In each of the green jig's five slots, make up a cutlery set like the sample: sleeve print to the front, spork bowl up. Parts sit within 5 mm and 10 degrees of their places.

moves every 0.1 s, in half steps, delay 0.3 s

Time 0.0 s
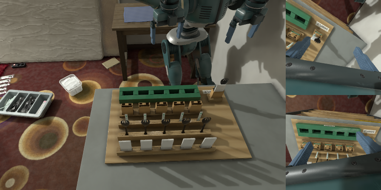C550 R523607417500600501594500535110e468568466 L602605418500600499594500535110e661563462

hold
R500494500 L500494500
R500480500e500480500 L500480500e500482500
R500464500e500464500 L500464500e500464500
R500456500e500456500 L500456500e500456500
R500456500e500456500 L500456500e500458500
R500462500e498460500 L500462500e502460500
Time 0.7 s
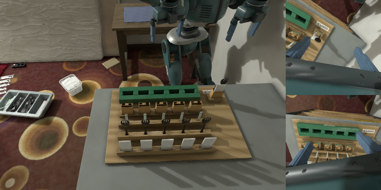C550 R523601418500600501594500535110e468563466 L602599418500600499594500535110e661559462

R500478500e498474498 L500478500e502472500
hold
hold
hold
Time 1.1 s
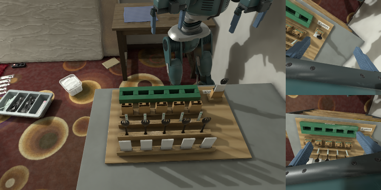C550 R523594418499600501594500535110e468555466 L602592418500600499594500535110e661550462

hold
R500498500
hold
B501496498
B502492495
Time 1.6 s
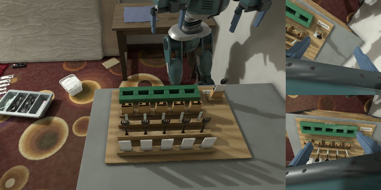C550 R523594417500600501594500535110e468555466 L602592418500600499594500535110e661550462

B502487492
B503483489
B504479487
B505476485
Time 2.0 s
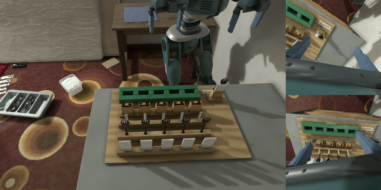C550 R518594416499600501594500533110e465555466 L596592415500600499594501533110e658550459

B506473483
B506470481
B506467479
B506466478
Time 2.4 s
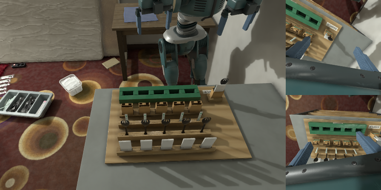C550 R505594414500600501596500529110e453555466 L584592410500600499596500529110e646550450

B507464478
B507464478
B507463477
B507464477
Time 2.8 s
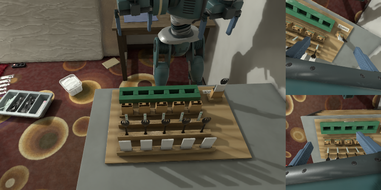C550 R484594412500600501597500522110e436555467 L563592402500600500597500522110e627550439

B506464477
B506465478
B506467479
B506470481
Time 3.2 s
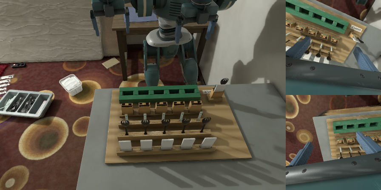C550 R460594411500600501599500514110e419555470 L537592395500600500599500515110e607550428

B506472483
B505475485
B504479486
B503483489
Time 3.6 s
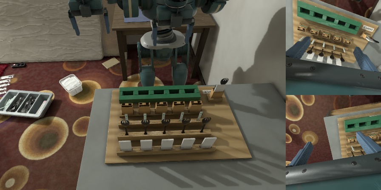C550 R444594412500600501600500509110e404555473 L520592392500600500600500509110e589550419

B503487492
B502491494
hold
hold
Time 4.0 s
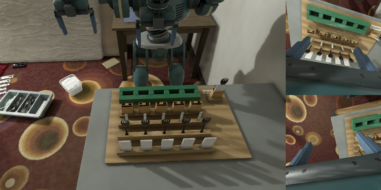C550 R433594413500600501600500506110e395555475 L508592390500600500600500506110e578550415

hold
hold
hold
hold
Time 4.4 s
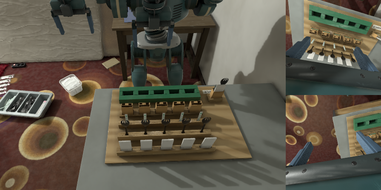C550 R432594413500600501600500505110e394555475 L507592390500600500600500505110e577550414

hold
R500500500500500500467 L513500496501522496467
L527502492501546492500
L536504489499558490500
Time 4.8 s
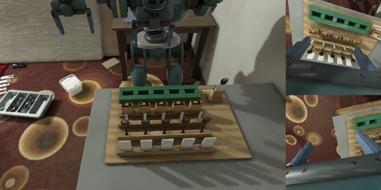C550 R432594413500600501600500505110e394555475 L507592390500600500600500505110e577550414

L542506488500568488500
L546510489500576486500e523506497
L549516485500584484500e527490506
L553520484500590484500e534492505
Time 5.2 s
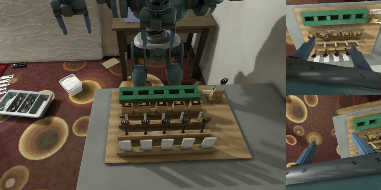C550 R432594413500600501600500505079e394555475 L515593388507600498593493464079e580553413

L555524484502594484500e542506500
L557532484503596482500
L557538482501598482500
L557544482501600482500
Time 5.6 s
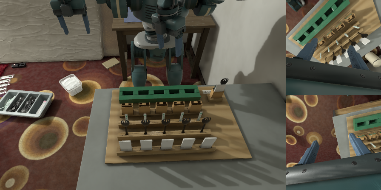C550 R432594413500600501600500505077e394555475 L526597384515598491548484414077e588553414

L557548482501602482500e566528506
L557552482500598484500e567528510
L555558484502596484500e569534512
L551560485502590484500
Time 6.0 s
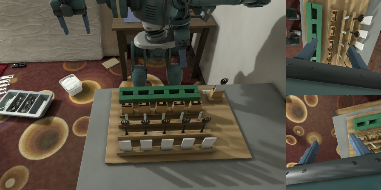C550 R432594413500600501600500505077e394555475 L539607380517596478473483405077e601559414

L549560485500586484500
L544558488500580486500
L542556490500572486500
L536552489500564488500
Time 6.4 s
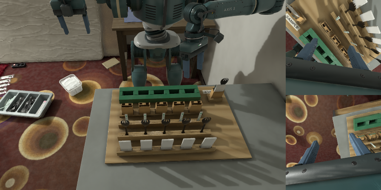C550 R432594413500600501600500505077e394555475 L551620377510594469417491445077e616567418

L530544490501552492500
L517524496501530496500
hold
L498500500
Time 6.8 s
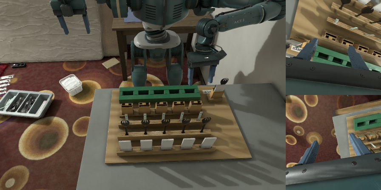C550 R432594413500600501600500505077e394555475 L559632375502594466400499491077e627575423

hold
hold
R500502500500498500500
R496506497498494498500
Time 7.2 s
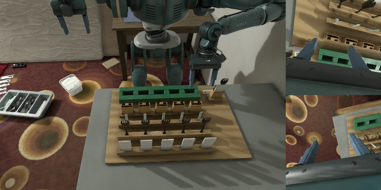C550 R432594413500600501600500505077e394555475 L559633375501594466400500495077e627575423

R491510495497490493500e491522505
R487518492497484492500e489528504 L500500500
R488524488495478491500e486540502
R488530484492470489500e484552500
R491538480490462486500e482564497
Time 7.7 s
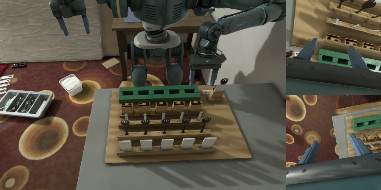C550 R430596412503600500599497511077e392559476 L559633375501594466400500495077e627575423

R500546476490456486500
R509550467488450488500e488574474
R522552461483442489500e491574464
R537554455481434491500e497578453
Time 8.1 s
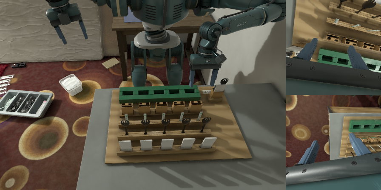C550 R429605407515599496591488541077e389573474 L559632375501594466400500495077e627575423

R550552451479426493500e507574438
R565546445476420497500e514560429
R581538443474416500500e524550417
R593530443471412506500e531538410
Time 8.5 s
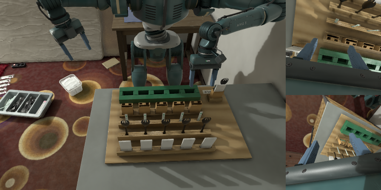C550 R435616399525597493564489576077e389590464 L559632375501594466400500495077e627575423

R601524446470408510500e540524405
R604514451467408515500e546508406
R605506457467408519500e552496409
R600500464468410524500e555484415
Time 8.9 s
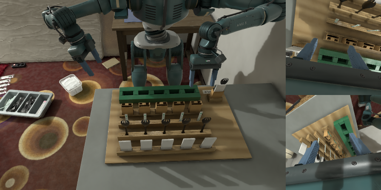C550 R454624387529595492503508600077e396599444 L559633375501594466400500495077e627576423

R595496470468414528500e558472422
R585494474469420530500e554460433
R574492478471428530500e551458445
R561490481476436529500e549460455
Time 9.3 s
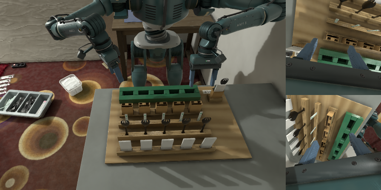C550 R480625377520597485429524566077e409596424 L560633375501594466400500495077e627575423

R553490485480444529500e546460462 Le500498500
R540492488482454526500e541464472
R530492490485464522500e531470480
R521492493489474517500e522474487
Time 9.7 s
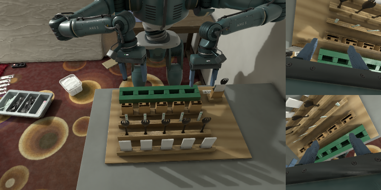C550 R493623374509596475404515523077e421586413 L559632375501594466400500495077e627575423

R513496496495484509500
R506498499497492504500
R500500500
hold
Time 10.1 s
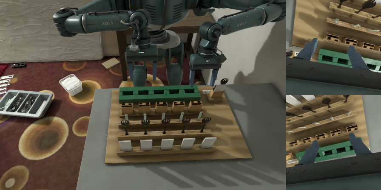C550 R499621372502594467400501497077e427581410 L559633375501594466400500495077e627575423

hold
R500502498500502500485 L500502498500500500485
R499512492 L499514490
R498526486 L499528482
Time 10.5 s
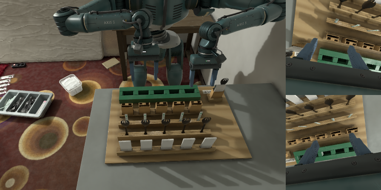C550 R500621372502594466400500494077e427581410 L559633375501594466400500495077e627575423

R498540488 L499542482500502500500
R499548492 L498552486
R499552496 L499554494498502500500
R500554498500502500500 L500552500
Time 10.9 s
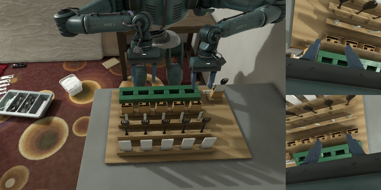C550 R499627369502594466400500495062e427583410 L559638372501594466400500495062e626578422

R500556500 L500550500
R500556500 L500552500
R500554500 L502552500
R500554500 L500548500
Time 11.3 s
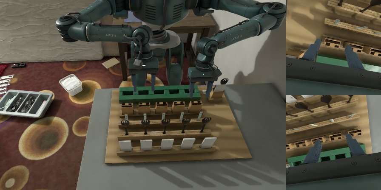C550 R499637369501594466400500496062e427589410 L559649371501594465400500496062e625584421

R500556500 L500540502
R500556500500502500500 L500530500
R500554498 L500516500
R500554500e502520502
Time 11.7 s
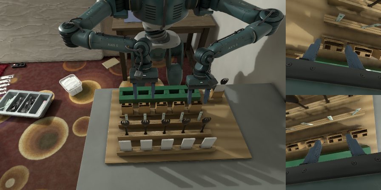C550 R499650369501594466400500496062e427595410 L559660370501594465400500496062e624590420

R500546500e504514501
R500534500
R500518500
R500506500
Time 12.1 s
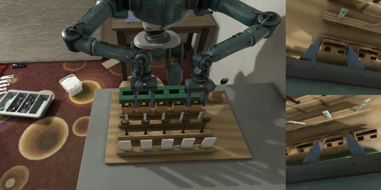C550 R499662369501594466400500497062e428600410 L559663370501594465400500496062e624591420

hold
hold
R500500500500500500497 L500500500500500500497
hold
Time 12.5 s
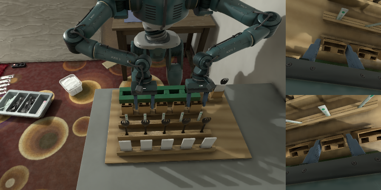C550 R499665369501594466400500497062e428601410 L559663371501594465400500496062e624591420

R500500500500500500497 L500500500500500500497
hold
R500500500500500500497 L500500500500500500497
hold
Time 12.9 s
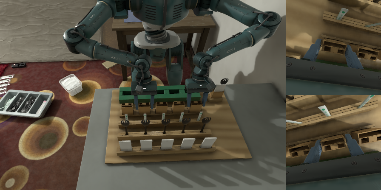C550 R499665369501594466400500497056e428601410 L559663371501594465400500496056e624591420

R500500500500500500497 L500500500500500500497
hold
R500496500 L500498500500500500497
R498478502 L500480500
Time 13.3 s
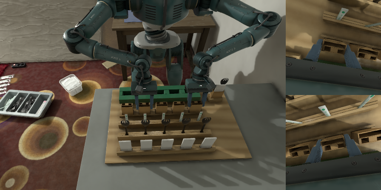C550 R499665369501594466400500497052e428601410 L559663371501594465400500496051e624591420

R497456504 L500458502
R499440518 L499440518
R500436538e493484503 L498436538e516462513
R498456570e480480509 L498452568e524470518
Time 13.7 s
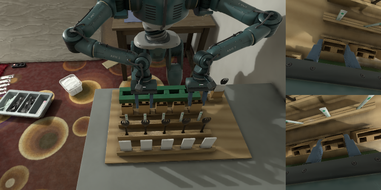C550 R499660369501594466400500497051e427599411 L559658371501594465400500496051e625589420

R496478594 L499476593e520486517
R497492592 L499490593e520492515
R497502574 L497500576
R499516548 L497514548
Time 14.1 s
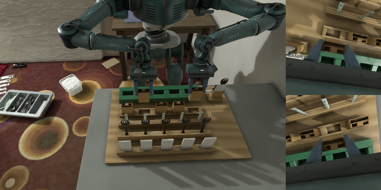C550 R498650384501594466400500497051e423595412 L559648385501594465400500496051e629583424

R500524524 L498524524
R501518508 L501520508
hold
hold
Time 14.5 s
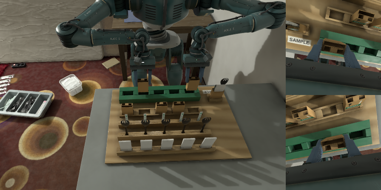C550 R498653395501594466400500497051e422597413 L558650397501594465400500496051e630584425

hold
R502502498 L500504500
R505506497 L500508500500498498500
R502514498 L500514500
R500518500 L500520500
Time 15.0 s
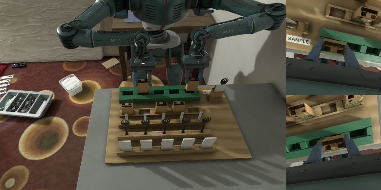C550 R498653395501594466400500497051e422597413 L558651397501594465400500496051e630585425

R500526500 L502526500
R500530500498500500500 L502530500
R500528500 L500528500
R500522500 L500524500
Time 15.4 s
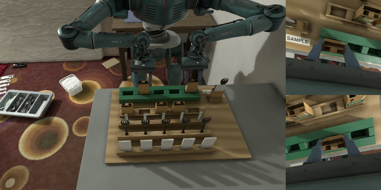C550 R498657395501594466400500497051e423599413 L558655397502594465400501495051e630587424

R500514500 L500514500
hold
hold
R500500500500500500510 L500502500500500500511
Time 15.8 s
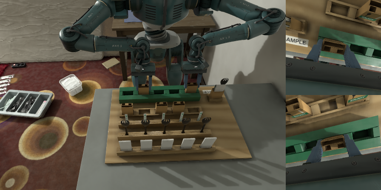C550 R498662395501594465400500497051e423602414 L558661397502594465400501495051e629590424

hold
L500502500
hold
R500498500 L500496500
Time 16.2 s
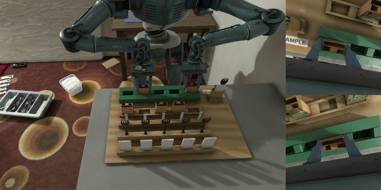C550 R498663395501594465400500497060e423602414 L558661397502594465400501495062e629590424

R500484500 L500482500
R500464500 L500464498
R498440500 L498440498
R497424495 L497422493
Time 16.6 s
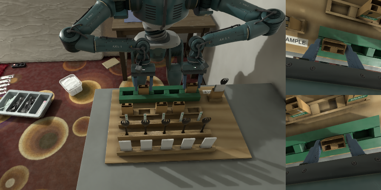C550 R498661395501594465400500497061e423601414 L558659397502594465400501495062e629589424

R486432484 L488430482
R476450468 L476452468
R463482450 L461484450
R453512436 L453512434500500502500
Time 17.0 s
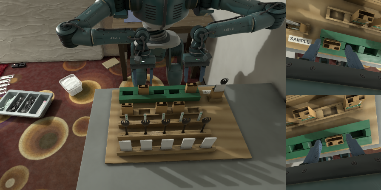C550 R497647393501594465400500497061e421594414 L557645395502594465400501495062e629582424

R448532430 L450532428e443514463
R450538430500498500500 L450540430
R454538439 L454540439
R461532450 L463534448
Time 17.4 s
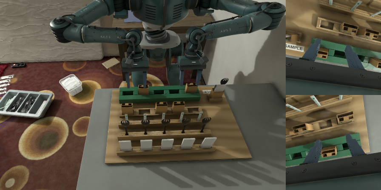C550 R486648378501594466400500497061e415593419 L547646380502594465400500495062e619582417

R476526468 L477528466498502502500
R488524484 L488524482
R497514495 L495516495
hold
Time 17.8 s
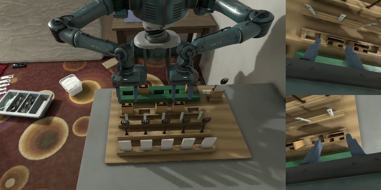C550 R480656369502594466400500496061e412595421 L540653370501594465400499496062e610587412

L500500500
R500500500
hold
hold
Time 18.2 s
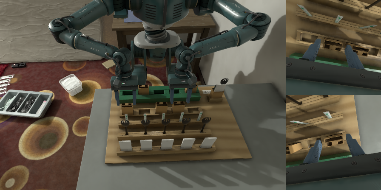C550 R479657368502594466400500496061e412596421 L539655369501593465400499496062e609588411

R500516502500500500497 L500516500500500500497
R500534502 L500534500
R502540502500500500497 L500540502
R502534500 L500532500500500500497
R500520500500500500497 L500518500
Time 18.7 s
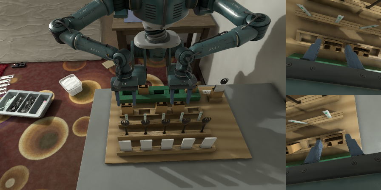C550 R479660369501594466400500496058e412597421 L539658369501594465400499496059e608590411

L500506500500500500497
R500500500500500500497
L500500500500500500497
hold
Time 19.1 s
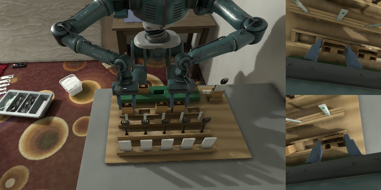C550 R479665369502594466400500496052e413599421 L539663369501594465400499496053e608592411

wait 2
R500496500 L500496500500500500497
R500478500 L500478500
R499458504 L499458504
R499442520 L499442518
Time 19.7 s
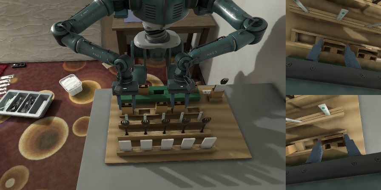C550 R479665369501594466400500496051e413599421 L539663369501594465400499496051e608592411

R498436538 L500436538
R498454568 L500454569
R499478593 L497476590
R499492593 L499492591e508484503
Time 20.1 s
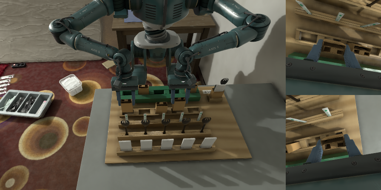C550 R479655372502594466400500496051e410595423 L539653372501593465400499496051e610586412

R499500577e483494520 L499500577
R499514548 L499514550
R501524522 L499524522
R501518508 L499518508502500500500
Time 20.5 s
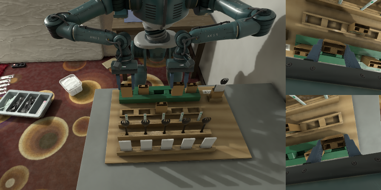C550 R478650390502594465400500496051e405593429 L539648391501593464400499496051e612584413

hold
hold
hold
R500506498 L500504498498500498500
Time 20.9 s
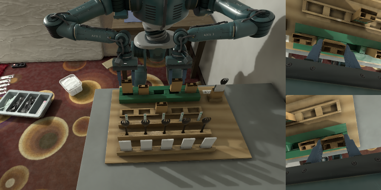C550 R478653395502594466400500496051e404595430 L538651396501594465400499496051e612586413

R500510500 L500510500498498498500
R500514500 L500514502498498498500
R500518500 L500518500
R500526500 L500526500
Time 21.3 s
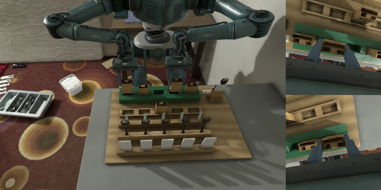C550 R478654395502594466400500496051e404595429 L538652396502593464400500495051e611586412

R500532500 L500532502
R500530500 L500528500
R500522500 L500522500
R500512500 L500512500
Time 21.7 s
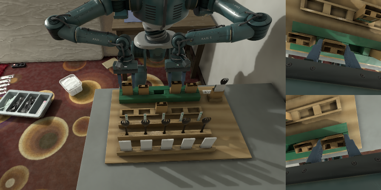C550 R478661395502594466400500496051e405598430 L538659396502593464400501495051e610589412

L500504500
R500502500
hold
R500502500500500500511 L500502500500500500507
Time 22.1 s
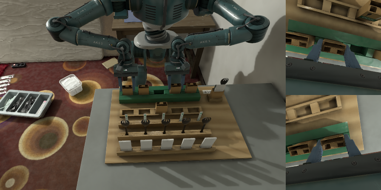C550 R478662395502594466400500496051e405599430 L538661396502593464400501495051e610591412

hold
hold
hold
R500496500 L500496500
R500482500 L498482500
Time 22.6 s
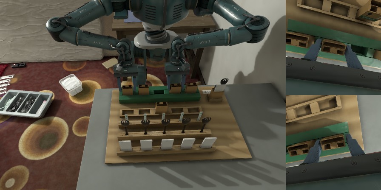C550 R478663395502594466400500496062e405599430 L538661396502593464400501495058e610591412

R500462500 L500464498
R502436498 L502440498
R507418495 L503422494
R522428487 L511424477
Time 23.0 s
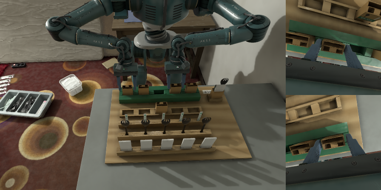C550 R478659395502594466400500496062e405597430 L538657396502593464400501495058e610589412

R540446474 L522438459
R560478460 L532468436502500500500
R576508452 L538494421e526496514
R582526447 L543510413e528500514
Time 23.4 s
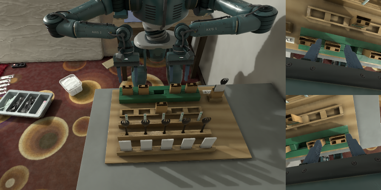C550 R483643392502594466400500496062e409591424 L541641391502593464400501495058e614580414

R581532447 L545518414
R580532449e580512453 L543518415
R578532451 L540518419500500502500
R571530456 L537516429
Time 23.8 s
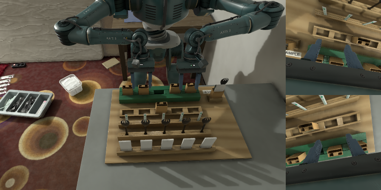C550 R503648380501594466400500496062e426594411 L552642370502594465400500495058e619580417

R558528462 L531514442500502500500
R538524473 L518516462500502500500
R518520488 L507518481
R505512497 L503510494
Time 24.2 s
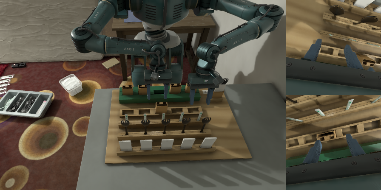C550 R517654371501594466400500496062e442597404 L559645357501594465400500496058e620583417

hold
L500500500
R500500500
R500504500 L500504500500500500463
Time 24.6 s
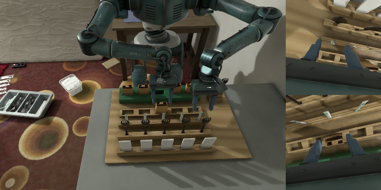C550 R519657370501594466400500496062e445599403 L560647354501594465400499496058e620585417

R500518500 L500516500
R500534500 L500530502
R500538502502500500500 L498534502
R500532502 L500530500
R502518500 L500518500
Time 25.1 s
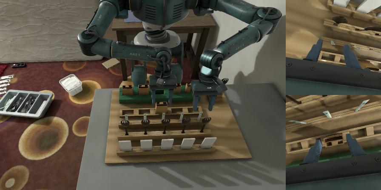C550 R519661370501594466400500496062e445601403 L560651354501594465400499496039e619587417

hold
R500502500
hold
R500500500500500500497 L500500500500500500497
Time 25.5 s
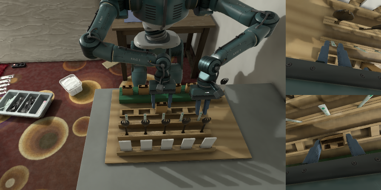C550 R519665370501594466400500496062e446603404 L560655354501594465400499496021e619589416

hold
R500500500500500500497 L500500500500500500497
hold
R500500500500500500497 L500500500500500500497
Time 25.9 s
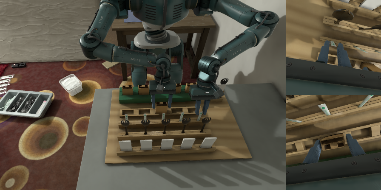C550 R519665370501594466400500496059e446603404 L560655354501594465400499496018e619589416

hold
R500500500500500500497 L500500500500500500497
hold
R500500500500500500497
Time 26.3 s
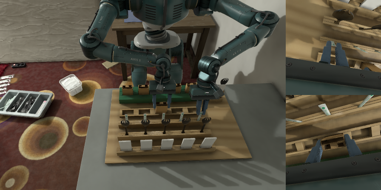C550 R519665370501594466400500496054e446603404 L560655354501594465400499496012e619589416

hold
R498496500 L500496500
R498478500 L500482500
R500458502 L500464500
R501442518 L500440502
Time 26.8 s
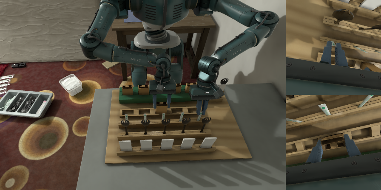C550 R519665370501594466400500496051e445603404 L560655354501594465400499496011e619589416

R500434538 L501420506e505454505
R498454570 L499416522e513456510
R497476592 L496426542e518464515
R499492593 L492450566e522472517
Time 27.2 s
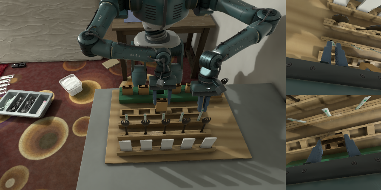C550 R519655373501594466400500496051e444597403 L560645355501594465400499496011e620582417

R499502577 L492472584e525480520
R501514549 L490488594
R500524524 L490498598
R501518508 L490500598
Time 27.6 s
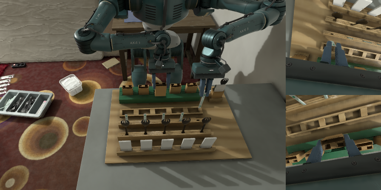C550 R518650393502594466400500496051e443597404 L558630369501593465400499496011e625576421

R500506502 L488500593
L490500579
L493502564e502490502
L494510540
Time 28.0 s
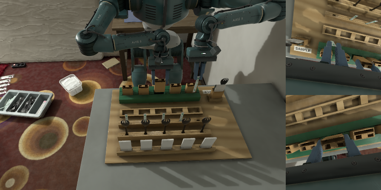C550 R518653396502594466400500496051e443599404 L556630388501593464400500496011e628575424

L497514520
L499510508
hold
hold
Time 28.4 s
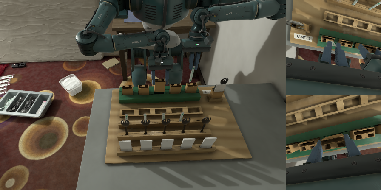C550 R518653396501594466400500496051e443599404 L554631399501594465400500496011e628574424

hold
R500506500 L500504498504500501500
R500510500 L501510496506500501500
R500514500498500500500 L500514498
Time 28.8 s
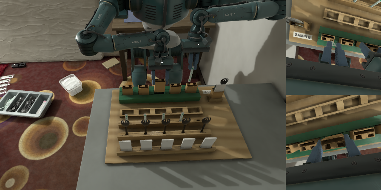C550 R518653396501594466400500496051e443599404 L554632400501594465400500496011e628574424

R500518500 L500516500
R502526500 L500522500
R502530500 L500528500
R500528500 L500542500
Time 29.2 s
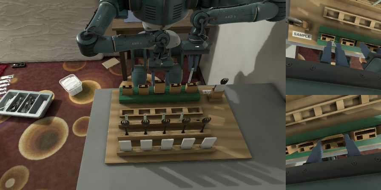C550 R518656396502594466400500496051e443601404 L554635400501595467400499496011e628576424

R500522500 L500552500
R500514500 L500554500
L500550500
L500538500
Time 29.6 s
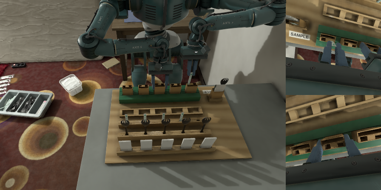C550 R518662396502594466400500496051e443604405 L554644399501595467400499496011e628581423

L500522500
L500510500
L500504500
hold
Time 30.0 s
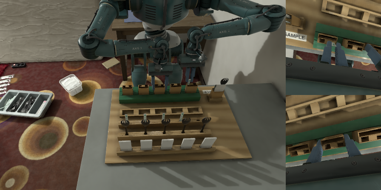C550 R518662396502594466400500496051e443604405 L554652399501595467400499496011e627586422

hold
R500502500500500500507 L500500500500500500510
hold
hold
hold
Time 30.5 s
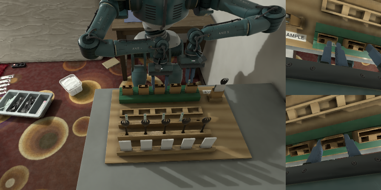C550 R518663396501594465400500496054e443604405 L554653399501594467400499496012e627586422

R500490500 L500490500
R500474500 L500474498
R498450498 L500450498
R498428498 L499428496
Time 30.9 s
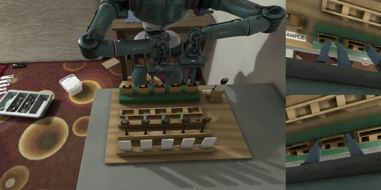C550 R518662396502594465400500496058e443604405 L554652399501594467400499496021e627586422

R494422487 L494424483e494454501
R485430467 L489440464e486462496
R476452446 L480468441e476480486
R466480426502500500500 L473498421
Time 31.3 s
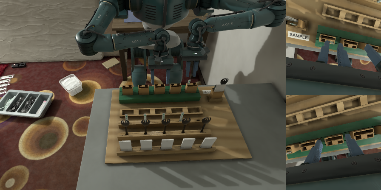C550 R518648395502594465400500496058e442596404 L554638398501594467400499496021e628578423

R462502416 L471518411498500500500
R460514413 L471530409
R460518413 L469534409
R460520413 L469536411
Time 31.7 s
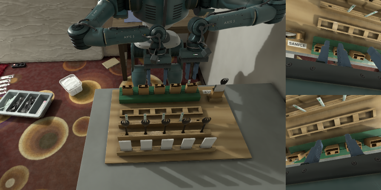C550 R510643377501594466400500496058e436592406 L548636379501594467400500496021e621577418

R463518420e493500503 L472532415496500501500
R468514431e493498503 L477528426
R477512450 L484526447
R488518474 L490526468
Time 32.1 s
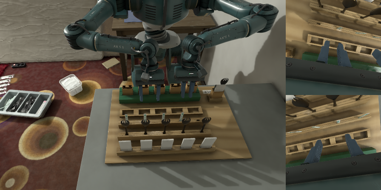C550 R502647359501594466400500496058e432593407 L542643360501594466400499496021e610582412

R497516490 L496520485498500500500
hold
R500500500
hold
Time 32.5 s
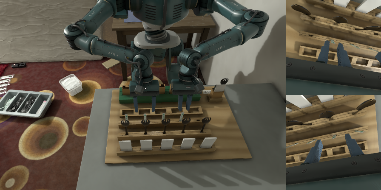C550 R500650353501594466400500496058e433595407 L540647354501594466400499496021e604585410

hold
R500516500500500500463 L500516500
R500532502 L500532502
R502536502 L500536502
R502530500 L498530500
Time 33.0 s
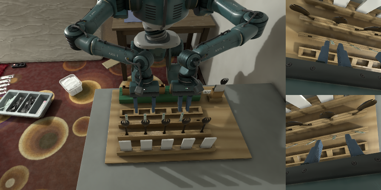C550 R500650353501594466400500496057e433595407 L540648353500594465400499496021e604586410

R500518500 L500516500
hold
L500500500
hold
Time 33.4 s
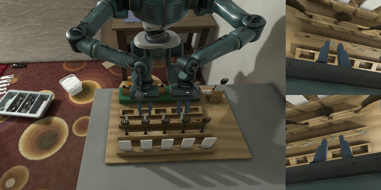C550 R500657354501594466400500496021e433598407 L540655354501594465400499496021e603589409

R500500500500500500497 L500500500500500500497
hold
R500500500500500500497 L500500500500500500497
hold
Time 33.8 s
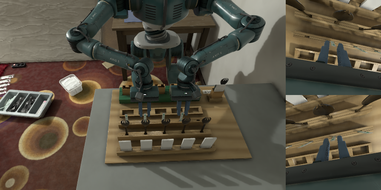C550 R500658354501594466400500496019e433598407 L540655354501594465400499496018e603589409

R500500500500500500497 L500500500500500500497
hold
R500500500500500500497 L500500500500500500497
hold
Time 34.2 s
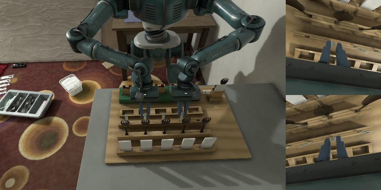C550 R500658354501594466400500496013e433598407 L540655354501594465400499496012e603589409

hold
R500500500500500500497
R500496500 L500498500500500500496
R500482500 L500484500500500500508
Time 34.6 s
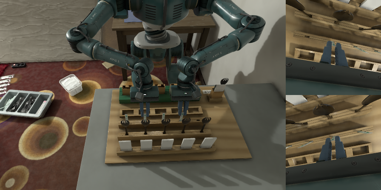C550 R500658354501594466400500496011e433598407 L540655354501594465400499496010e603589409

R500464500 L500464502e502476498
R500438500e498492500 L500438502e506462501
R499420506e494460499 L499420506e509456505
R497418522 L499416522
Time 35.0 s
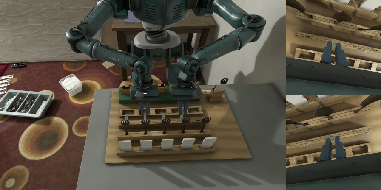C550 R500653354501594466400500496010e433596407 L540651354500594465400499496010e604587409

R494426542 L496428542
R492450566 L492450566
R490472583 L492472584
R490490594 L490488594
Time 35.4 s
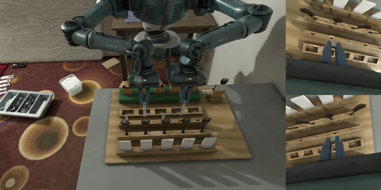C550 R499636358501594466400500496010e430588408 L539634359500594465400499496011e606578411

R490496596 L490496598e507486505
R490500596 L488500595e503482505
R490502596 L488502595
R492502582e484494512 L492502582
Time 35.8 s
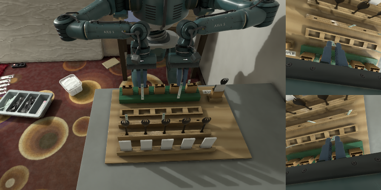C550 R497632378501594465400500496010e422587412 L537630379500594465400499496011e610574413

R495502564 L493502564
R496510542 L496508540
R499516520 L497514520
R501510506 L499512508
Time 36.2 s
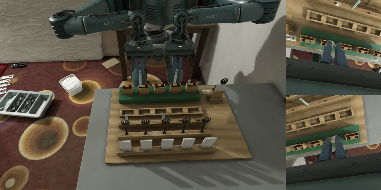C550 R494632396502594465400500496010e419586415 L535630397501594465400499496011e609572413

R500504502
hold
R500500500
hold
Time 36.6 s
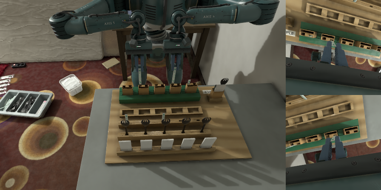C550 R494634399501594466400500496010e418587415 L534632400501594465400499496011e608573412

R500504498502500500500 L501504496504500501500
R501508496504502501500 L501508496506500501500
R500512498504502501500 L501512496504500501500
R500516500502500500500 L500516498
R500522500 L500522500
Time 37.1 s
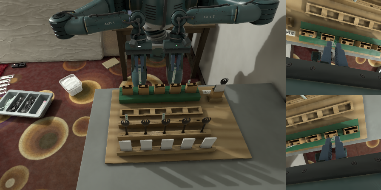C550 R494635398501594467400500496010e418588415 L534633399500594467400499496011e609574412

R500530500 L500530500
R500542500 L500542500
R500552500 L498552500
R500554500 L498552500
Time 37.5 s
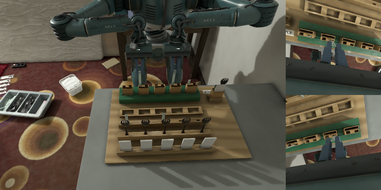C550 R494639398501595468400500496010e418590415 L534637399500595468400499496011e608576412

R500550500 L500548500
R500536500 L500536502
R502524500 L500524502
L500510500
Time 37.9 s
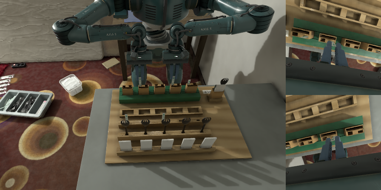C550 R494650398501595468400500497010e418596416 L534648399501595468400499496011e607583411

R500502500
hold
L500502500
R500502500500500500511 L500502500500500500510
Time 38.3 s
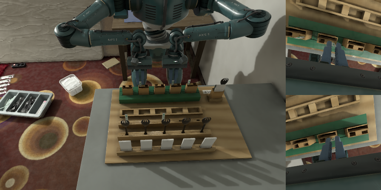C550 R494654398501595468400500497010e419598416 L534652399500595468400499496011e607585411

hold
hold
hold
R500496500 L500496500
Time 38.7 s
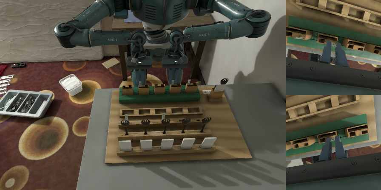C550 R494654399501595468400500496018e419598416 L534653399500595468400499496020e607585411

R500482500 L500482500
R500462500 L500462498
R498438498 L501438496
R496422489 L497422492
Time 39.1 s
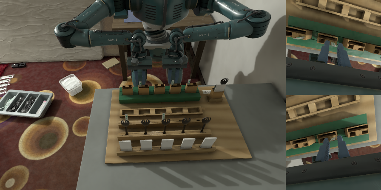C550 R494654398501595468400500496021e419597416 L534652399500595468400499496021e607584411

R490430472 L492430475
R483452453 L485452453
R476484430 L476484430
R474512415 L472512415
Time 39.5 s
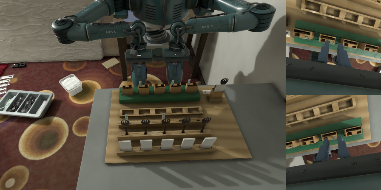C550 R494640397501595468400500496021e418590416 L534638397500595468400499496021e608576412

R471526409498500500500 L471528409498500500500e460514486
R469532411 L471532409
R469534411 L469532411496500499500
R472534413498500500500e509508493 L470534413
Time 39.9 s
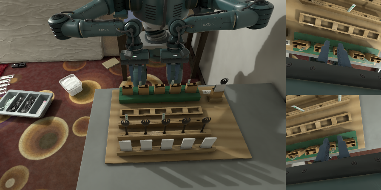C550 R489638380501595469400500497021e416590417 L529636381500595468400499496021e601577409

R475530422496498499500e509506493 L473532421
R479524434e509508493 L479526434496500501500
R486524458 L486524458
R495520481498500500500 L493522479
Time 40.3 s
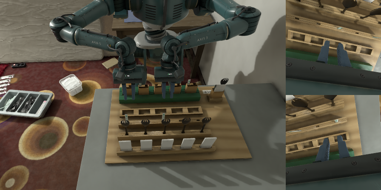C550 R482645361501595468400500496021e417592416 L522642361501594467400500496021e590582406

R499512494 L497514492498502500500
hold
hold
R500500500
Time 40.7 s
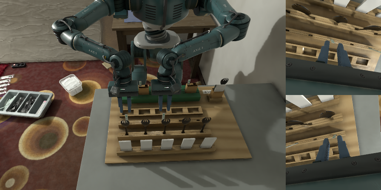C550 R480650353502594467400500496021e418594416 L520647353501594466400499496021e586586406

R500504500500500500497 L500504500500500500497
R500516500 L500516500
R500530500500500500497 L498530502500500500497
R502534500 L498534500
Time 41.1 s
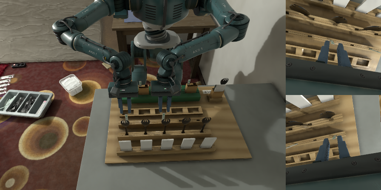C550 R480650353502594466400500496018e418594416 L520648353501594465400499496018e586586406

R502530500500500500497 L500530500500498500497
R500518500 L502518500
R500508500500500500497 L500506500500500500497
L500500500
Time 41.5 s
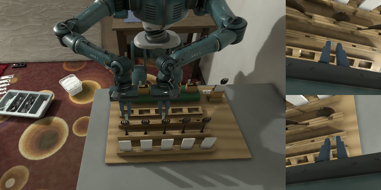C550 R480657353502594466400500496012e419597416 L520654353501594465400499496012e585589406

hold
hold
hold
hold
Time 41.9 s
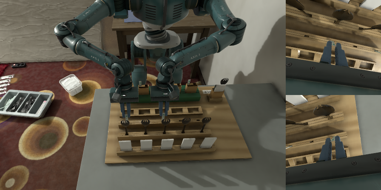C550 R480657353502594466400500496011e419597416 L520655353501594465400499496011e585590406

R500498502 L500498500
R500484502 L500482500
R500462500 L500462500
R500438500 L500440502
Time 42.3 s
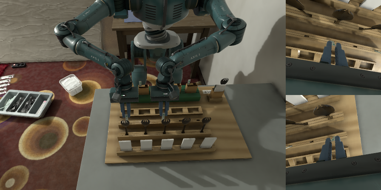C550 R480657353502594466400500496011e419597416 L520655353501594465400499496010e585590406

R499420504 L499422506e510452503
R497418522e487460506 L499418522
R494424542 L496424542500500500500
R492446566 L492446566
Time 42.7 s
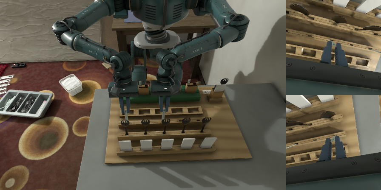C550 R480645353502594466400500496011e418593416 L520643354501594465400499496010e586583406

R491474586 L492474584
R488490593 L488490593
R488498597 L490498598
R490500598 L490500598
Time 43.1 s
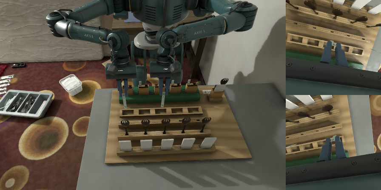C550 R478632369502594466400500496011e411587421 L518630370500594465400499496010e590575407

R490502596 L490500594e490484501
R492502582 L490500581
R493504564 L493502564
R496510540 L496508540
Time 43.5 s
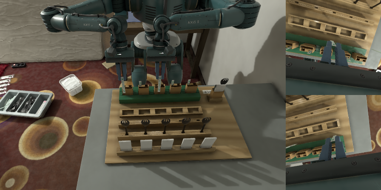C550 R475632388502594466400500496011e403587430 L515630389501593464400499496010e590573408

R499514520 L497514520
R501510508
R500504502
hold
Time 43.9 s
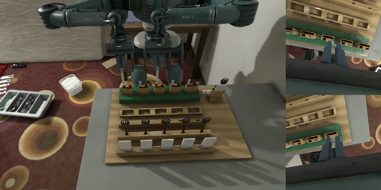C550 R474633398502594466400500496011e400587434 L514632399501594465400499496010e588572407

L500500500
R500502500
R501504496504500501500 L500504498504500501500
R501508494508500501500 L501508496506500501500
R501512496506500501500 L501514496504500501500
R500516498 L500518498
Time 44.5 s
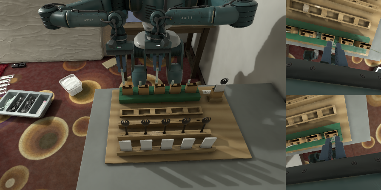C550 R474634398502594467400500496011e401587434 L514632399501594465400499496010e588573407

R500522500 L500522500
R500530500 L500530500
R500542500 L500542500
R500552500 L500550500
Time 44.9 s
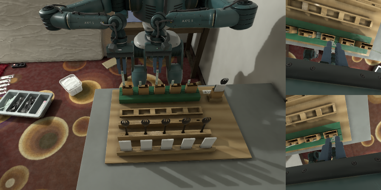C550 R474637397501595470400500496011e401589433 L514635398500595468400499496010e588575407

R500552500 L500552500
R500548500 L500550500
R500536500 L500536500
R500524500 L498524502
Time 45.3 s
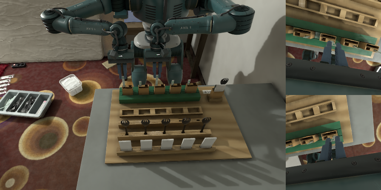C550 R474647398501595470400500496011e401593434 L514645398500595468400499496010e587581406

R500512500
L500502500
hold
hold
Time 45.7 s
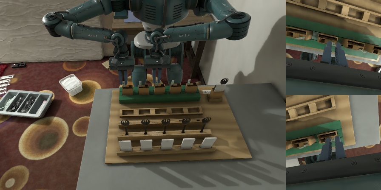C550 R474654397501595470400500496011e401595434 L514652398500595468400499496010e586585406

R500502502502500500540 L500500500500500500540
R500500502502500500540 L500500500500500500540
R500500500500500500538 L500498500500500500540
R500496500 L500496500500500500532
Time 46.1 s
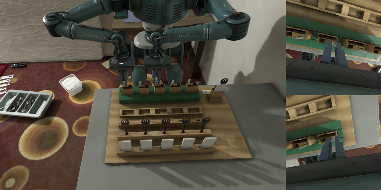C550 R474654398501595470400500496011e401595434 L514652398500595468400499496010e586585406

R500482500 L500480500
R500462498 L502458498
R501438496 L505432495
R501420490e505464491 L508416485
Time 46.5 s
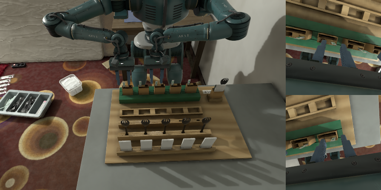C550 R474654398501595470400500496047e401595434 L514652398500595468400499496044e587584406

R511422469e511462477 L522424463
R518438444 L535444438
R525468423 L546474420
R529490409 L552496411
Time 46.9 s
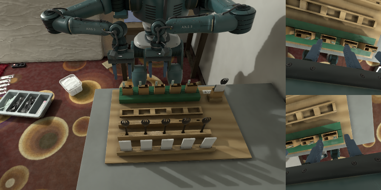C550 R475639396501595470400500496054e402588431 L516636396500595467400499496054e591575407

R532502404498500500500 L556508407e539508508
R533508402 L556510407498500500500e535504509
R531512401 L554508407
R530512403498500500500 L554508407498500500500
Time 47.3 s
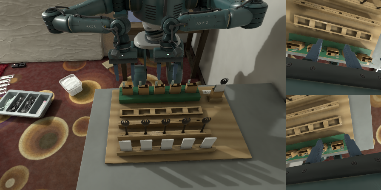C550 R481633378501595470400500496054e412587421 L526631378500595468400499496054e601575409

R532510404496500499500 L554508407
R532510404e562498461 L554510409498500500500
R530512403496500499500 L554508409
R530510403 L554508409496500499500e489510494
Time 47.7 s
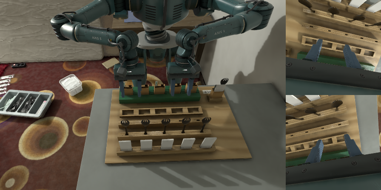C550 R489635354501595469400500496054e425588411 L541633355500594467400499496054e605578410

R530510403 L552508409e479506493
R530514407496500499500 L552512411
R525528425 L544524424
R518538444 L533536442
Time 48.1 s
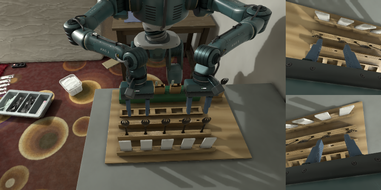C550 R496637335501595468400500496054e442588403 L552635337500594466400499496054e602581409

R509540469 L515538468
R502534488496500501500 L504534488498500500500
R498520498 L498520498
R500506498
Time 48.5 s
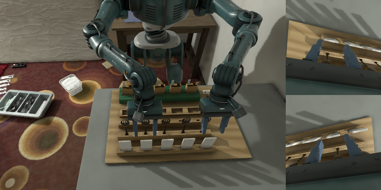C550 R501643321502595467400500496054e457591400 L561641322500594466400499496054e595587407

hold
hold
R500516500500500500497 L498516500498500500497
R500530500 L498530500
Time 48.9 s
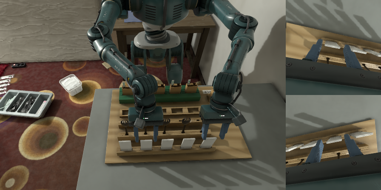C550 R501647320501594466400500496054e457593400 L561644321500594465400499496054e595588407

R502534498500500500497 L500534500500500500497
R502528498 L500528500
R500516500500500500497 L500516500500500500497
R498506500
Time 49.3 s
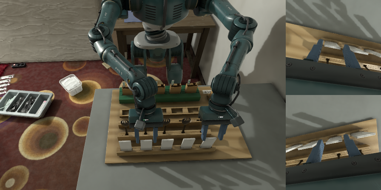C550 R501652320501594466400500496048e458595400 L561649321500594465400499496048e594591407

R498500500500500500497 L500500500500500500497
hold
R500500500 L500500500500500500497
hold
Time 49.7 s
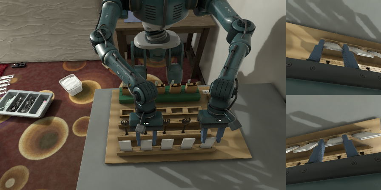C550 R501654320501594466400500496044e458596400 L561651321500594465400499496044e594592407

hold
R500496500 L500496500
R500482500 L500482500
R500462500 L500462500
R500436500 L500436500
R500416500e500480498 L500416500e502452500
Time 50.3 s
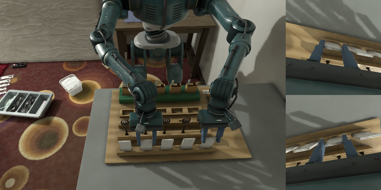C550 R501653320501594466400500496044e458595400 L561650321500594465400499496043e594591407

R500406500e498450498 L500406500
R500406502e502434498 L500404502
R499404506e500444502 L499406506
R501414518e491458505 L500414516
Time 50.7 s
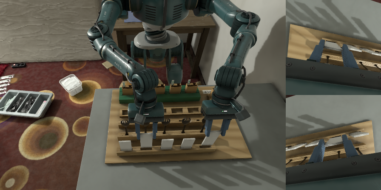C550 R501636320501594466400500496044e458588400 L561633321501594465400499496043e595582407

R498432538 L500430540
R499456563 L499456564
R498484583 L500486583
R496508594 L498510595
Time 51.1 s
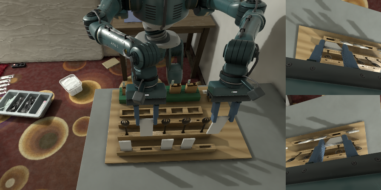C550 R501617324501594466400500496044e454578401 L561614326500594465400499496043e599572409

R496522598 L498520599
R497524601e438510523 L497524601
R497524601e450506521 L499524601
R497524601e454508522 L499524601
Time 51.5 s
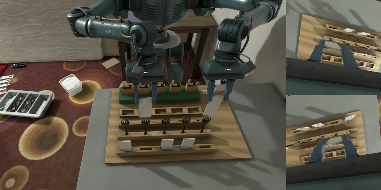C550 R500617347501594465400500496044e439579404 L560614349501593464400499496043e615571416

R499524601 L497524601
R499524601 L497524601
R499524601 L497524601e531502523
R498524599 L498524599e523500520
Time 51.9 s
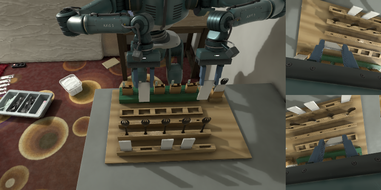C550 R499621366501594465400500496044e428581409 L559618368501593464400499496043e625572423

R499524587 L497524587e518500515
R500526571 L498526570
R500528542 L498528542
R499528518 L499528518
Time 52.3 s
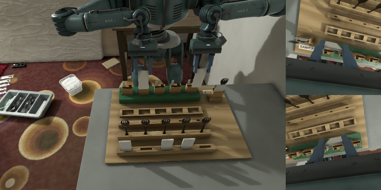C550 R498626389501594465400500496044e423582412 L559624391501593464400499496043e631572427

R501520506 L499518506
hold
hold
L500500500
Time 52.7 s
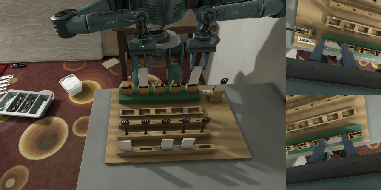C550 R498631393501594466400500496044e422585412 L558629395501593464400499496043e632574427

hold
R500502498 L500504498
R500508498 L500508498
R500514500 L500514500
R500516500 L500518502
R500522500 L500522500
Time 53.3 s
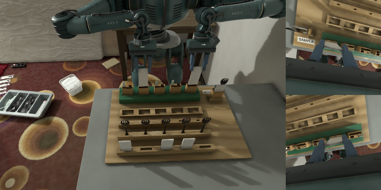C550 R498631393501594466400500496044e423585412 L559629395501594465400499496043e632574427

R500530500 L500528500
R500542500 L500542500
R500552500 L500552500
R500552500 L500552500
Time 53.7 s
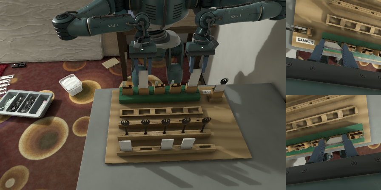C550 R498636393501594466400500496044e422588412 L559634395501594465400499496043e632577427

R500548500 L500550500
R500536500 L500538500
R500524500 L500524500
R500512500
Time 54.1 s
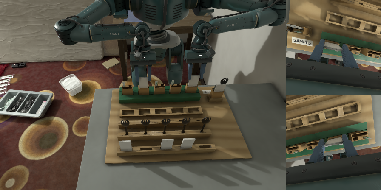C550 R498647393501594466400500496044e422594413 L559645395501594465400499496043e631583425

hold
hold
R500500500500500500510 L500502500502500500511
hold
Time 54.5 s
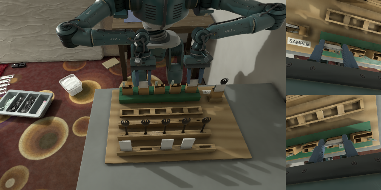C550 R498651393501594466400500496044e422596413 L559649394501593464400499496043e631585425

hold
hold
R500490500 L500490500
R500470500 L500470500
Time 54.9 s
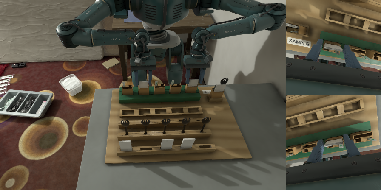C550 R498651393501594466400500496054e422596413 L559649394501594465400499496054e631585425

R500446498 L498444498e503462505
R497422492e496452497 L497422492
R494418473e494450499 L494420473
R487436448 L487436448
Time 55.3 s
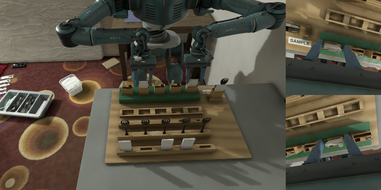C550 R498646393501594466400500496054e422593413 L558645394501594465400499496054e631581426

R481468424 L481466424500500500500
R475494407 L477494408
R474508399 L474510399
R474516399 L475516397
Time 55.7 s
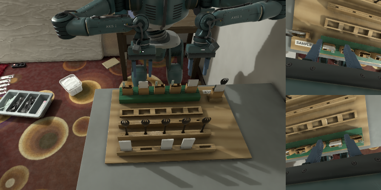C550 R496631385501594466400500496054e421585413 L557629386501594465400499496054e628574424

R474518401 L474518399
R475520397 L475518397
R476520400 L475518397
R474520399 L475518397e427512471
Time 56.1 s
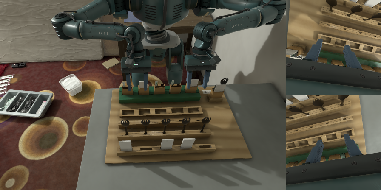C550 R490634360501594467400500496054e423587412 L551631361501594466400499496054e616577416

R476518400e542502476 L474518399
R476518401e550502473 L474518401
R479520408498500500500e552506477 L477522408
R481528422 L479526420
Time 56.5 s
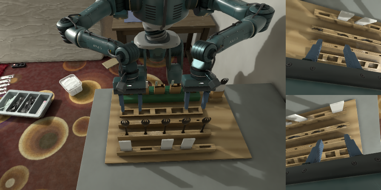C550 R485638337501594467400500496054e430589408 L545635339500594466400499496054e600581409

R488532444 L486532443
R496534471 L492536471
R499528490 L497528490
L501512496
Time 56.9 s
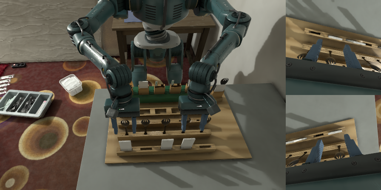C550 R481642321502594467400500496054e442591403 L541639323500594466400498496054e579586406

L500504500
hold
R500502500
hold
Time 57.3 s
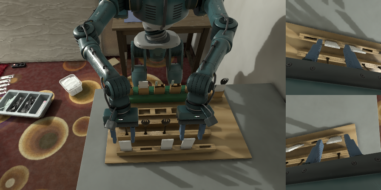C550 R481647319501594466400500496054e443593403 L541644320500594465400499496054e576589406

hold
hold
R502502500
hold
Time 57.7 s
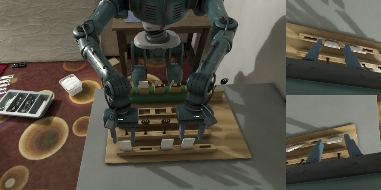C550 R481647319501594466400500496054e443593403 L541644320500594465400499496054e576589406

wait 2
R500514500500500500497 L500516500500500500497
R500528500 L500530498
R500534500500500500497 L500534498
R500528500 L498528500498500500497
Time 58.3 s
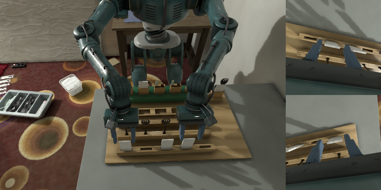C550 R481648319501594466400500496053e443593403 L541644320500594465400499496054e576590406

R500516500500500500497 L500516500
L502504500500500500497
R500500500500500500497
L500500500500500500497
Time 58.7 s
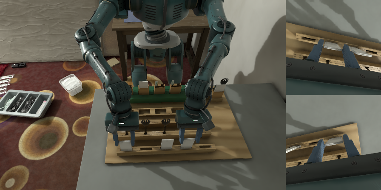C550 R481654319501594466400500496045e444596403 L541651320500593464400499496048e575593406

hold
L500500500500500500497
hold
R500496500 L500496500
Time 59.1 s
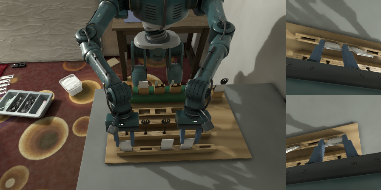C550 R481654319501594466400500496044e444596403 L541651320500594465400499496043e575593406

R498482500 L500482500
R500460500 L500462500
R500434500 L500434500
R500416500 L500416500
R500406500 L500406500
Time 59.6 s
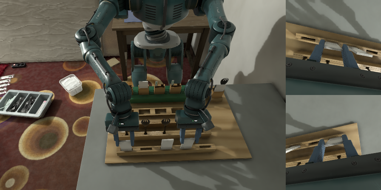C550 R481652319501594466400500496043e443594403 L541649320500594465400499496043e576591406

R502408502 L500406502
R501406506e500448502 L499406506e495444503
R500412516 L500412516
R498432540 L500432540
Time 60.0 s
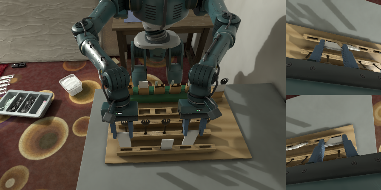C550 R481633319501594466400500496043e443586403 L541630320500594465400499496043e577581406

R499458564 L499458564
R496486582 L500488583
R496506594 L500508597
R498520599e432508539 L499520601e573496515
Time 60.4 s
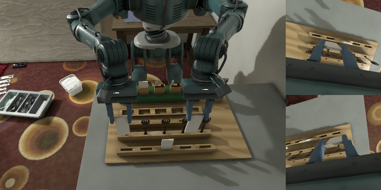C550 R481616325501594466400500496043e436578405 L541613327500593465400499496043e586571407

R497524601 L498522599e560494517
R497524601 L497524601e550496515
R499524601 L497524601
R500524599 L500524599
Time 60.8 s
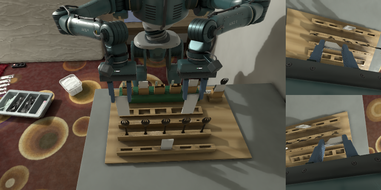C550 R480617346501594465400500496043e421580413 L540614348500593464400499496043e602570411

R497526601 L499526601
R497524601 L497524601
R500524599 L496524598e515496508
R499524587 L497524589
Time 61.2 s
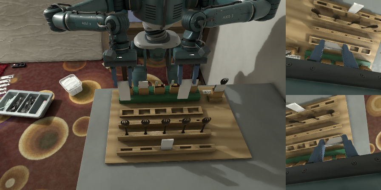C550 R479621368501594465400500496043e411582422 L540619370501593464400499496043e611570414

R500524571 L497524572
R500528542 L498528542
R499530518e495502507 L499528518
R501518506e495500503 L499518506
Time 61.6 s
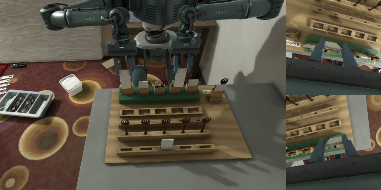C550 R478626388501594466400500496043e405584428 L539624390501593464400499496043e613570415

hold
hold
hold
R500504498 L500504498
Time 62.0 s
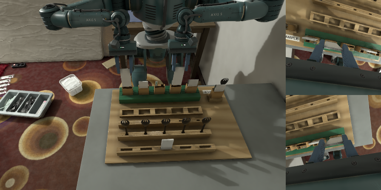C550 R478631393502594466400500496043e404585429 L539629394501594465400499496043e613571415

R500510498 L500508498
R500514500 L500512498
R500516500 L500518500
R500522500 L500524500
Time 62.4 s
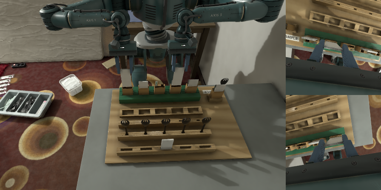C550 R478632392502594466400500496043e405586429 L539630394501594465400499496043e613572415

R500530500 L500530500
R500540500 L500540500
R500550500 L500550500
R500554500 L500552500
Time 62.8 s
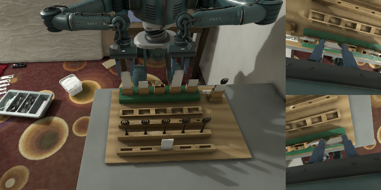C550 R478637392502594466400500496043e404588429 L539635394501594465400499496043e613575414

R500550500 L500550502
R500536500 L500538502
R500524500 L500522500
L500510500
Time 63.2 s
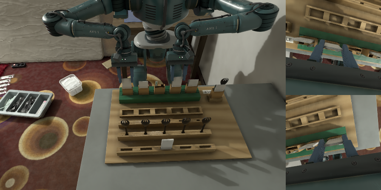C550 R478649393502594466400500496043e404593429 L539647394501594465400499496043e612581413

R500502500
hold
hold
R500502500500500502510 L500502500500500500507
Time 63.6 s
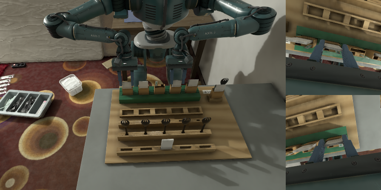C550 R478651393502594466400500496043e405594429 L539649394501594465400499496043e612583413

hold
R500500500500500500500
hold
R500490500 L500488500
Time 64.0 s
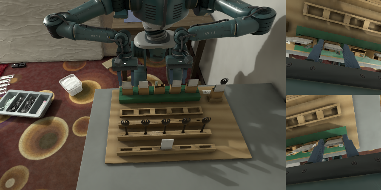C550 R478651393501594466400500496053e405594429 L539649394501594465400500496050e611583413

R500472500 L500468500
R503448496 L501444496
R505426491 L503418490
R514424474 L512418471
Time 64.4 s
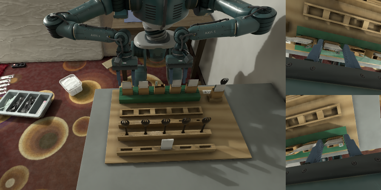C550 R478648393501594466400500496053e405593429 L539646394501593465400499496050e612581413

R527442451e530470462 L522438445502500500500
R538466433e543480452 L532468422
R546490420e552494447 L536494406504500501500
R549504412e558502448 L539512401506500499500
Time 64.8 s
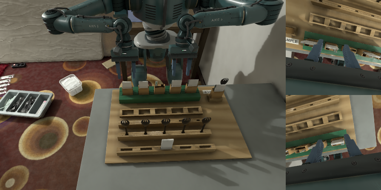C550 R482633387501594466400500496053e408587424 L541630387501594465400499496050e615573415

R550510410e562504450 L539514399506500499500
R549510412e561504456 L539516401506500501500
R549510414e567504459 L539516401508500501500
R551510413e570502462 L536514406508500499500
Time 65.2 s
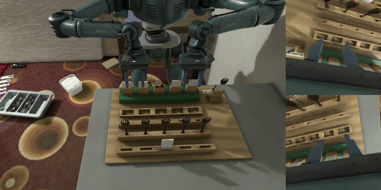C550 R493633368501594467400500496053e422586413 L550630366501595469400499496050e617576416

R549512412 L532514418506500499500
R550512410 L523514439506500501500
R551512413 L513518466504500501500
R551512413498500498500 L504516484502500498500
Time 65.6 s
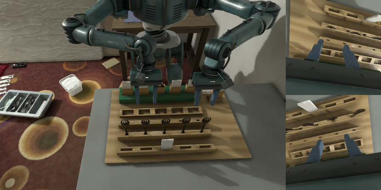C550 R504635349501594467400499496053e438587404 L559633346500597476400499496050e611580413

R549512416 L501508494
R542518423 L498502500500500500500
R535532438 L500500500
R522542459
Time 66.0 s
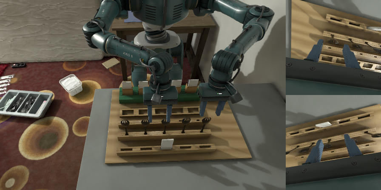C550 R516638330501594467400500496053e460588400 L560636341500598478400499496050e607582411

R509540479
R501528492
R500514498
hold
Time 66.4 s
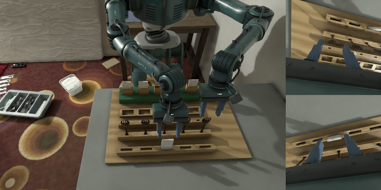C550 R521645321502594467400500496053e477591401 L560636341500598478400499496050e607582411

hold
hold
hold
hold
R500498500
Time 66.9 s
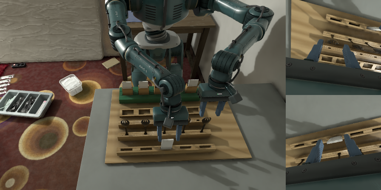C550 R521647320502594466400500496053e477592401 L560636341500598478400499496050e607582411

hold
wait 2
R500514500500500500497 L500514500500500500497
R500530500 L500528498e496506497
R500534500 L500540498
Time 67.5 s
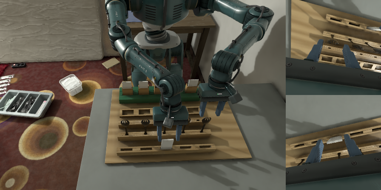C550 R521647320502594466400500496053e477592401 L560636341500598478400499496050e607582411

R500528500500500500497 L500542500500500500497
R500516500 L500538502
R500506500500500500497 L500528500500500500497
hold
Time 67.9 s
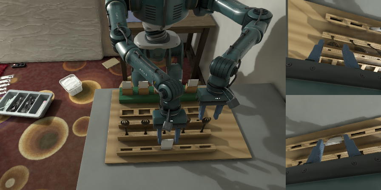C550 R521653320502594466400500496047e478595401 L560644340500598478400499496044e607585411

R500500500500500500497 L500504500500500500497
hold
L500500500500500500497
hold
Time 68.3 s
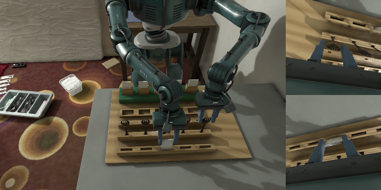C550 R521654320501594466400500496044e478596401 L560647340500598478400499496038e607587411

R500496500 L500500500500500500497
R500480500
R500460500
R500436500
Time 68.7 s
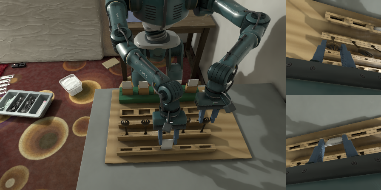C550 R521653320501594466400500496043e478596401 L560647340500598478400499496034e607587411

R500416500e497454495 L500496500
R500406500e500448500 L500482500
R500406502e504448501 L500460500
R499408508 L500434502
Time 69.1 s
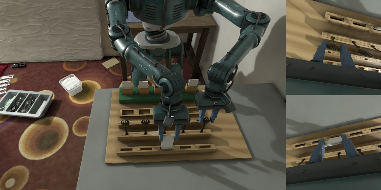C550 R521640320502594466400500496043e477589400 L560647340500598478400499496034e607587411

R500410516 L499414504
R498430538 L499408518
R499456563 L501414536
R496486582e417494500 L503432561e541460524
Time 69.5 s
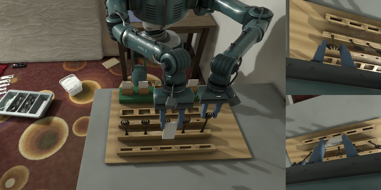C550 R521620322501594466400500496043e476578401 L560634341500598478400499496034e608580411

R496508596e417502504 L504454581e552466532
R497522603 L506472596e558482535
R497524601 L505484602e554488534
R497526601 L505488602e549488536
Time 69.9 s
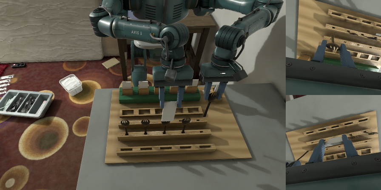C550 R520615339501594465400500496043e459576400 L561618354500597478400499496034e616572416

R499526601 L505488604e545490535
R499526601 L503488604e541490534
R499524601 L504490600
R497526603 L503492587
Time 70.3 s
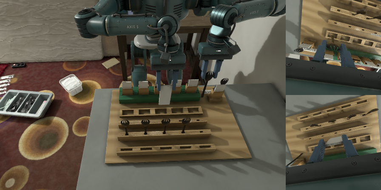C550 R519619361502594465400500496043e447579402 L561615376500597477400499496034e627569424

R500524599 L502494569
R499524587 L502504545
R500526571 L501510522
R500530544 L501510508
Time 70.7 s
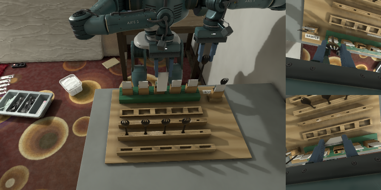C550 R518624383502594465400500496043e443581403 L562613395500597477400499496034e633568430

R501530520 L500504502
R501518506
hold
hold
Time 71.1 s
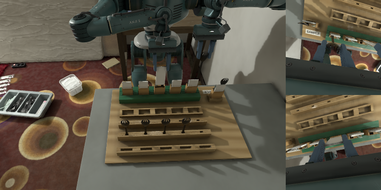C550 R518630394502594466400500496043e443584403 L562615399500598478400499496034e634568431

R500504500 L499508508
R500508498 L500518514502500500500
R500514498 L501536508
R500518500 L500550502502500500500
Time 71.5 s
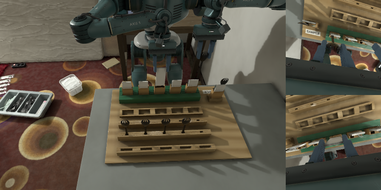C550 R518631394502594466400501496043e443584403 L562615399500598478400499496034e634568431

R500522500 L500548498504500501500e501516496
R500528500 L501538496
R500542500 L500530498
R500552500 L500530500
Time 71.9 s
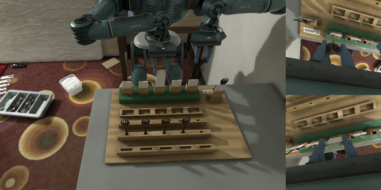C550 R518635394502594466400500496043e443586403 L562625400500598480400499496034e634572430

R500552500 L500540502
R500550500 L500552502
R500538500 L500558502
R500524500 L500554500
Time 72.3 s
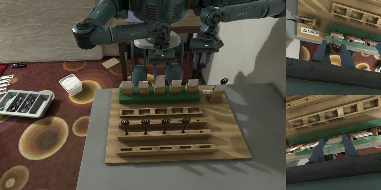C550 R518645394502594466400501496043e443592403 L562632400500598481400499496034e634576429

R500510500 L500540500
L500526500
L500514502
L500504500
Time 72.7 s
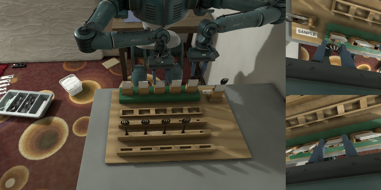C550 R518651394502594466400501496044e443595403 L562644400500598481400499496034e634582428

hold
hold
R500502500500500502507 L500502500500500500513
hold
hold
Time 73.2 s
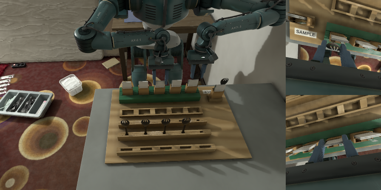C550 R518651394502594466400501496043e443595403 L562645400500598480400499496034e634583428

hold
R500488500 L500490500
R500468500 L500472500
R499442496 L500448500e499468504
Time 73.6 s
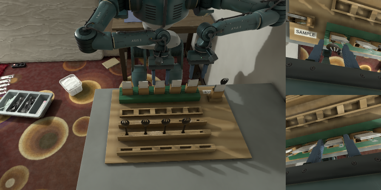C550 R518651394501594466400500496050e443595403 L562645400500598480400499496047e634583428

R497418490 L500426500
R490418472 L499414494
R480438444 L496416485
R471468421502500498500 L487434466
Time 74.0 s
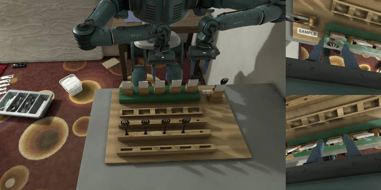C550 R518639393501594466400500496050e443589403 L562635400500598480400499496047e634577429

R467494406506500499500 L476462442
R464510400506500501500e485500506 L471490425e457490465
R464516398506500501500e493502503 L468512414e453498463
R464516400506500499500e504506499 L467526410
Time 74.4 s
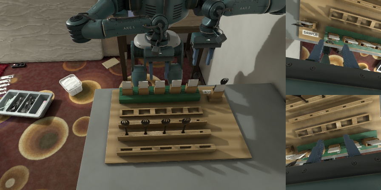C550 R513631377501595468400500496050e438585404 L559620393500598480400499496047e630571427

R464518398508500499500e515508496 L467530408498500500500
R468516404508500501500 L467530408
R472514417506500501500 L465530408496500499500
R479514438506500499500 L465530408
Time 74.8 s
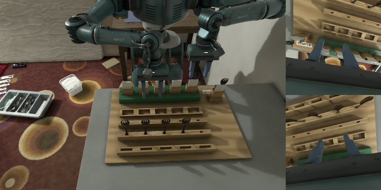C550 R505634354501597474400500496050e438586404 L552624373500598481400499496047e619572418

R489518464 L467528410
R496516483502500500500 L470526417
L472524427496500501500
R500502500 L480522446
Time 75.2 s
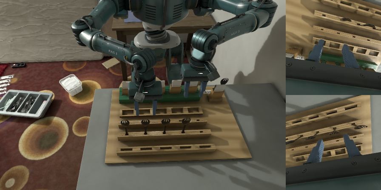C550 R500637340501598479400501496050e444588402 L545630353500598480400500496047e603577410

L489522468
R500502500 L494518485
L499510494498500500500
hold
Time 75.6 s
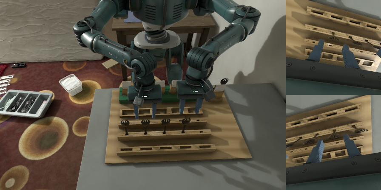C550 R500638339501598479400500496050e445588402 L540635341500598479400499496047e592581407

hold
hold
R500512500500500500497 L500514500500500500497e498496500
R500528498 L500528500e500508500
R500540498 L500538498500500500497e500518500
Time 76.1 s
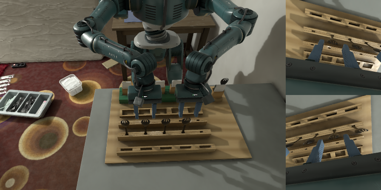C550 R500639339501598479400500496050e445588402 L540636340500598478400499496047e591582407

R502542500500500500497 L500542498
R502538502 L500538500500500500497
R500526500500500500497 L500528502
R500514500 L500514500500500500497
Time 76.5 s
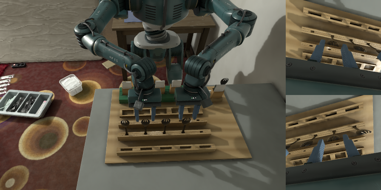C550 R500645339501598479400500496045e445592402 L540642340500598478400499496041e591585406

R500504500500498500497
R500500500 L500500500500500500497
R500500500500500500497
hold
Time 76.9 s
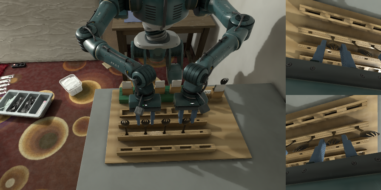C550 R500650339501598480400500496039e445594402 L540647340500598478400499496035e591587406

R500500500500500500497
L500500500500500500497
L500498500
R500500500500500500497 L500482500
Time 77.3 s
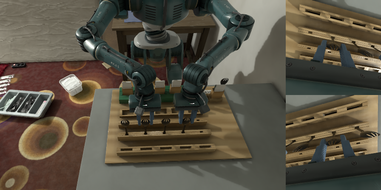C550 R500650339501598479400500496034e445594402 L540647340500598478400499496034e591587406

R500496500 L500460500
R500480500 L500434500
R500460500 L499414504
R500434500e498464500 L499406518
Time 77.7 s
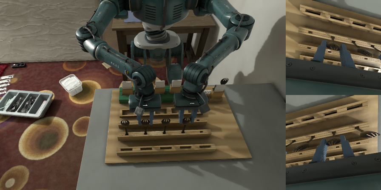C550 R500650339501598480400500496034e445594402 L540645340500598478400499496033e591585406

R499414504e498454498 L503414537
R501408518e492454503 L505434561
R501416536e483460506 L504458583e556468520
R501432559 L504470596
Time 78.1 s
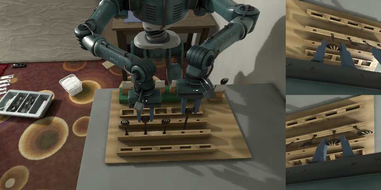C550 R500639339501598479400500496034e445587402 L540626342500598478400499496033e594574408

R502452581 L503480604
R502474595 L505490604
R503482602 L505490602e543482523
R505488604 L505488604
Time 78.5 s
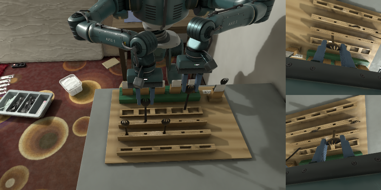C550 R501622349501598479400500496034e438580405 L541617361500597478400499496033e606569412

R505488602e471486516 L504488600
R504488600e480484513 L504490585
R504490600 L502494569
R505490588 L502504545
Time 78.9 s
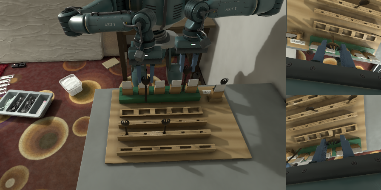C550 R501618372501598479400500496034e430578408 L542614384500597478400499496033e614565417

R504494567 L501512522
R504504543 L499510508
R501512522
R501510508
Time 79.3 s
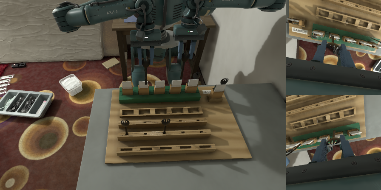C550 R501615392501598479400500496034e427576410 L542614397500598478400499496033e616564419

L500500500
hold
hold
R501506510502500500500 L499506508
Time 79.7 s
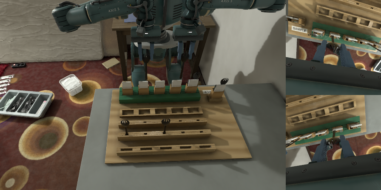C550 R501616396501598479400500496034e427577410 L542614398500598478400500496033e616565418

R502514516 L500514516502500500500
R501534510502500500500 L501532510504500501500
R500550500504500501500 L500548502504500501500
R501550496 L498550498504500501500
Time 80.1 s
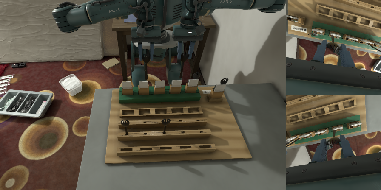C550 R502619399501598480400500496034e427578410 L542617400500598479400499496033e616565418

R501540496502500500500 L501542496504500501500
R500530500 L500532498
R500528500 L500530500e498508498
R498540500 L500538500
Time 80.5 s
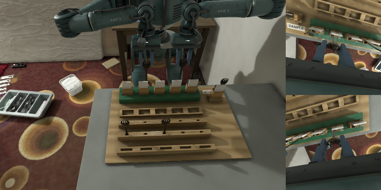C550 R502628398501598483400500496034e427583410 L542626399500598482400499496033e616571417

R500552500 L500550502
R500558500 L500558502
R500556502e495524503 L500558500
R500542502e500516502 L500544500
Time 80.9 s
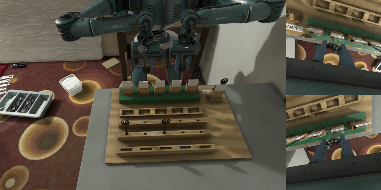C550 R502637398501598483400500496034e426588410 L542635399500598482400499496033e616575416

R500528500e498512502 L500526502
R500514500e502508500 L500512502
L500504500
hold
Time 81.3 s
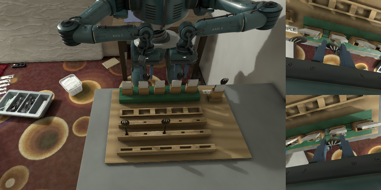C550 R502647399501598483400500496034e426592410 L542645399500598482400499496033e616580415

hold
hold
hold
hold
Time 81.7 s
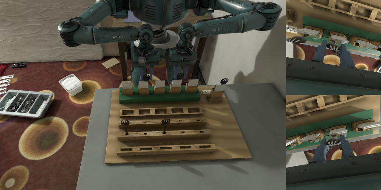C550 R502647399501598483400500496034e426593410 L542645399500598482400499496033e616580415

R500500500500500500514 L500502500500500500514
hold
hold
R500500500
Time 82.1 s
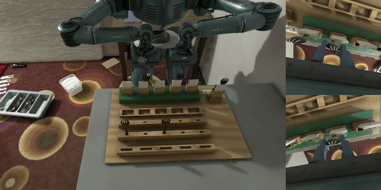C550 R502647399501598483400500496035e426593410 L542645399500598482400499496038e616580415

R500490500 L500490500
R500474500 L500472498
R500450500 L500450500
R500426500 L502428500
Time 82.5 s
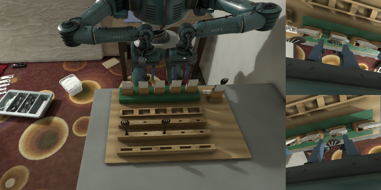C550 R502645399501598482400500496048e426592410 L542644399500598482400499496047e616580415

R499414494 L499414494
R494416485 L494414483e493452507
R487434466 L485432465
R478462442 L476460444
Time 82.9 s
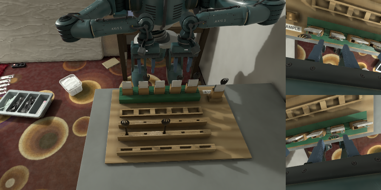C550 R501629397501598482400500496048e426585410 L542627398500598482400499496047e616573416

R471488423 L471490423
R466512412e487502508 L468514412498500500500
R465526410498500500500 L467526410
R467528410 L467530410
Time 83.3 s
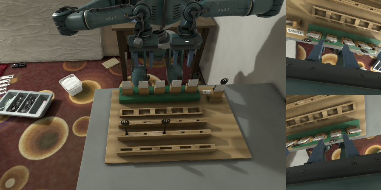C550 R497622386501598483400500496048e425581411 L537620387500598482400499496047e610568414

R467530410 L467530410496500499500e440516479
R467530410496500499500 L467530410e438516483
R466530412 L467530410496500501500e432522484
R466530412 L465530410
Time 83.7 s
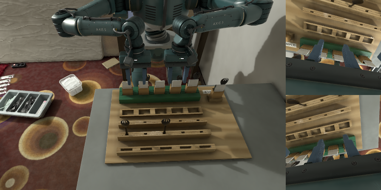C550 R490628366501598483400500496048e424584411 L530625367500598481400500496047e598573409

R470526417 L468528414496500499500
R474524427496500501500 L473524425
R482522447 L480522444496500501500
R490522468 L489522468496500501500
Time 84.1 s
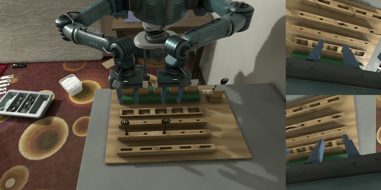C550 R483634347501598482400500496048e428587409 L523631348500598480400499496047e581578406

R498518486 L496516485
L499508494
hold
R500500500
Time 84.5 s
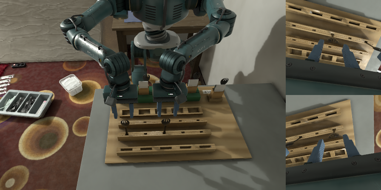C550 R480638339501598480400500496048e431589407 L520635339500598479400499496047e572582406

hold
R500508500500500500497 L500508500500500500497
R500520498 L500520500
R500532498 L500534498500500500497
R502542500500500500497 L500542498
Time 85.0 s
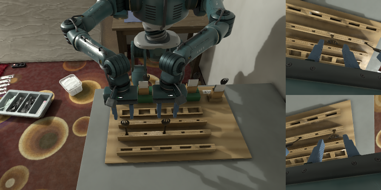C550 R480639339501598480400500496047e431589407 L520636339500598478400499496044e571583406

R500542500 L500542500500500500497
R500534500500500500497 L500534500
R500522502 L498522500500500500497
R500508500500500500497
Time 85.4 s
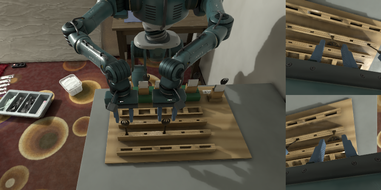C550 R480646338501598480400500496042e432593407 L520644339500598478400499496039e571587406

L500500502500500500497
R500500500500500500497
hold
L502500500500500500497
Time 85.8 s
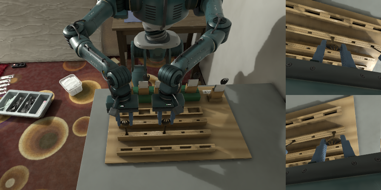C550 R480650338501598480400500496036e432594407 L520648339500598478400499496034e571589406

R500500502500500500497
hold
R500488502 L500490502
R500470500e498480500 L500472502e502478498
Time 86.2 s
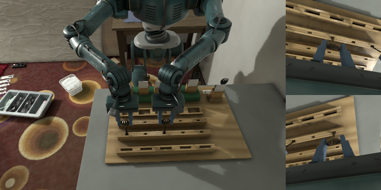C550 R480650338501598480400500496034e432594407 L520648339500598478400499496033e571589406

R502442500 L500444500e498462500
R502422502 L500420500
R501410510 L499412510
R500408524 L500410526
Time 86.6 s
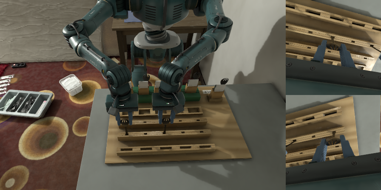C550 R480646338501598480400500496034e432590407 L520643339500598478400499496033e571584406

R501422549 L503422549
R501444573 L504442571
R503462589e453482532 L505464590e564462507
R504478600 L506478600
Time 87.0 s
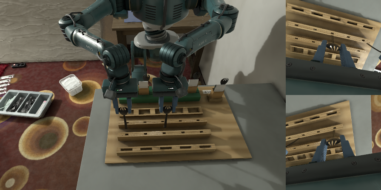C550 R481627342501598479400500496034e428583409 L520624343500598478400499496033e577574407

R505486604 L505486604
R505488602 L503488602
R505488602 L503488602
R505488604 L503488602e527480510
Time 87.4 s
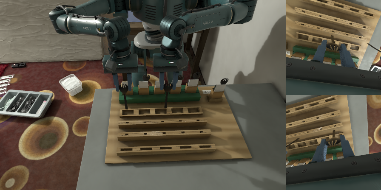C550 R481619363501598479400500496034e418580416 L521616363500597477400499496033e590568409

R504490596 L504490596e521476511
R503492579 L503492579
R504498557e486490514 L502500557
R503510533 L501508533
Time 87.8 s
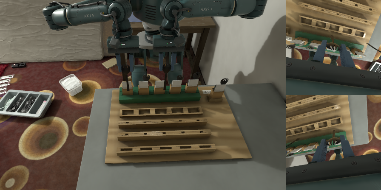C550 R481616385501598479400500496034e411579421 L522614386500597477400499496033e596563411

R502512514 L500512514
hold
R500502502
hold
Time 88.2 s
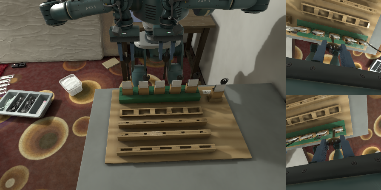C550 R482616396501598479400500496034e410578423 L522614397500597478400499496033e597562411

hold
R501506506 L499506508502500500500
R500516514502500500500 L498514516
R499534510504502501500 L499532510502500500500
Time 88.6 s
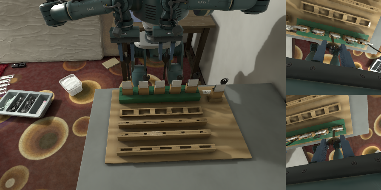C550 R482616396501598480400500496034e409579423 L522615397500598478400499496033e597563411

R500548500504502501500 L500548500504500501500
R501550494504502501500 L501550496
R501542496 L500542498504500503500
R498532498 L500532500
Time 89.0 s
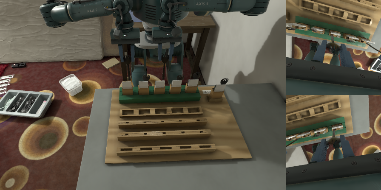C550 R482623398500598482400500497034e409582424 L522621399500598480400499496033e597566410

R500528500 L502530500500500500500
R500538500 L500540500
R500552500 L500552500
R500558500 L500556500
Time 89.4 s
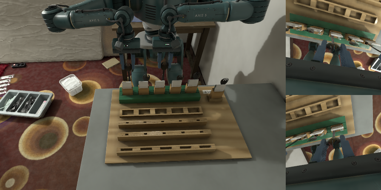C550 R482630397500599483400500497034e409585424 L522629398499598482400498496033e597571409

R500556502 L500556502
R500542502 L500542502e496516497
R500528500 L500528500
R500512500 L500512500
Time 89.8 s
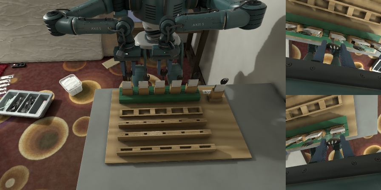C550 R482642398500599483400500497034e408591424 L522640398499598482400498496033e596578408

hold
hold
hold
R500500500500500500514 L500500500500500500514
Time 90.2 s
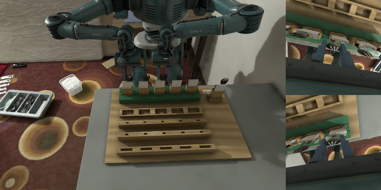C550 R482647398500599483400500497034e408593425 L522645398499598481400498496033e596579408

hold
hold
hold
R500498500 L500498500
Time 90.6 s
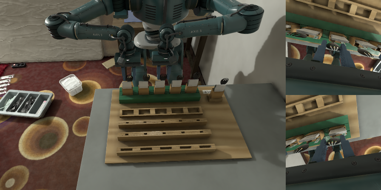C550 R482647398500599483400500497043e408593425 L522645398499598481400498496040e596579408

R500482498 L500480498
R500460500e500476498 L500458498
R500432502e498464498 L502434500
R498414502e500460498 L506414501e505478507
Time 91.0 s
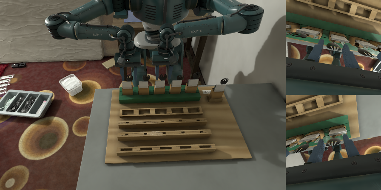C550 R482646398500599483400500497048e408592425 L522645398499598481400498496047e596578408

R490408503e497460506 L518408503e520452515
R479406505 L536412503
R468416510 L559426509
R462430511 L577444511
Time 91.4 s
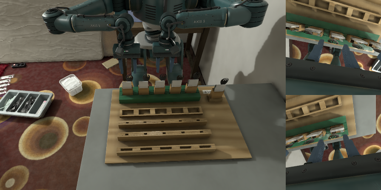C550 R481631398500598483400500497048e408584425 L523629399499598481400498496047e599570410

R466450509 L582458508
R477470507 L576466507
R488486502 L558476506
L538486506
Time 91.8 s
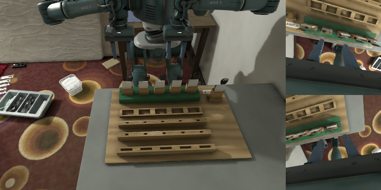C550 R473612400500598483400500497048e404578430 L539612401499598481400498496047e614564417

L518494501
hold
L500500500
hold
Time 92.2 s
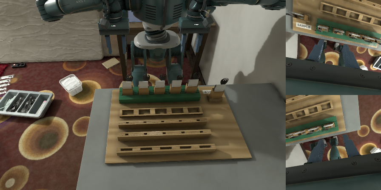C550 R472610400500599483400500497048e403578431 L548608402499598481400498496047e623564423

hold
hold
hold
hold
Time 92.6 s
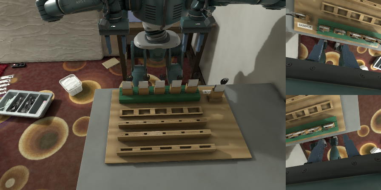C550 R472610400500599483400500497048e403578431 L548608402499598481400498496047e623564423

hold
hold
hold
hold
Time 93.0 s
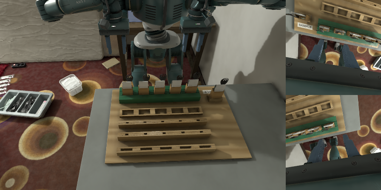C550 R472610400500599483400500497048e403578431 L548608402499598481400498496047e622564423

done
